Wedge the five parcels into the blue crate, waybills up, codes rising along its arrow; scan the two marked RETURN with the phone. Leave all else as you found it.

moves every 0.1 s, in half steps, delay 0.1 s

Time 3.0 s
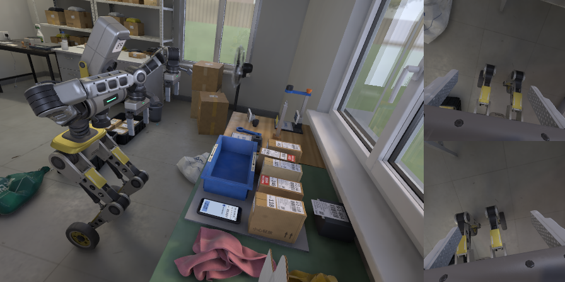C529 R436607456500600500478500402110e386564405 L458596532500600500479500402110e434555599

hold
R500498500 L500498500
R500490500e500490500 L500490500e500490500
R500480500e500478500 L500480500e500478500
R500470500e500470500 L500470500e500468500
R500462500e500464500 L500462500e500464500
R500454500e500458500 L500454500e499460499
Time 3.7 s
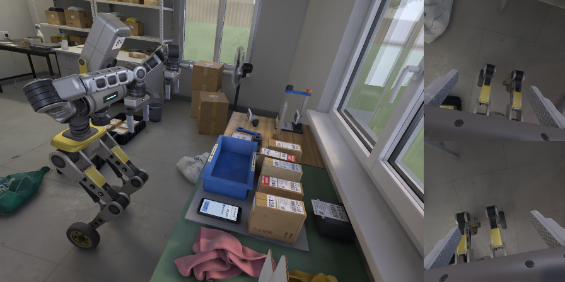C529 R436602456500600500478500402110e386557405 L458591532500600500479500402110e434548599

R500450500e500456503 L500450500e499458499
R500456500e500458500 L500456500e499458499
R500458500e500460500 L500458500e500458500
R500458500e500460500 L500458500e500460500
R500462500e500460500 L500462500e500462500
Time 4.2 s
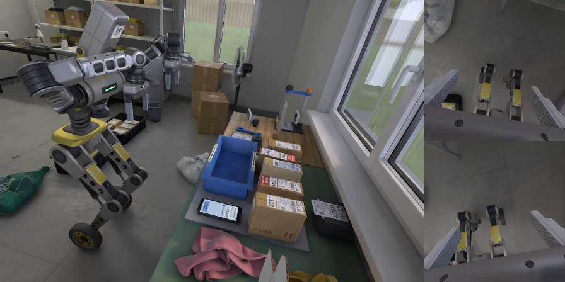C529 R436588456500600500478500402110e386546405 L458577532500600500479500402110e434537599

R500464500e500462500 L500466500e501462501
R500462500e500460500 L500462500e500460500
R500462500e500460500 L500460500e500460500
R500460500e500460500 L500458500e500460500
R500460500e500460500 L500462500e500460500
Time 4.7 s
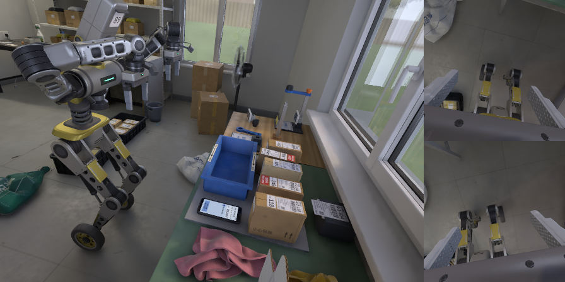C529 R436578456500600500478500402110e386535405 L458567532500600500479500402110e434526599

R500460500e500460500 L500460500e500460500
R500462500e500460500 L500462500e500460500
R500460500e500460500 L500460500e500460500
R500460500e500460500 L500460500e500460500
R500460500e500460500 L500460500e500460500
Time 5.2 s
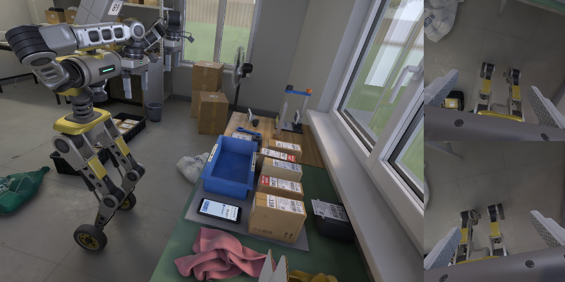C529 R436567456500600500478500402110e386524405 L458556532500600500479500402110e434515599

R500462500e500462500 L500462500e501462501
R500462500e500462500 L500462500e500462500
R500462500e500462500 L500462500e500462500
R500460500e500462500 L500462500e500460500
R500460500e500460500 L500460500e500460500
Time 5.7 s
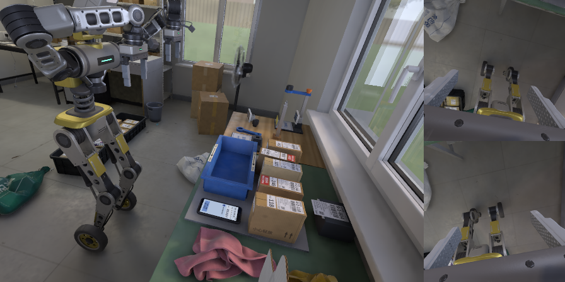C529 R436556456500600500478500402110e386513405 L458546532500600500479500402110e434504599

R500464500e500462500 L500464500e501462501
R500472500e501464499 L500472500e503464503
R500482500e500474497 L500482500e503474503
L500492500e500488500
R500498500 L500498500
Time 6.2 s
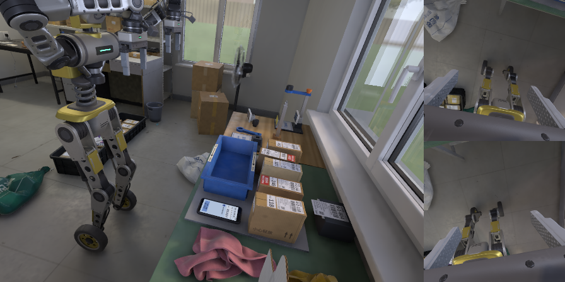C529 R436549456500600500478500402110e386505405 L458538532500600500479500402110e434496599

hold
hold
hold
hold
Le510510502
Le523526501
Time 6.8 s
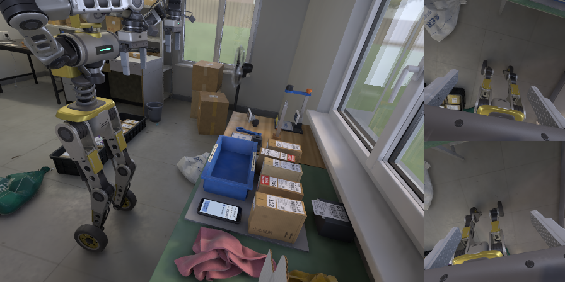C529 R436548456500600500478500402110e386505405 L458538532500600500479500402110e435497599

Le527536499
Le526536498
Le527536496
Le521528496
hold
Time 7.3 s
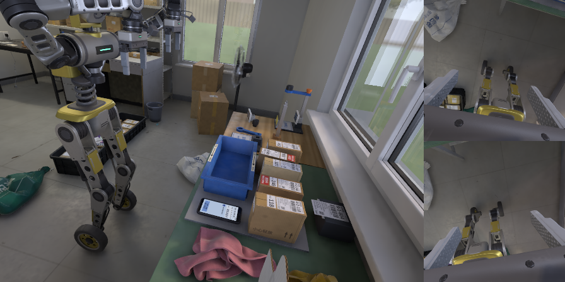C529 R436548456500600500478500402110e386505405 L458538532500600500479500402110e442506599

hold
hold
R500500500 B501500498
B504500491
B508500481
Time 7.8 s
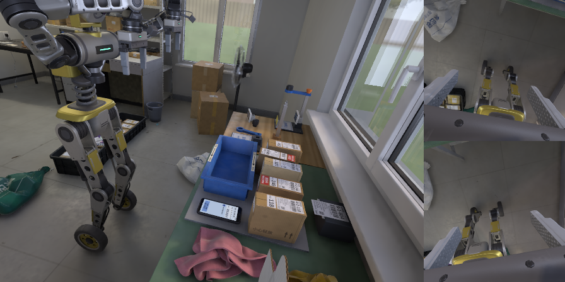C529 R435548455500600500477500403110e386505404 L459538530500600500477500403110e443506598

B512500471
R500500497 B516499461
L501500499 B520499452
L502500496 B524499443
B527499436
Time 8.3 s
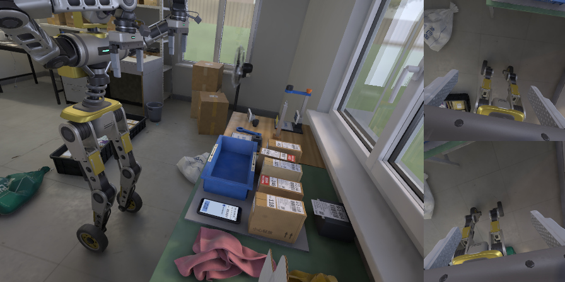C529 R433548439500600500460500408110e376505399 L469538509500600500460500408110e464506580

B529498431
B531498427
R499500499 B532498424
B532497422
B533497421
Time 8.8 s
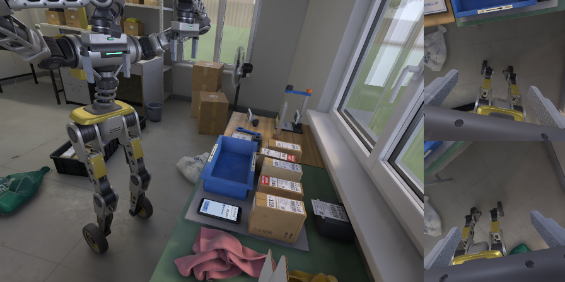C529 R424548417500600500438500422110e357505392 L478538475500600500438500422110e492506542

B532498423
B531498426
B529498430
B527498435
B524499442
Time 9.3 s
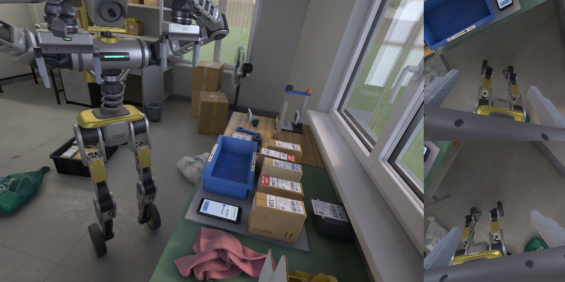C529 R407549395500600500417500444110e337505392 L475538435500600500417500444110e509506498

B521499450
B517499458
B513499467
B509500478
R501500501 L500500503 B505500489
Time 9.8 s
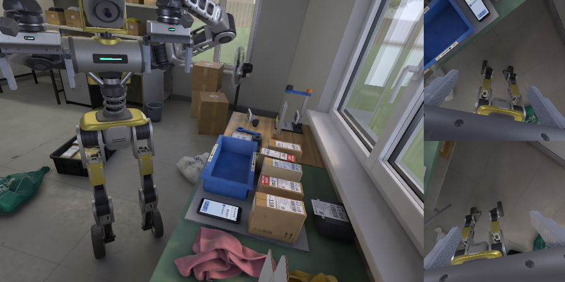C529 R398549388500600500411500455110e327505394 L471538419500600500411500455110e512506474

R504500502 L501500504 B504500500
B511500513
B522501528
R504502496 L507502496 B533502541
B543502553
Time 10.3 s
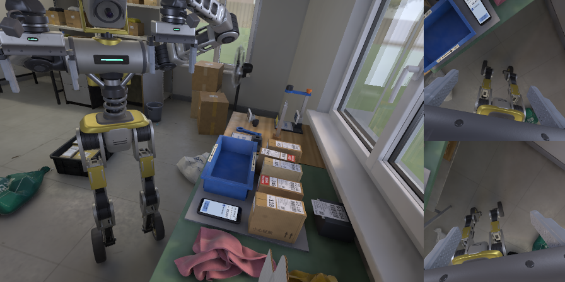C529 R413549379500600500415500447110e339505381 L483538417500600500415500447110e517506474

B550502562
B555503568
R503500500 B558504572
L501500501 B558504573
B556504570
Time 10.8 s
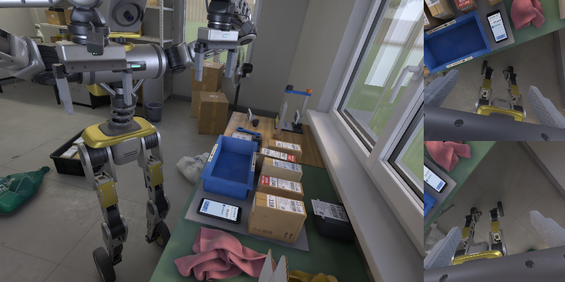C529 R460549361500600500433500426110e386505344 L517538416500600500433500426110e534506481

B552503564
B546503557
B537502547
B527501534
R496498501 B515500520
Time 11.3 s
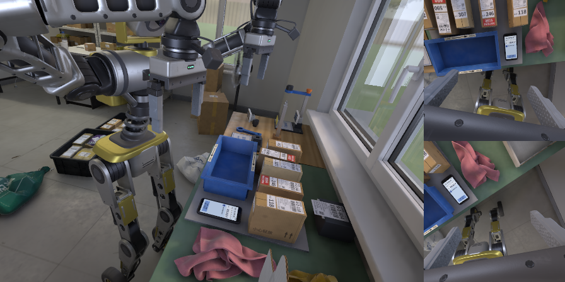C529 R492549357500600500446500416110e427505325 L538538421500600500446500416110e546506489

hold
R494498500 L496498498
hold
hold
R501502499
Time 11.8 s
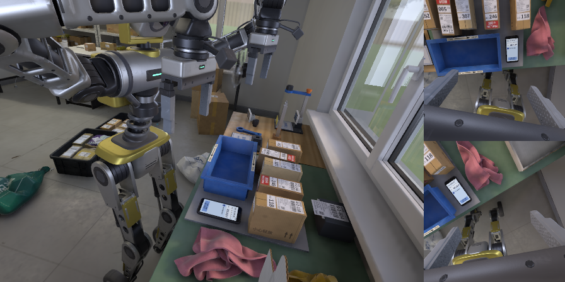C529 R493548357500600500447500415110e429505325 L539538421500600500447500415110e546506489

hold
hold
hold
R485500476 L514522512500498500461e498500521
R467500448 L528546523500496500500e500510538
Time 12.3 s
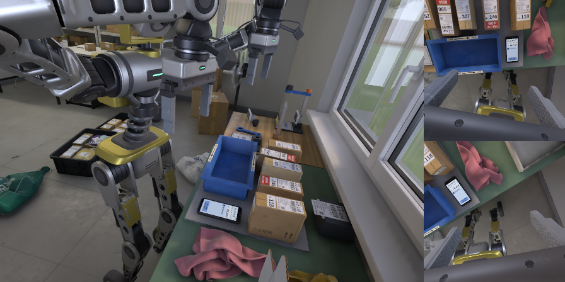C529 R491549353500600500447500415110e428506324 L541541423500600500448500414087e546506490

R457500428 L537564534500496500500e507528545
R454500422 L543574539500494500500e510540548
R461500435 L546578542500494500500
R470500454 L546578542500494500500
R485500476 L546578542500494500500
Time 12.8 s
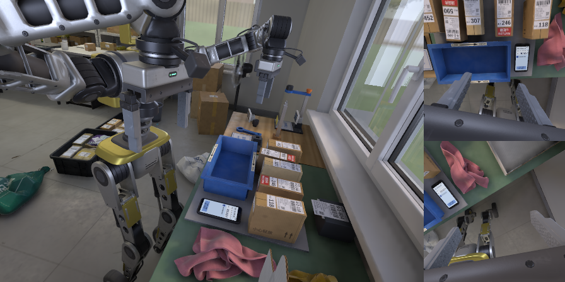C529 R481549337500600500447501415110e414515320 L552560432500600500452500412071e548517503

L548578542500492500500
L548580542500492500500
L547578541500494500500
L544578541501494499500
L546578542501494499500
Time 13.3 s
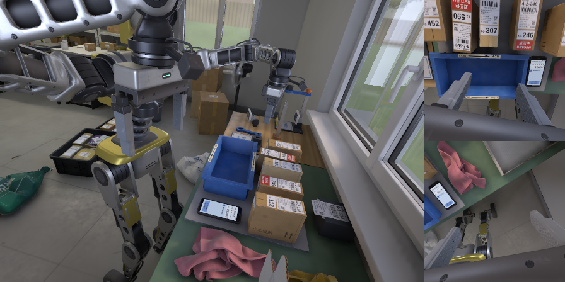C529 R480549336500600500447500415110e413515320 L565581444500600500458500409071e547529514

L547578541500494500500
L547578541499494499500
L546578542499492499500
L546576542500492500500
L546576539500494500500
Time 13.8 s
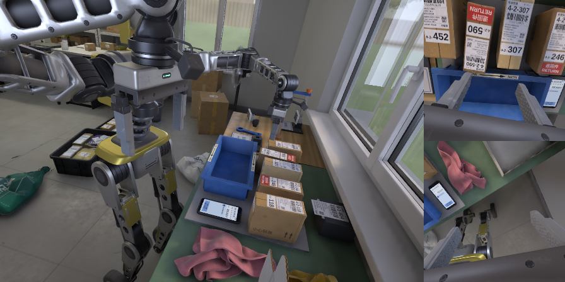C529 R480549336500600500447500415110e413515320 L579605456499600500465500406071e546538519

L543570537501494499500
L532556531
L523540522499498499500e503508500
L512520510499498499500e503502500
L503506503e503500500
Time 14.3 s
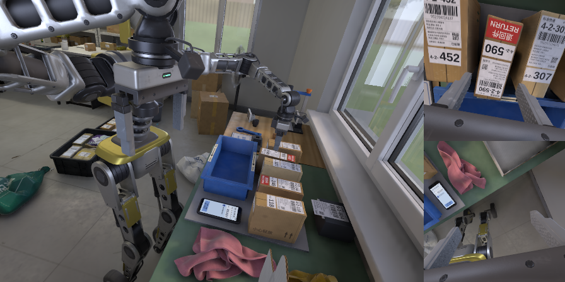C529 R480549336500600500447500415110e413515320 L585617462500600500468500405071e546541519

R499500499 L500500500e500500500
Le500500500
hold
hold
L509516495
L519534491
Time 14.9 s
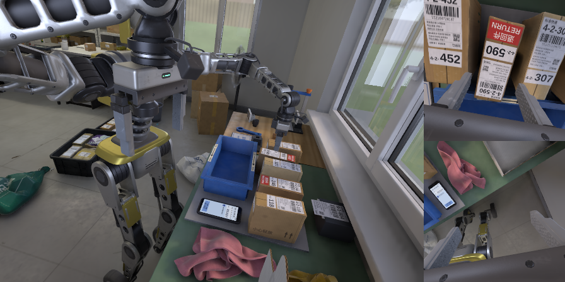C529 R480549336500600500447500415110e413515320 L586617462500600500468500405071e546542518

L516544493
L509542497
L503538497
L501532499
L500522500
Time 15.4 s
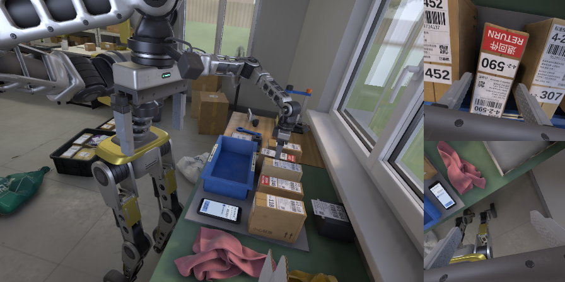C529 R480549336500600500447500415110e413515320 L589629461500600500468500405071e548546514

L500514500500500500484
L500508500
hold
L499502501
hold
L499502501500500500492
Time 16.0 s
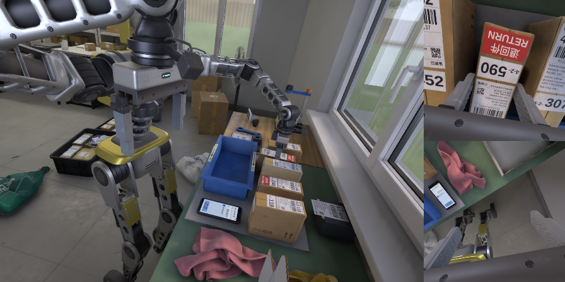C529 R480549336500600500447500415110e413515320 L589630461500600500468500405061e548547514

hold
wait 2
L500470500
L500434500
Re500500500 L503402497e494460517
L500390500
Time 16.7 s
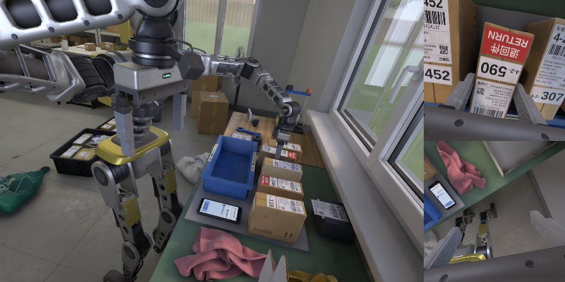C529 R480549336500600500447500415110e413515320 L589618461500600500468500405060e547542516

R500500500 L500386500
L497388497
L483394488
L462408475501500501500
L437444460501498504500
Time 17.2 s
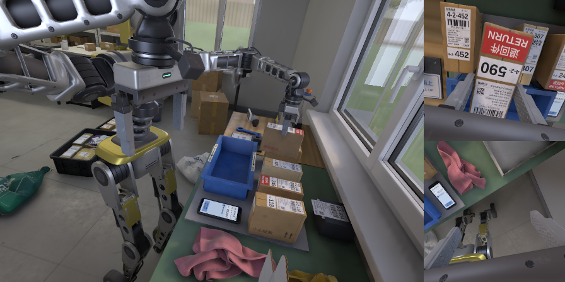C529 R480549336500600500447500415110e413515320 L586592459500600500468500405060e546534519

L417480447501494507500e505484487
L407502442501494507500e508486482
L405510441503496506500
L405512441501496507500
L405514441501496507500
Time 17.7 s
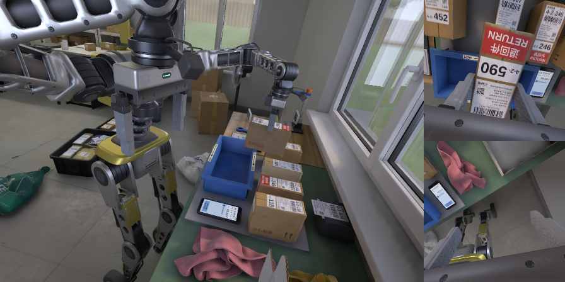C529 R480549336500600500447500415110e413515320 L562589445495600502472501404060e548531513

L405514441500496506500
L407516442501494507500
L415532448e517502440
L428550456501496504500e516510444
L455554473e511518462
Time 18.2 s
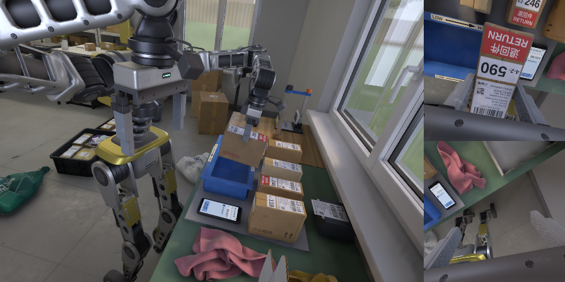C529 R480549336500600500447500415110e413515320 L536597429489599503476500403060e553532498

L481548488500500503500e506520483
L496530498e502512490
hold
L501498499
hold
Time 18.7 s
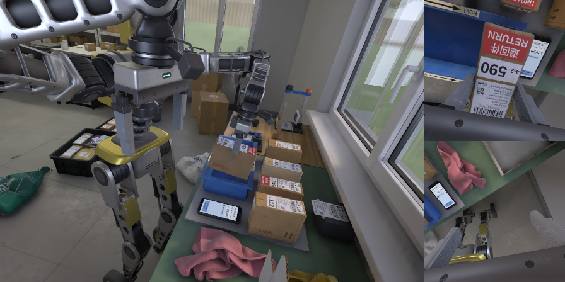C529 R480549336500600500447500415110e413515320 L533604427488599503476500403060e554535495

L500500500
L500512500
L501524499
L501526499499500496500
L501522499499500493500
L496528501497500489500
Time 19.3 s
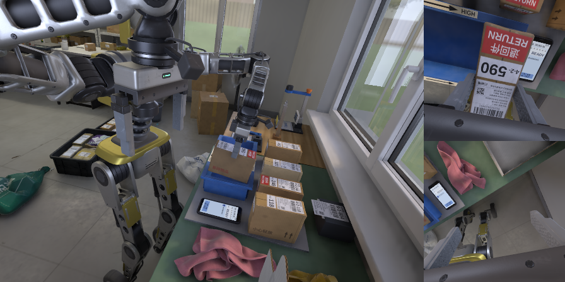C529 R480549336500600500447500415110e413515320 L534609427490599502476500403060e554537494

L490544504496500487500
L487568501497500489500
L487582498499500493500
L492566497499500496500
L496538496
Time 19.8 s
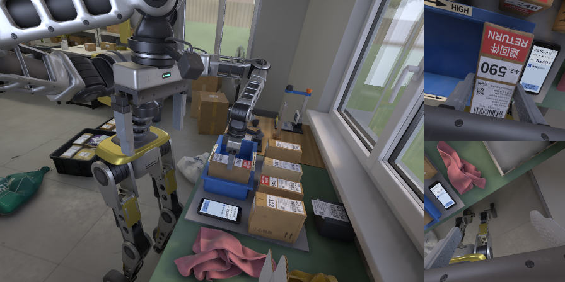C529 R480549336500600500447500415110e413515320 L531626427499600500476500403060e555546490

L497516497
hold
L500498500
hold
L500500500500500500510
L500500500500500500505
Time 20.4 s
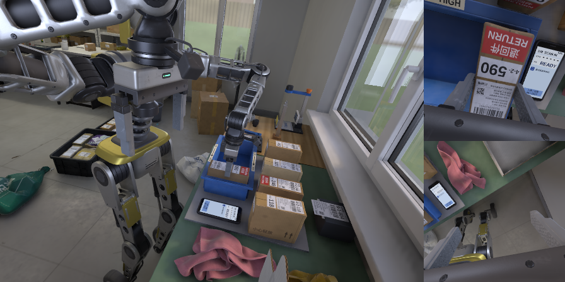C529 R480549336500600500447500415110e413515320 L531629427500600500476500403060e555547489

hold
hold
L501494501e500490497
L501470501
L503444503
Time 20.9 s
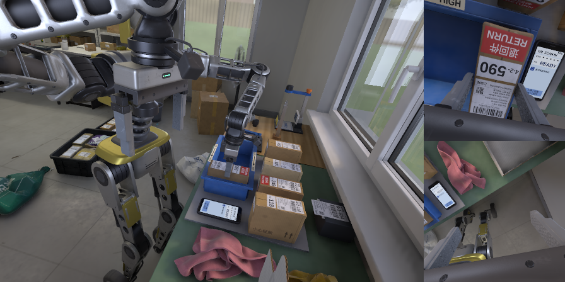C529 R480549336500600500447500415110e413515320 L531628427500600500476500403065e555545489

L518426513
L537424528500500500523
L558450544
L573480557
L582498563
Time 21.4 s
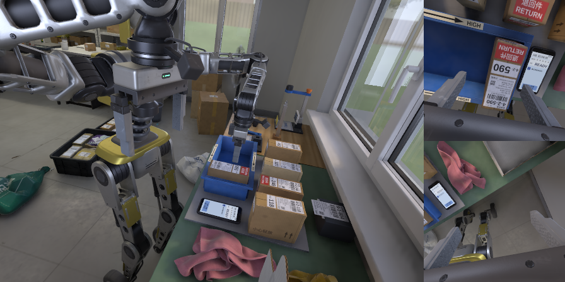C529 R480549336500600500447500415110e413515320 L541612434500600500476500403088e552537505

L583506562500498500500
L582508560
L582506563e479498542
L582506563
L583506562
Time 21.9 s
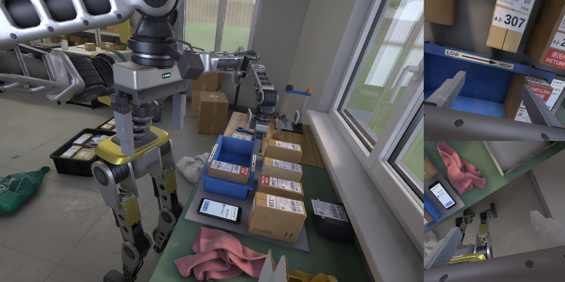C529 R480549336500600500447500415110e413515320 L566613453500600499477499403088e546538520

L583508562
L580508562
L580506562501498499500
L582506560
L580506559
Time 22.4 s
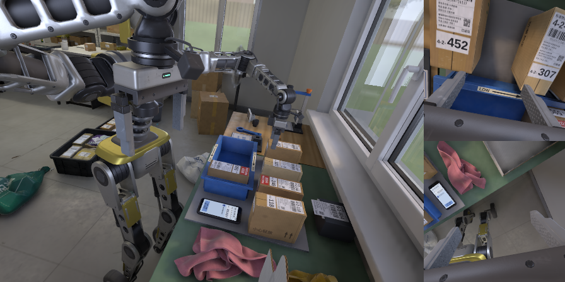C529 R480549336500600500447500415110e413515320 L588615470500600500478500402088e544540523

L575506556
L561504547
L543504534
L524502516
hold
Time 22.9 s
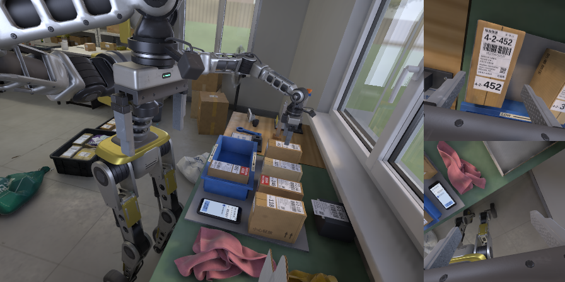C529 R480549336500600500447500415110e413515320 L603616481500600500478500402088e545542520

hold
hold
Re500502500 L499520501e503498494
L497538500
L499540499
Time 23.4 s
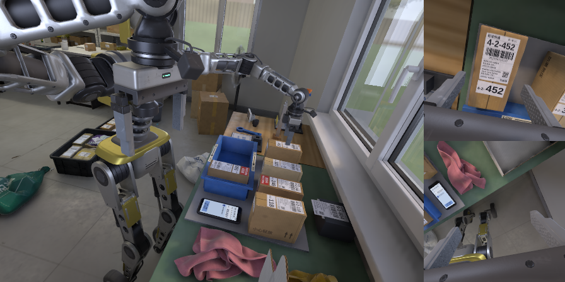C529 R480549336500600500447500415110e413515320 L603619481500600500478500402088e546542519

L500534500
L500524500
L500514500
L500506500
hold
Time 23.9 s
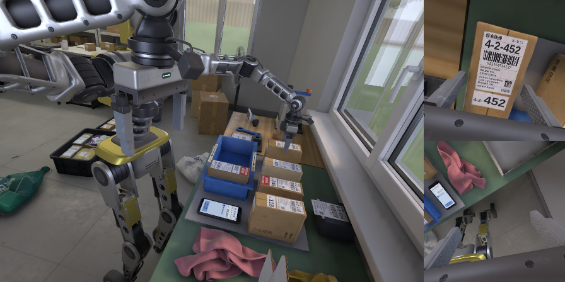C529 R480549336500600500447500415110e413515320 L603626481500600500478500402088e547544518

L500500500
L500500500500500500482
hold
L500502500
hold
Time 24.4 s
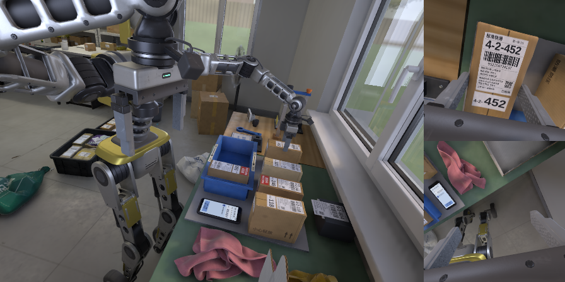C529 R480549336500600500447500415110e413515320 L603626481500600500478500402077e547544518

hold
L500502500500500500492
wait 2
L500474500
L499444499
L500412497
L494396494
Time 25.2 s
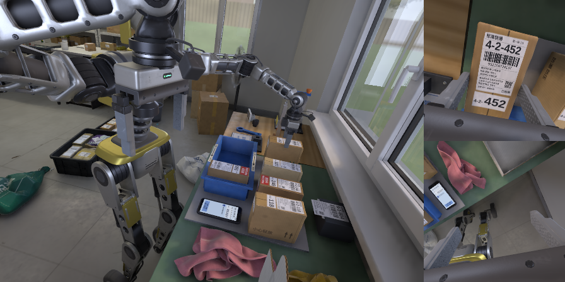C529 R480549336500600500447500415110e413515320 L602616481500600500478500402076e545541520

L482396487
L467406479
L447422470500500503500
L432440460500500506500
L421460454501502507500e491486511
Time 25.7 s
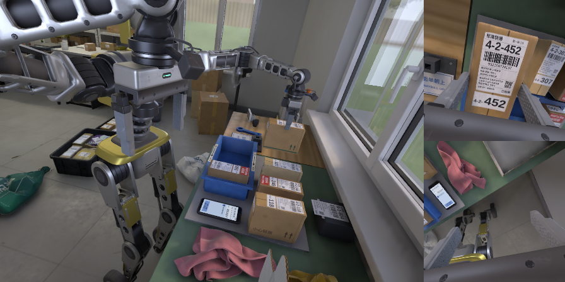C529 R480549336500600500447500415110e413515320 L589593473498600501478500402076e542535526

L416476450e494484506
L414486450501500504500
L411488449501500507500
L412488448
L412490448500500506500
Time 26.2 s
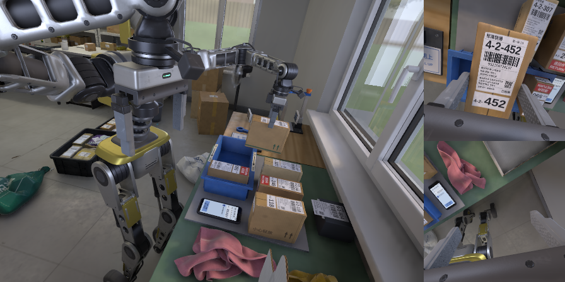C529 R480549336500600500447500415110e413515320 L565589459494600502478500403076e541533526

L409490448501500507500
L411490449501502507500
L414494450500502506500e516482468
L419500453500500506500
L439506464
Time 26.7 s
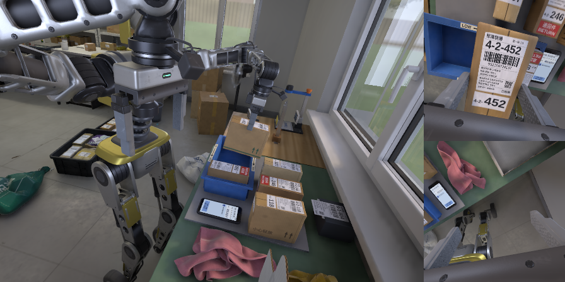C529 R480549336500600500447500415110e413515320 L542589446489599503477500403076e546529518

L461514476
L482510490
hold
hold
hold
L500516500
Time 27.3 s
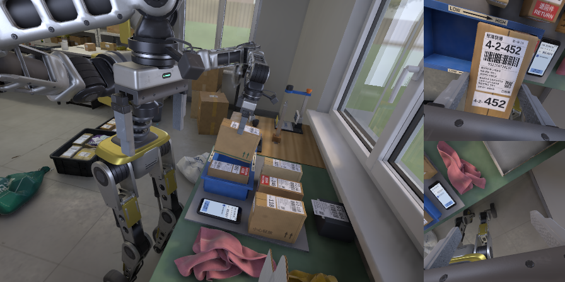C529 R480549336500600500447500415110e413515320 L538591444488599502477500403076e547529515

L500534500
L500544500501502501500
L501542499
L500534500
L499526501
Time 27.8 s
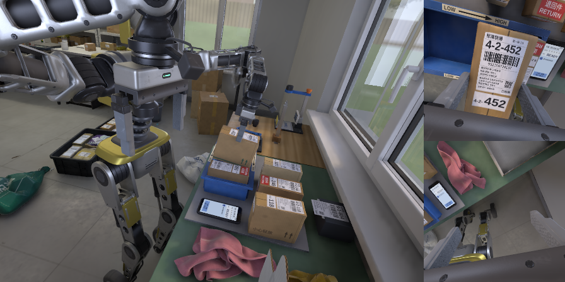C529 R480549336500600500447500415110e413515320 L539602444488599503476500403076e548534513

L497520500500500497500
L497518500499500493500
L491528503497500489500e500504500
L487542504496500487500e502508496
L484564501497500489500
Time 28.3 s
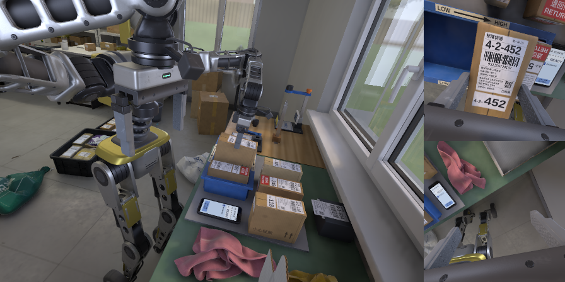C529 R480549336500600500447500415110e413515320 L537609445495600501476500403076e549536513

L486580500499500493500
L492566497
L497536494
L499514496
hold
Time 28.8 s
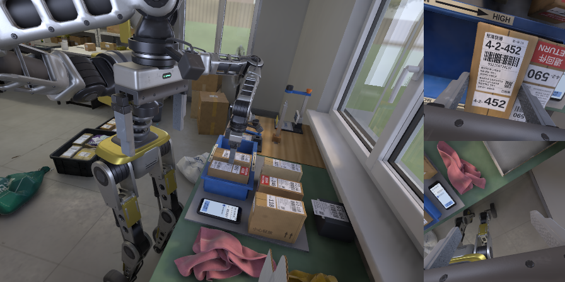C529 R480549336500600500447500415110e413515320 L535625444500600500476500403076e551543508

hold
hold
L500500500500500500510
L500500500500500500505
hold
hold
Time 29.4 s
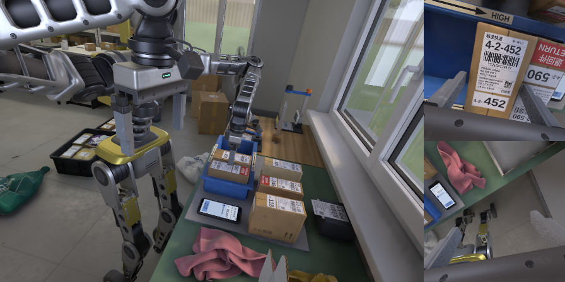C529 R480549336500600500447500415110e413515320 L535625444500600500476500403081e551543509

L500496503
L501470501
L510444499
L545452496
L584476492500500500489e497482506
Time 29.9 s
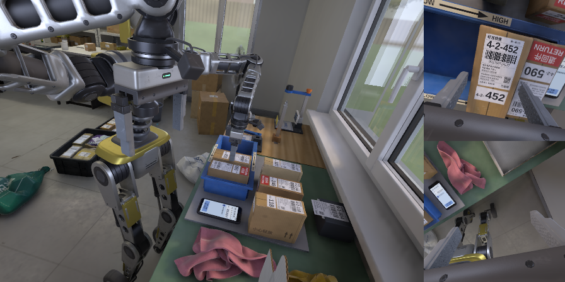C529 R480549336500600500447500415110e413515320 L537617444500600500476500403081e550539511

L606494493e502488490
L611500492500502500500
L609502490
L609504490
L609502490501502499500
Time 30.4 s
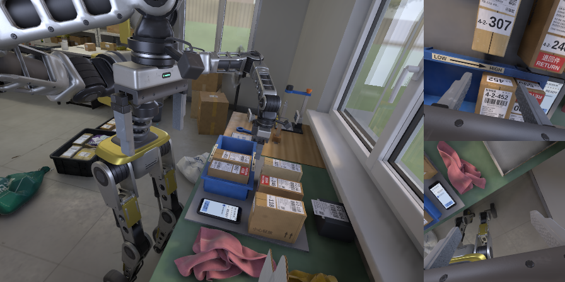C529 R480549336500600500447500415110e413515320 L566616441499600500476500403070e551538507

L602502491
L582502494499502499500
L560502496
L531500498
L510500499
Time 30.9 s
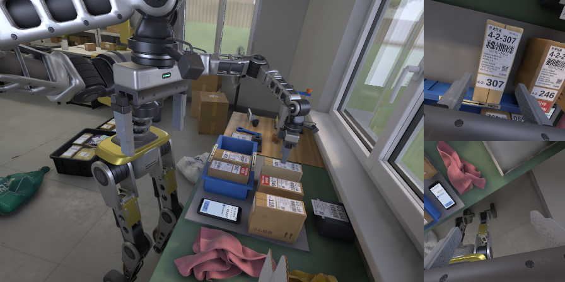C529 R480549336500600500447500415110e413515320 L588617439499600500474500403070e553540499

hold
L500500500
L500504500
L500522500
L500542500
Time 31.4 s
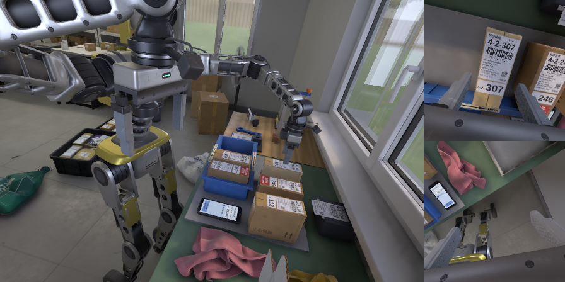C529 R480549336500600500447500415110e413515320 L589619439500600500474500403070e554541498

L500546500
L500540500
L500528500
L500516500501500499482
hold
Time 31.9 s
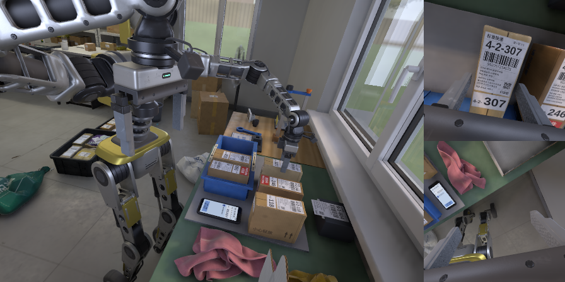C529 R480549336500600500447500415110e413515320 L589628439500600500474500403069e554546496

L500502500500500500500
hold
hold
L500502500500500500492
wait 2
L499470499e500480506
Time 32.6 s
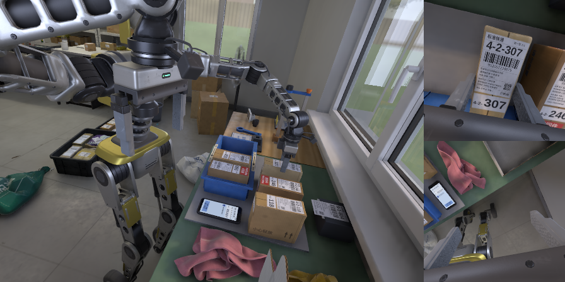C529 R480549336500600500447500415110e413515320 L588628439500600500474500403058e554546496

L499438499e500466511
L501408499e497458517
L499396501e495456518
L491392505e491452525
L477398511
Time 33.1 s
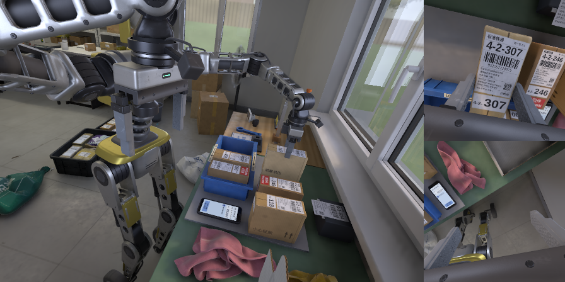C529 R480549336500600500447500415110e413515320 L588605440500600500474500403058e553535501

L456410523500500503500
L435428534501498507500
L420452543501498507500
L410472547503498509500
L404486550503498509500
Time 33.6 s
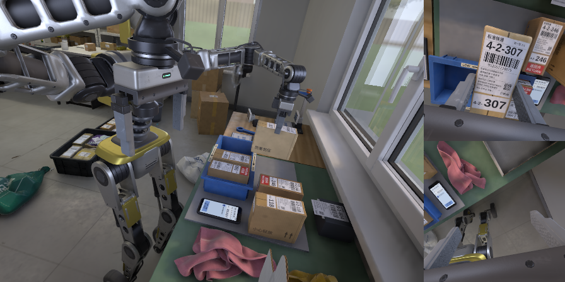C529 R480549336500600500447500415110e413515320 L570588449496600501475500403058e547530516

L404494550503498509500
L404500550501498510500e463512560
L410506547501498510500e463508551
L431514535e472516537
L454518521501500504500e484516521
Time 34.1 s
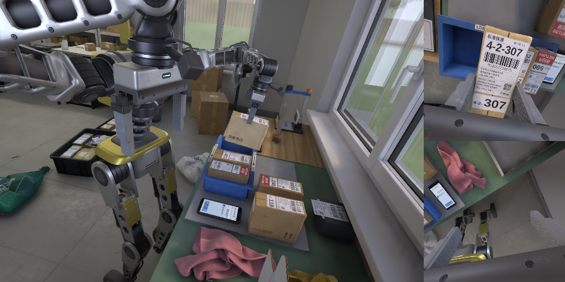C529 R480549336500600500447500415110e413515320 L546588462490599502477500403058e537533531

L477514511
hold
hold
hold
L500518500
L500538500
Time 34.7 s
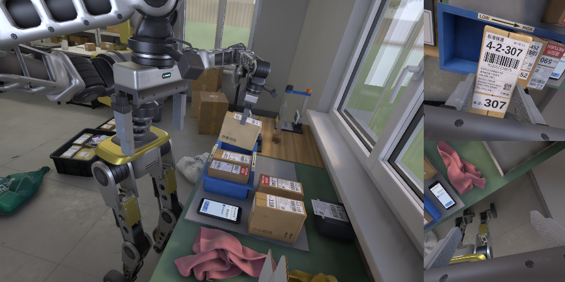C529 R480549336500600500447500415110e413515320 L543591463488599503477500403058e536535532

L500554500
L500560500
L500550500
L499534501
L497522500499500496500
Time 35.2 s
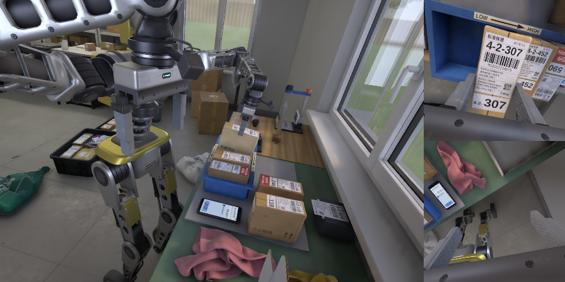C529 R480549336500600500447500415110e413515320 L543605463488599503477500403058e537538532

L494518500499500493500
L489528503499500490500
L487544504498500486500
L487568504497500489500
L490582504499500493500e513514488
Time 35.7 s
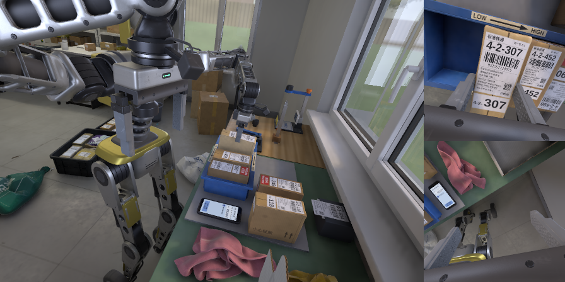C529 R480549336500600500447500415110e413515320 L541615464498600501477500403058e537541532

L496566501499500496500e513508485
L500538500
L500516500
hold
hold
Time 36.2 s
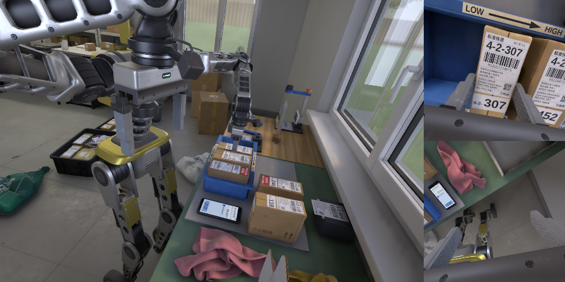C529 R480549336500600500447500415110e413515320 L540627464500600500477500403058e539543530

L500502500500500500510
L500502500500500500505
hold
hold
L500494500
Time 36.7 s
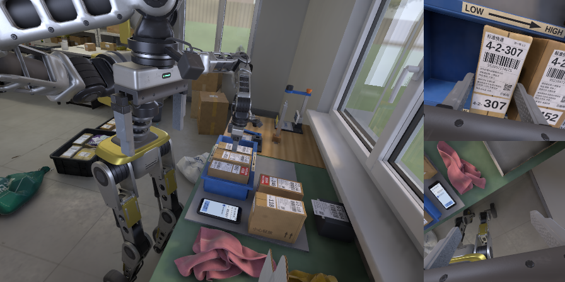C529 R480549336500600500447500415110e413515320 L540627464500600500477500403063e539543530

L500468500
L504442493
L528452463
L553476431500500500521
L565490414
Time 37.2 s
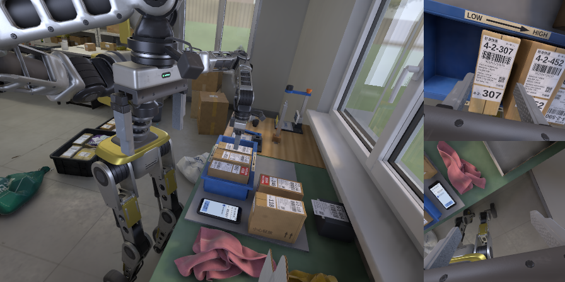C529 R480549336500600500447500415110e413515320 L546618456500600500477500403080e543540524

L565496411e549486404
L565498411
L567498411
L566498413500502500500
L566498413
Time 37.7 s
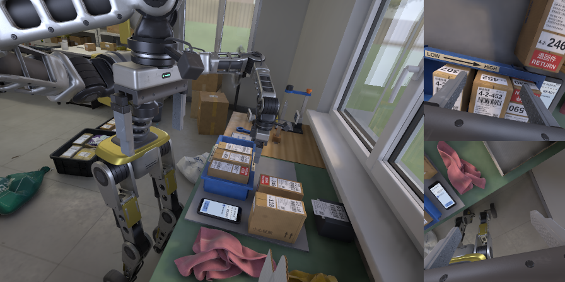C529 R480549336500600500447500415110e413515320 L562617434500600501477501403084e553538498

L565500414
L563500418
L551498435
L537498454499500499500
L520500478
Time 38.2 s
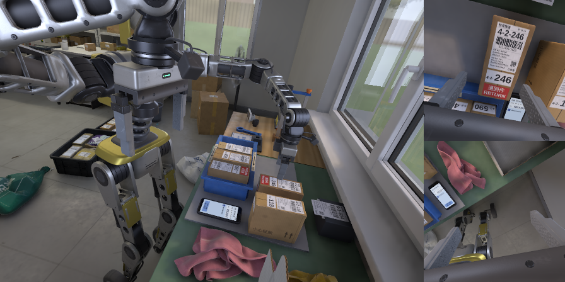C529 R480549336500600500447500415110e413515320 L578617413500600501476501403084e555542477

hold
hold
hold
hold
L501520501
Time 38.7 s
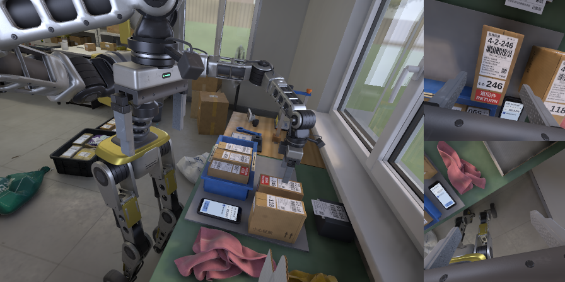C529 R480549336500600500447500415110e413515320 L579617411500600500476500403084e555542476

L501538501
L500548500e497518491
L500546500e497518491
L500540500e497518491
L500530500
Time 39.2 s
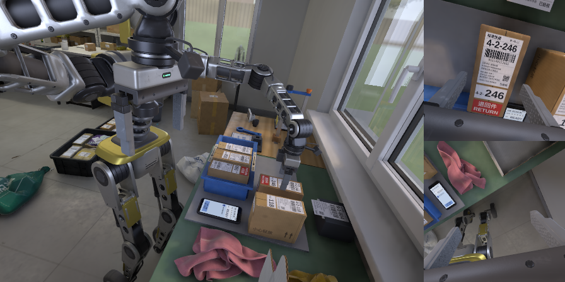C529 R480549336500600500447500415110e413515320 L579628411500600500476500403084e554547474

L500520500
L500514500
hold
L500502500
L500500500500500500482
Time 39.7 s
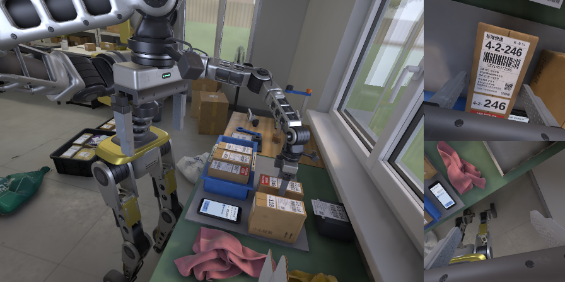C529 R480549336500600500447500415110e413515320 L579631411500600500476500403084e554549473

hold
L500502500
hold
L500502500500500500492
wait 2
L500472500
L500442500
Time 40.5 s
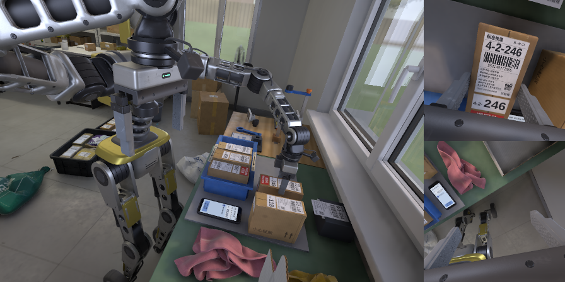C529 R480549336500600500447500415110e413515320 L579630412500600501476501403072e554548473

L501412499
L499396501
L496392507
L491398517
L483410538
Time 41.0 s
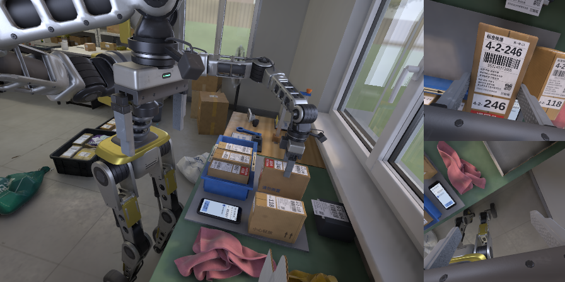C529 R480549336500600500447500415110e413515320 L579607413500600500476500403072e555535480

L476422556500500503500
L467444573e491470578
L461462584501500504500e485478589
L458478592501498507500e479490594
L456488594501498507500
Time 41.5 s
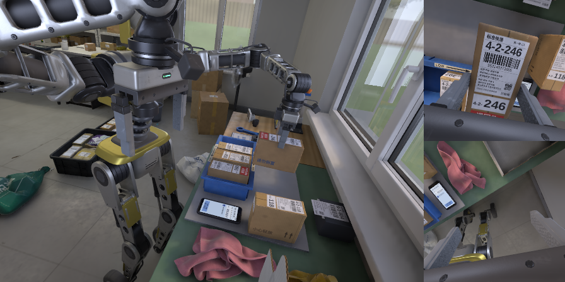C529 R480549336500600500447500415110e413515320 L571590431498600501476500403072e551528502

L456492594503500506500
L456492594503500506500
L458492595
L458494595501500504500
L456494594501500507500
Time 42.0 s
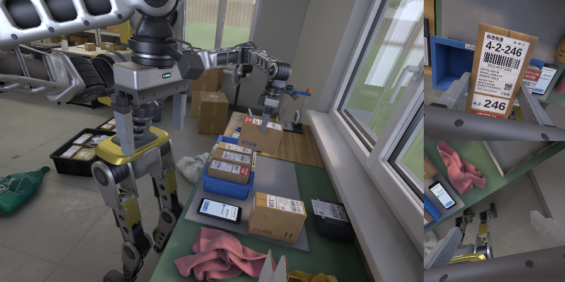C529 R480549336500600500447500415110e413515320 L559588457494600502477500403072e540533527

L458496592501500507500
L459504591503500506500
L461516584
L473526559501500504500
L486530532
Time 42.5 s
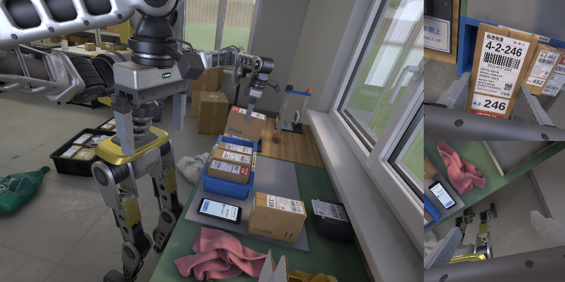C529 R480549336500600500447500415110e413515320 L548590481489599503477500403072e523542545

L497520511
hold
L500498500
hold
L500500500
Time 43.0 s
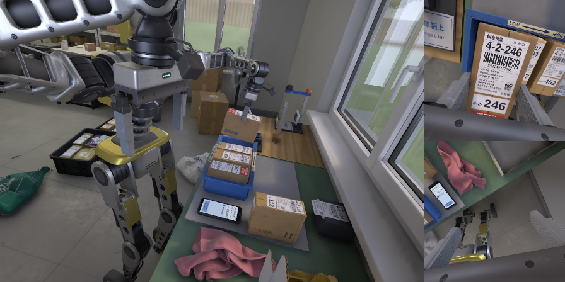C529 R480549336500600500447500415110e413515320 L547594483488599503476500403072e521542546

L500516500
L500534500
L499548501
L500552500
L500544500
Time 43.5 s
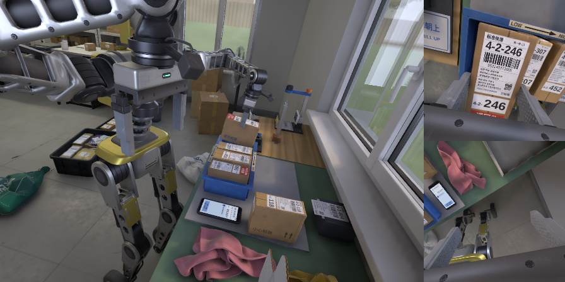C529 R480549336500600500447500415110e413515320 L547604483488599503476500403072e521543546

L500530500
L499520499499500496500
L499518499499500493500
L494528503497498489500
L489542503496500487500
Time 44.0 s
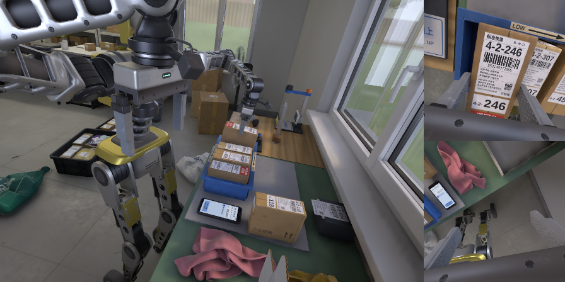C529 R480549336500600500447500415110e413515320 L547613483494600502477500403072e520543547

L487566504497500489500
L489580503499500493500
L493566501
L497538500
L500514500
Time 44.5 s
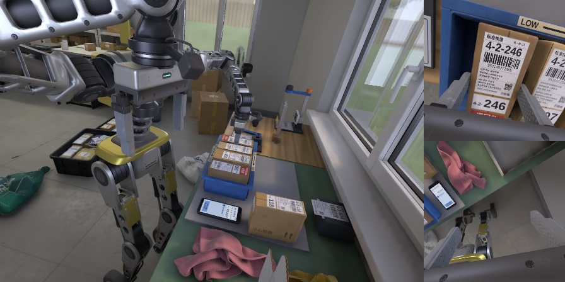C529 R480549336500600500447500415110e413515320 L545630484500600500477500403072e523544545

hold
hold
hold
L500500500500500500510
L500500500500500500506
hold
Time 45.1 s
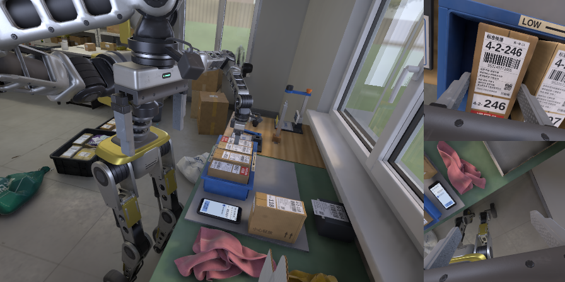C529 R480549336500600500447500415110e413515320 L545630484500600500477500403082e523544545

hold
hold
hold
hold
hold
L500498500493500501500
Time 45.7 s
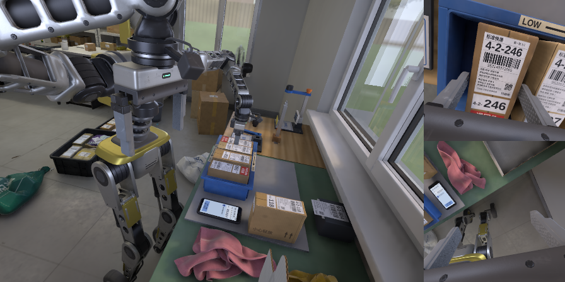C529 R480549336500600500447500415110e413515320 L545630484500600500477500403078e523544545

L500492500480500505500
L500486503470500506500
L500484503467500506500e440506529
L501486499472500505500
L499490493477500505500
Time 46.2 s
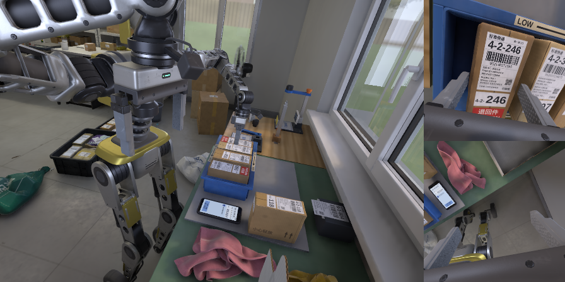C529 R480549336500600500447500415110e413515320 L545627484495597476477475406078e510545552

L497492489487500504500
L498496483
L496498479
L494500479500500500500
L494500479
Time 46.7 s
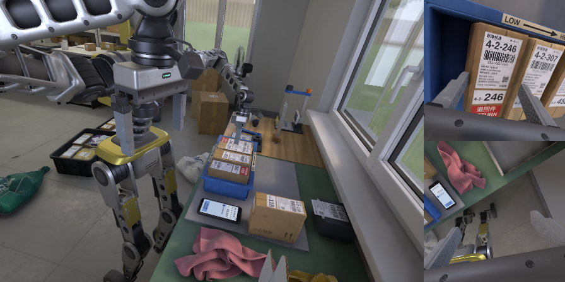C529 R480549336500600500447500415110e413515320 L544626480493595471478470407079e512545551

L494500479
L496498484
L500492497
L501490504
hold
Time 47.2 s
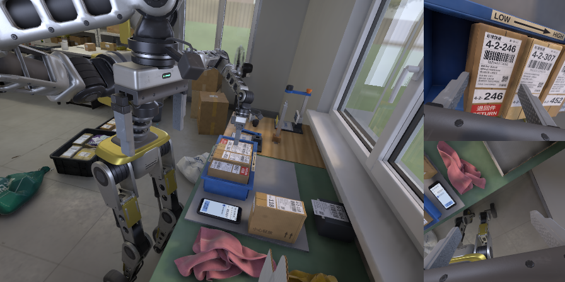C529 R480549336500600500447500415110e413515320 L543625477493595470478470407078e513545551

hold
hold
L500468500
L503438492
L511450456503500500500
L521478417507500499500
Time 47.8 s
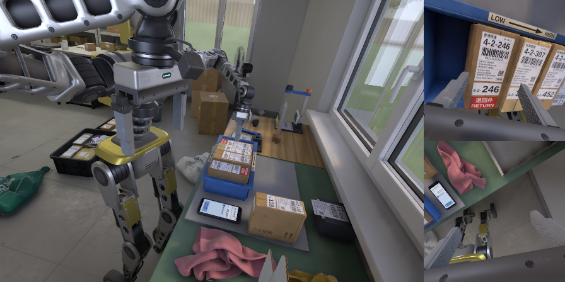C529 R480549336500600500447500415110e413515320 L544617476494595471478470407078e514544550

L528492396510498499500
Re500498500 L530498395509498497500e614478405
L527500395509500497500
L527498395509500497500
L527500395509498497500
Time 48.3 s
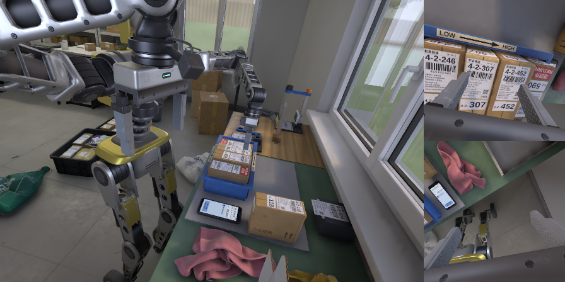C529 R480549336500600500447500415110e413515320 L551615445495598480478480405078e543539523

L527500395509498497500
L527498395509500497500
L525498396509500497500e532488379
L527500395509500497500
L527498395509500497500
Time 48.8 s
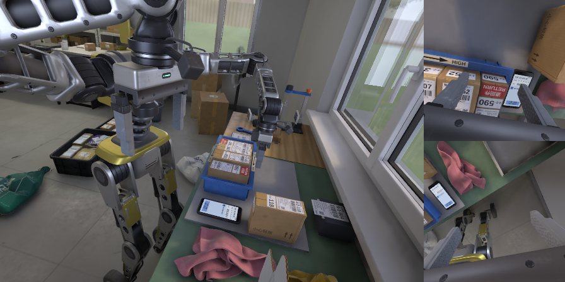C529 R480549336500600500447500415110e413515320 L559615416497599489479489403078e555537490

L527498395509498497500
L528500396509498497500
L527500397509500497500
L525500402507500496500
L521500420506500497500
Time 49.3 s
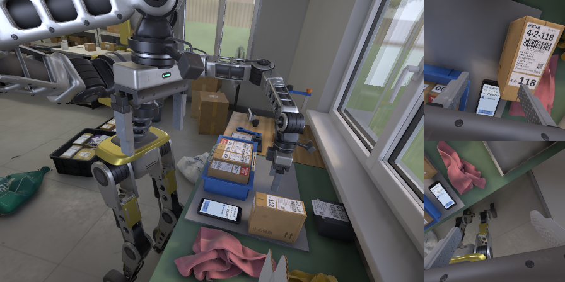C529 R480549336500600500447500415110e413515320 L565615390499600497480497402078e550541456

L516500444506500497500
L511500471
hold
hold
hold
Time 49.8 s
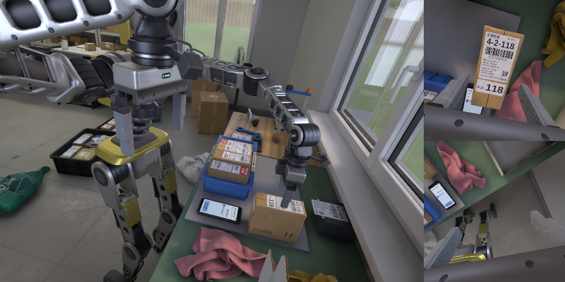C529 R480549336500600500447500415110e413515320 L568615379500600501480501402078e544544446

hold
hold
L501522499
L501546499
L500552500
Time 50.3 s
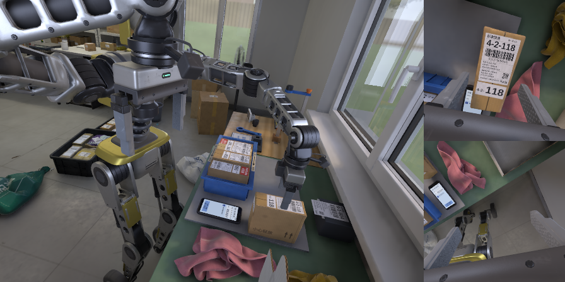C529 R480549336500600500447500415110e413515320 L568620379500600500480500402078e544547445

L500544500
L500530500
L500516500500500500480
L500508500
L500504500
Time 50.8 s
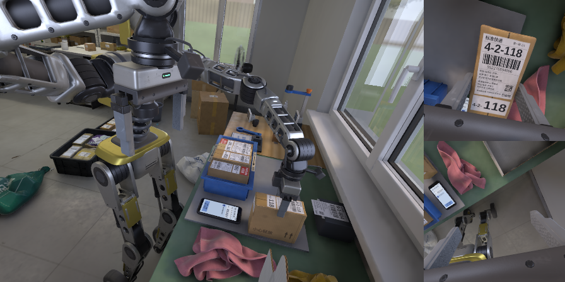C529 R480549336500600500447500415110e413515320 L568626379500600500480500402065e542551443

hold
L500504500500500500492
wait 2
L500472500
L499436501
L501404501
L498390504
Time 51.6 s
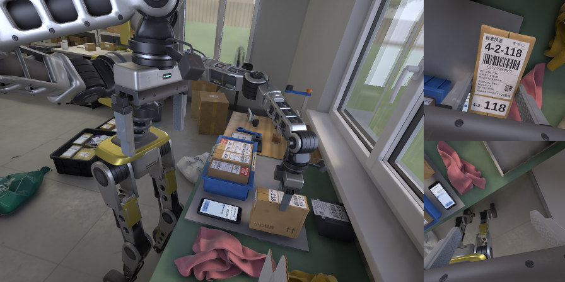C529 R480549336500600500447500415110e413515320 L568615380500600501480501402064e545544446

L497388514
L495396530e516432546
L491414558499500501500
L488434583500500503500
L485462600501500504500
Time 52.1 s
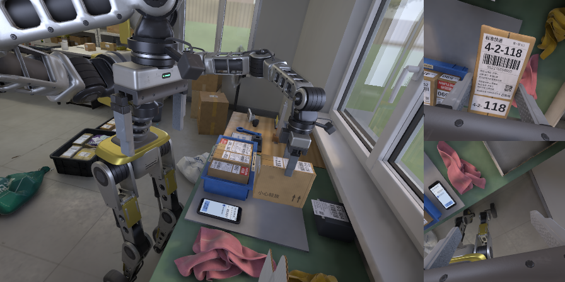C529 R480549336500600500447500415110e413515320 L566589395499600500480500402064e550528462

L482482606501500504500
L482496608501502504500
L483500610501502504500
L483502613501500504500
L483502613501500504500e486500607
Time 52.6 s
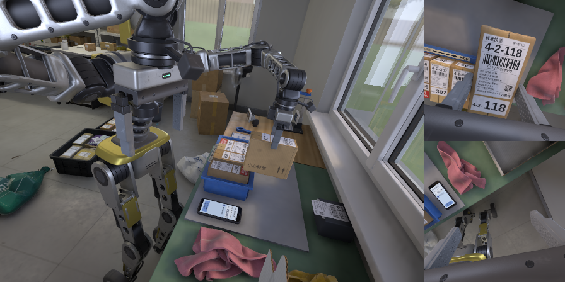C529 R480549336500600500447500415110e413515320 L562588421497600500479500402064e553526492

L483502610501502504500
L483500610501502504500
L483502610503500506500
L483502610
L481502611501500504500
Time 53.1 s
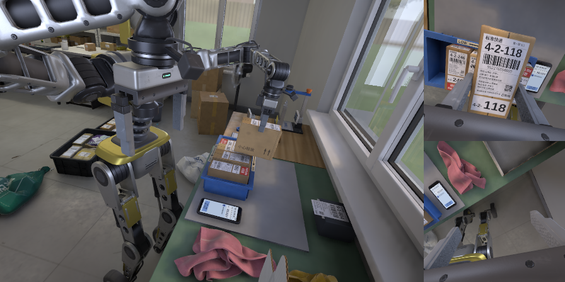C529 R480549336500600500447500415110e413515320 L557588452493600501478500402064e544530521

L483502613501502504500
L484502611501502504500
L483502610
L483504610504500504500
L483508604503502506500
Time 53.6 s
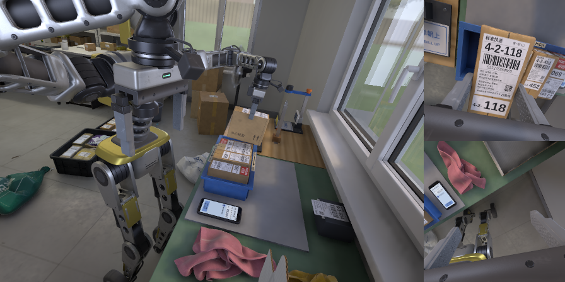C529 R480549336500600500447500415110e413515320 L552589485490599502477500403064e524541544

L488516580
L493522554501500501500
L498514527
L498504507
hold
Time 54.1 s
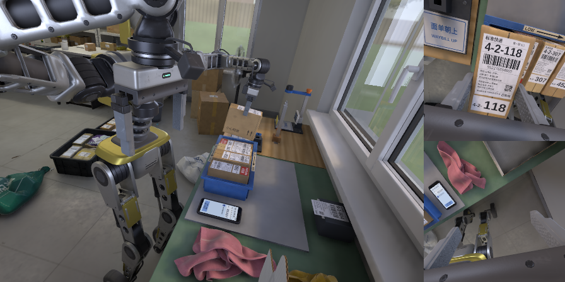C529 R480549336500600500447500415110e413515320 L550593494489599503477500403064e514546550

hold
L501516501
L501534499
L500538497
L499532496
L499528496
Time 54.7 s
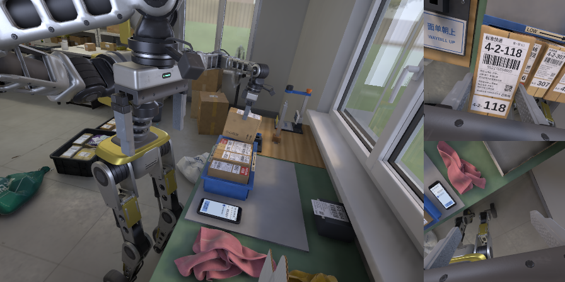C529 R480549336500600500447500415110e413515320 L551599494489599503477500403064e514545550

L499526499e499508499
L497522500500500497500
L497518500499500493500
L489530503496500490500
L484544504496500487500
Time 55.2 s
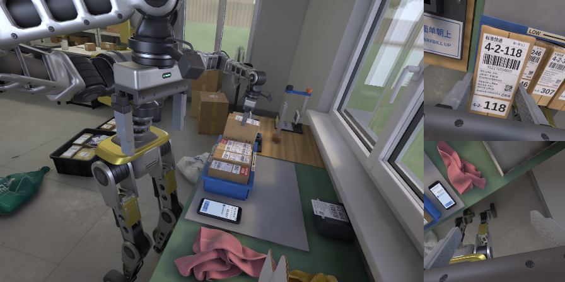C529 R480549336500600500447500415110e413515320 L550607494492600502477500403064e511547551

L486566505497500489500
L490580504499500493500
L494566503
L499538501
L500514500
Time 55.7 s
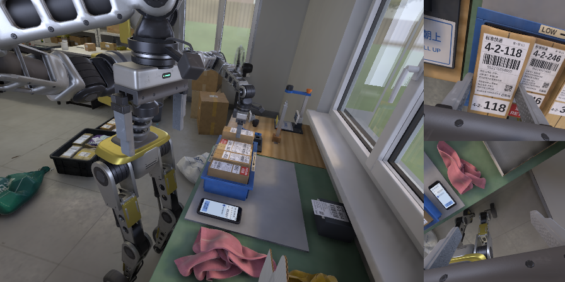C529 R480549336500600500447500415110e413515320 L547624495500600500477500403064e510547552

L500502500
L500500500
hold
L500502500499500499510
L500502500499500499505
hold
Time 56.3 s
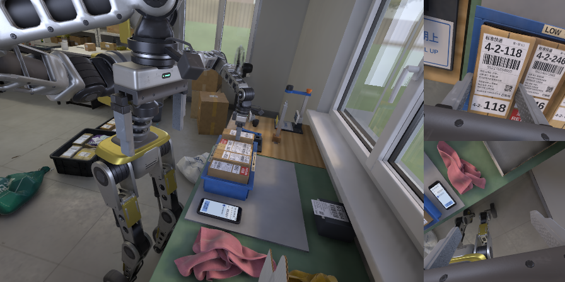C529 R480549336500600500447500415110e413515320 L547626495500600500477500403069e510547552

hold
L500494500
L500470500
L499442496
L494426476
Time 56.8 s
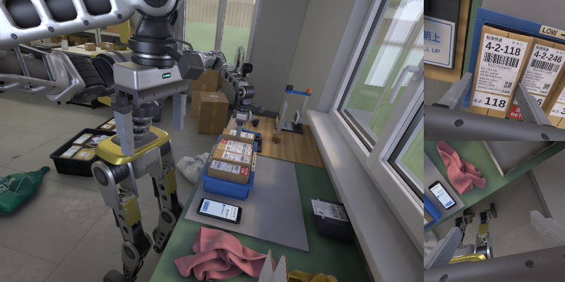C529 R480549336500600500447500415110e413515320 L547619494501600500477500403069e508547553

L487426452501500501524
L482452426
L478484407500500500500
L476504399
L476510399
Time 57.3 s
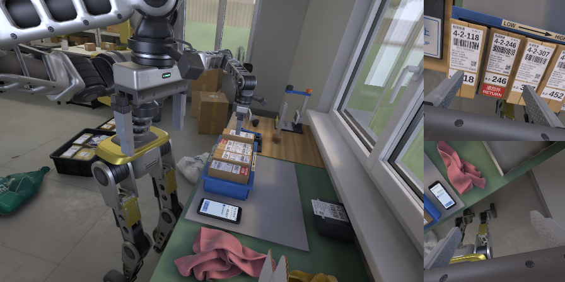C529 R480549336500600500447500415110e413515320 L541609471500600500477500403093e526542543

L476510399
L476510399e588476395
L476510399e577480389
L476510399e564488384
L476510399e551492383
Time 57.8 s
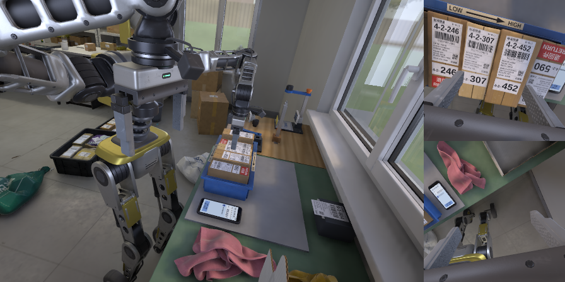C529 R480549336500600500447500415110e413515320 L535612446500600501477501403093e548536514

L474510397
L476510399
L476510399
L476510399
L474512400
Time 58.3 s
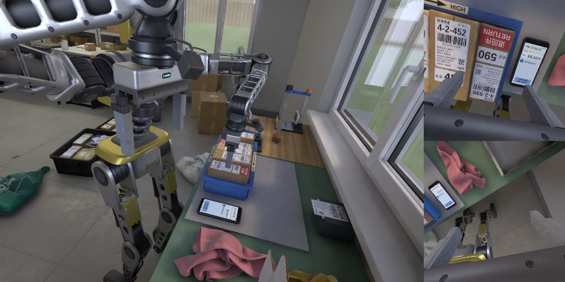C529 R480549336500600500447500415110e413515320 L528615418500600500477500403093e555538481

L476522405
L478538413
L486562436e481538427
L493580460e483542450
L498574483
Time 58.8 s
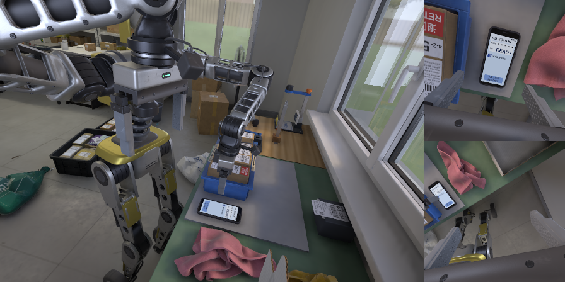C529 R480549336500600500447500415110e413515320 L523628398500600500477500403093e551547459

L500554497
L501528501
hold
hold
L501500501
hold
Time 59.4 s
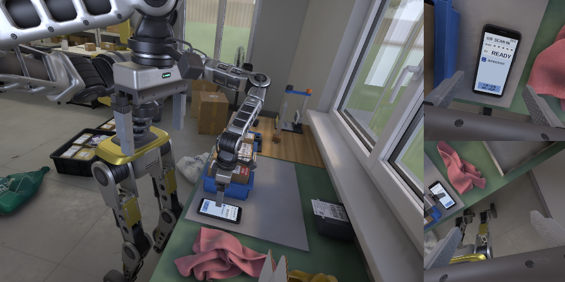C529 R480549336500600500447500415110e413515320 L523635397500600500477500403093e550551458

hold
L500524500
L500550500
L501566501
L503568500
L500558500
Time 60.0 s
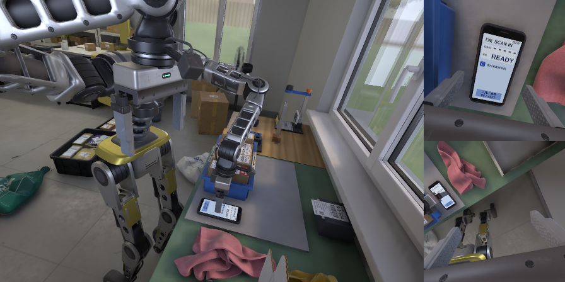C529 R480549336500600500447500415110e413515320 L523648398500600500477500403093e547559456

L500542500
L500526500
L500514500
L500506500
hold
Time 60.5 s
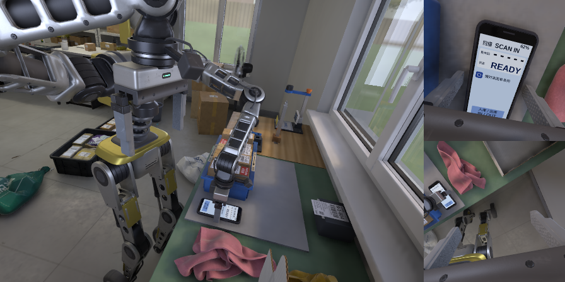C529 R480549336500600500447500415110e413515320 L523655397500600500477500403093e546563455

hold
L500500500500500500481
hold
L500502500
hold
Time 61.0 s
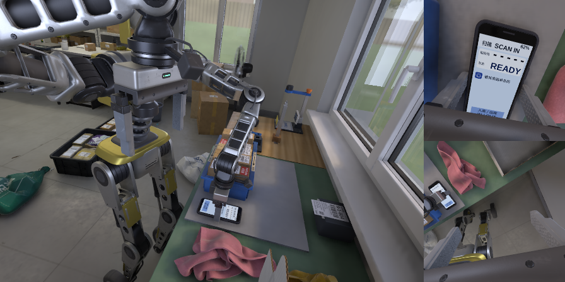C529 R480549336500600500447500415110e413515320 L523655398500600500477500403080e546563455

L500502500500500500494
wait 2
L500470500500500500490
L500436500
L501406499
L500394500
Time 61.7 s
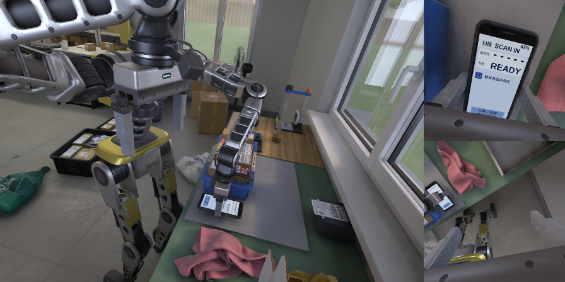C529 R480549336500600500447500415110e413515320 L523643398500600500477500403080e549556457

L503390506
L504396516
L508418526500494500500
L510444534500488500500
L510466537501476501500
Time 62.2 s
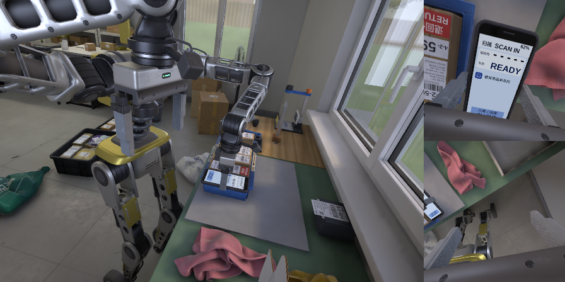C529 R480549336500600500447500415110e413515320 L525618404500600499483500401080e553542466

L510478537501466501500e507480537
L512486539500464500500
L513492543500464500500
L514496547500464500500
L516496551500464500500
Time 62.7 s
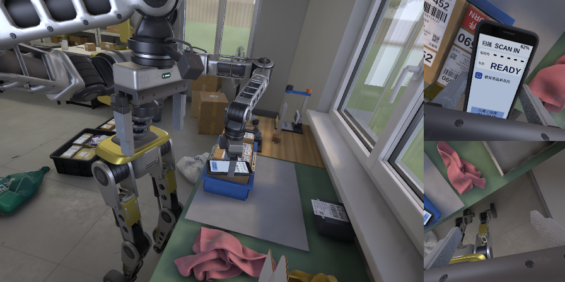C529 R480549336500600500447500415110e413515320 L528616414500600500515500401080e555539478

L517498556500462500500
L518500557500462500500
L517500556501464499500
L517498556501464499500
L517498556500462500500
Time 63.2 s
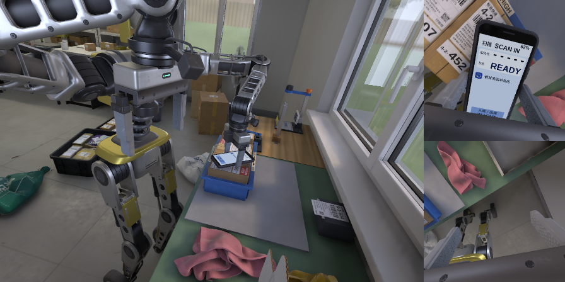C529 R480549336500600500447500415110e413515320 L534615431500600500552499414080e554539495

L515498557501462501500
L514498553501464501500
L514498547500464500500e482496550
L513496540500464500500e483492546
L512492536500464500500
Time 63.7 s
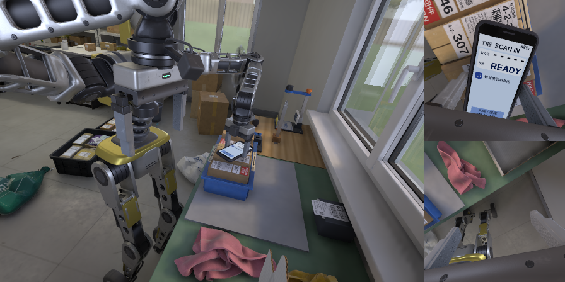C529 R480549336500600500447500415110e413515320 L537615443500600500576500435080e550539511

L509492536501468499500
L510490540501474499500
L516474554500484500500
L521460566
L517456558
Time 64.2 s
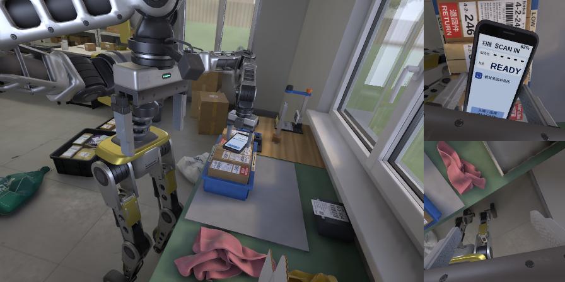C529 R480549336500600500447500415110e413515320 L542608459500600499588500452080e541539528

L512462541
L505478520
L501492504
hold
hold
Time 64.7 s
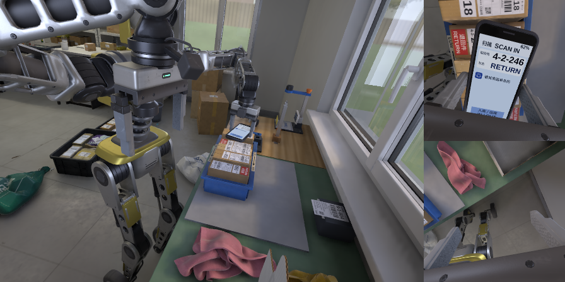C529 R480549336500600500447500415110e413515320 L543604462500600500587500451080e536539533

L488522481
L473544460
L459548437
L448540422e559504403
L443524414e557500386
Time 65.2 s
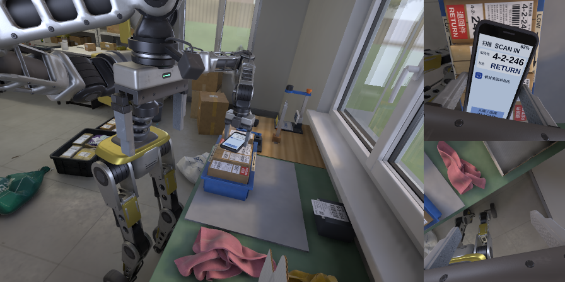C529 R480549336500600500447500415110e413515320 L533615447500600501587500451080e547540518

L440506411e547498381
L439490409
L442478412
L446460416
L448450425
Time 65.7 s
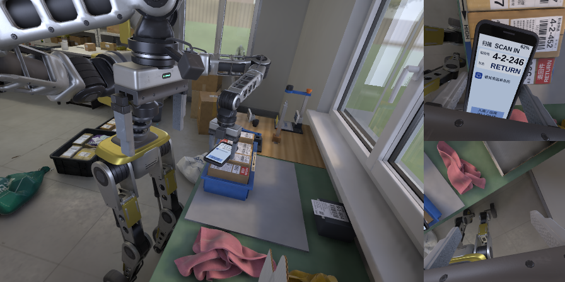C529 R480549336500600500447500415110e413515320 L518611426500600500587500451080e555538485

L460454444
L474462461
L488478481
hold
L500498500
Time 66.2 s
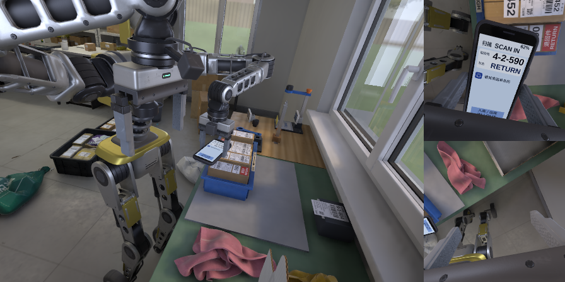C529 R480549336500600500447500415110e413515320 L512603417500600500587500451080e554535474

hold
L501500499500502500500
L506506492500516500500e497498491
L510510485500530500500e497498489
L510510482500536500500
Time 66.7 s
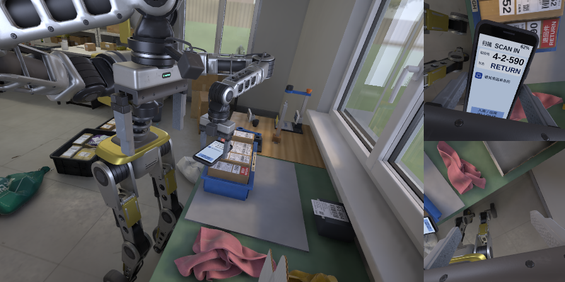C529 R480549336500600500447500415110e413515320 L513604414500600500579500439080e554535472

L510512482500536500500
L512512481500536500500
L510512482500538500500
L510512482500538500500
L510512482499536499500
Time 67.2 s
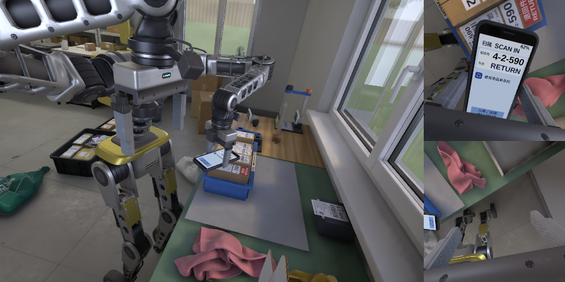C529 R480549336500600500447500415110e413515320 L516608410500600500555500417080e553537469

L510512482500536500500
L509512483500536500500
L509512483500536500500
L510514485500538500500
L509514486500538500500
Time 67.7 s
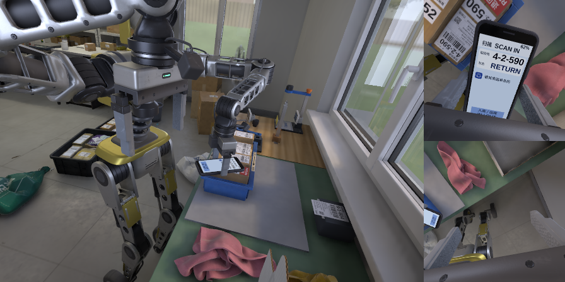C529 R480549336500600500447500415110e413515320 L519612405500600500519500402080e553540466

L509514486500536500500
L507516487500536500500
L507516487500536500500
L507518487499538499500
L507522485499536499500e496508487
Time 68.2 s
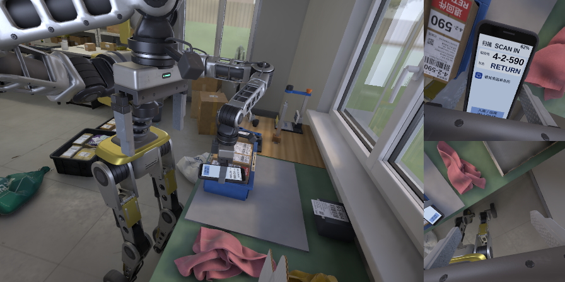C529 R480549336500600500447500415110e413515320 L521617401501600500484500401080e552542463

L509540483500522500500e495514483
L510560482500510500500
L507584487
L504598493
L501596499
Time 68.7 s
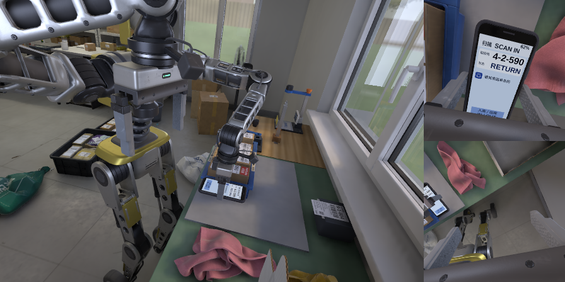C529 R480549336500600500447500415110e413515320 L523636397500600500477500403080e550552458

L500586500
L500570500
L500554500
L500538500
L499526501
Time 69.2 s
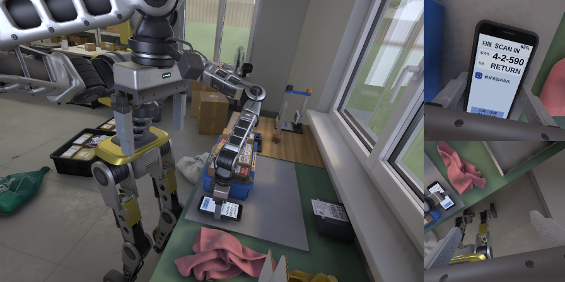C529 R480549336500600500447500415110e413515320 L523654397501600500477500403080e546563456

L500512500
hold
hold
L500500500500500500512
hold
hold
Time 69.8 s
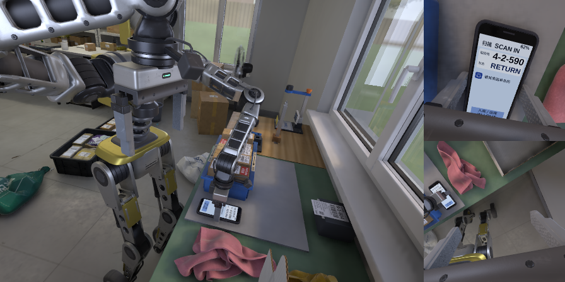C529 R480549336500600500447500415110e413515320 L523655397500600500477500403092e546564456

hold
L501486501
L500458500
L500430500
L499412501
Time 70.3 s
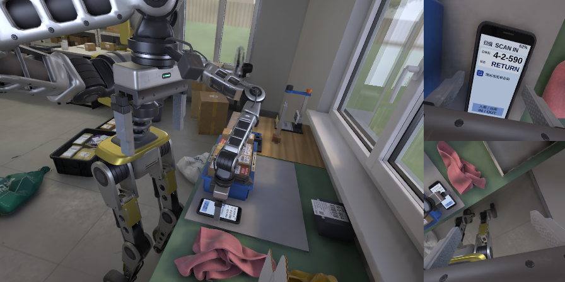C529 R480549336500600500447500415110e413515320 L523647398501600500477500403092e548559457

L496402501
L493400501
L487400501501500501500
L484402504e506442506
Re497496500 L482404504500500500518e503440506
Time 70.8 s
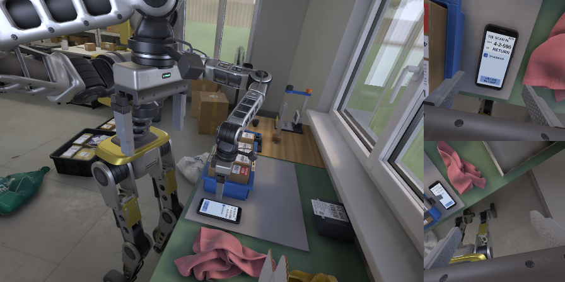C529 R480549336500600500447500415110e413515320 L520619398500600500477500403092e551544460

L480406505
L480420505
L484440504
L489464503
L496484501
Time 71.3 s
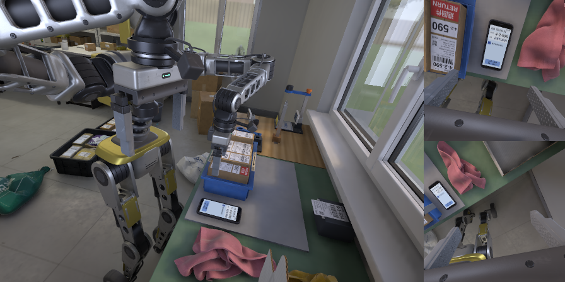C529 R480549336500600500447500415110e413515320 L516601399500600499477500403110e551533461

hold
hold
hold
hold
hold
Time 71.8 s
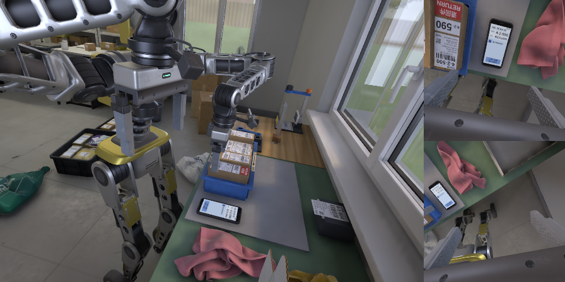C529 R480549336500600500447500415110e413515320 L516600399500600500477500403110e551533461

hold
hold
hold
hold
hold
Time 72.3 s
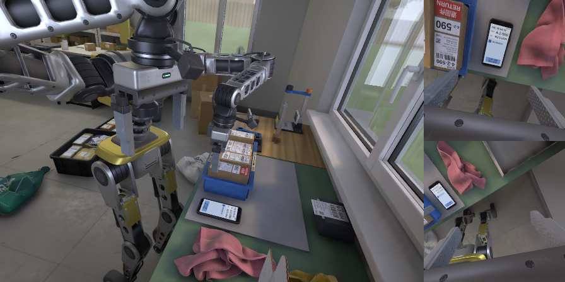C529 R480549336500600500447500415110e413515320 L516600399500600500477500403110e551533461

done
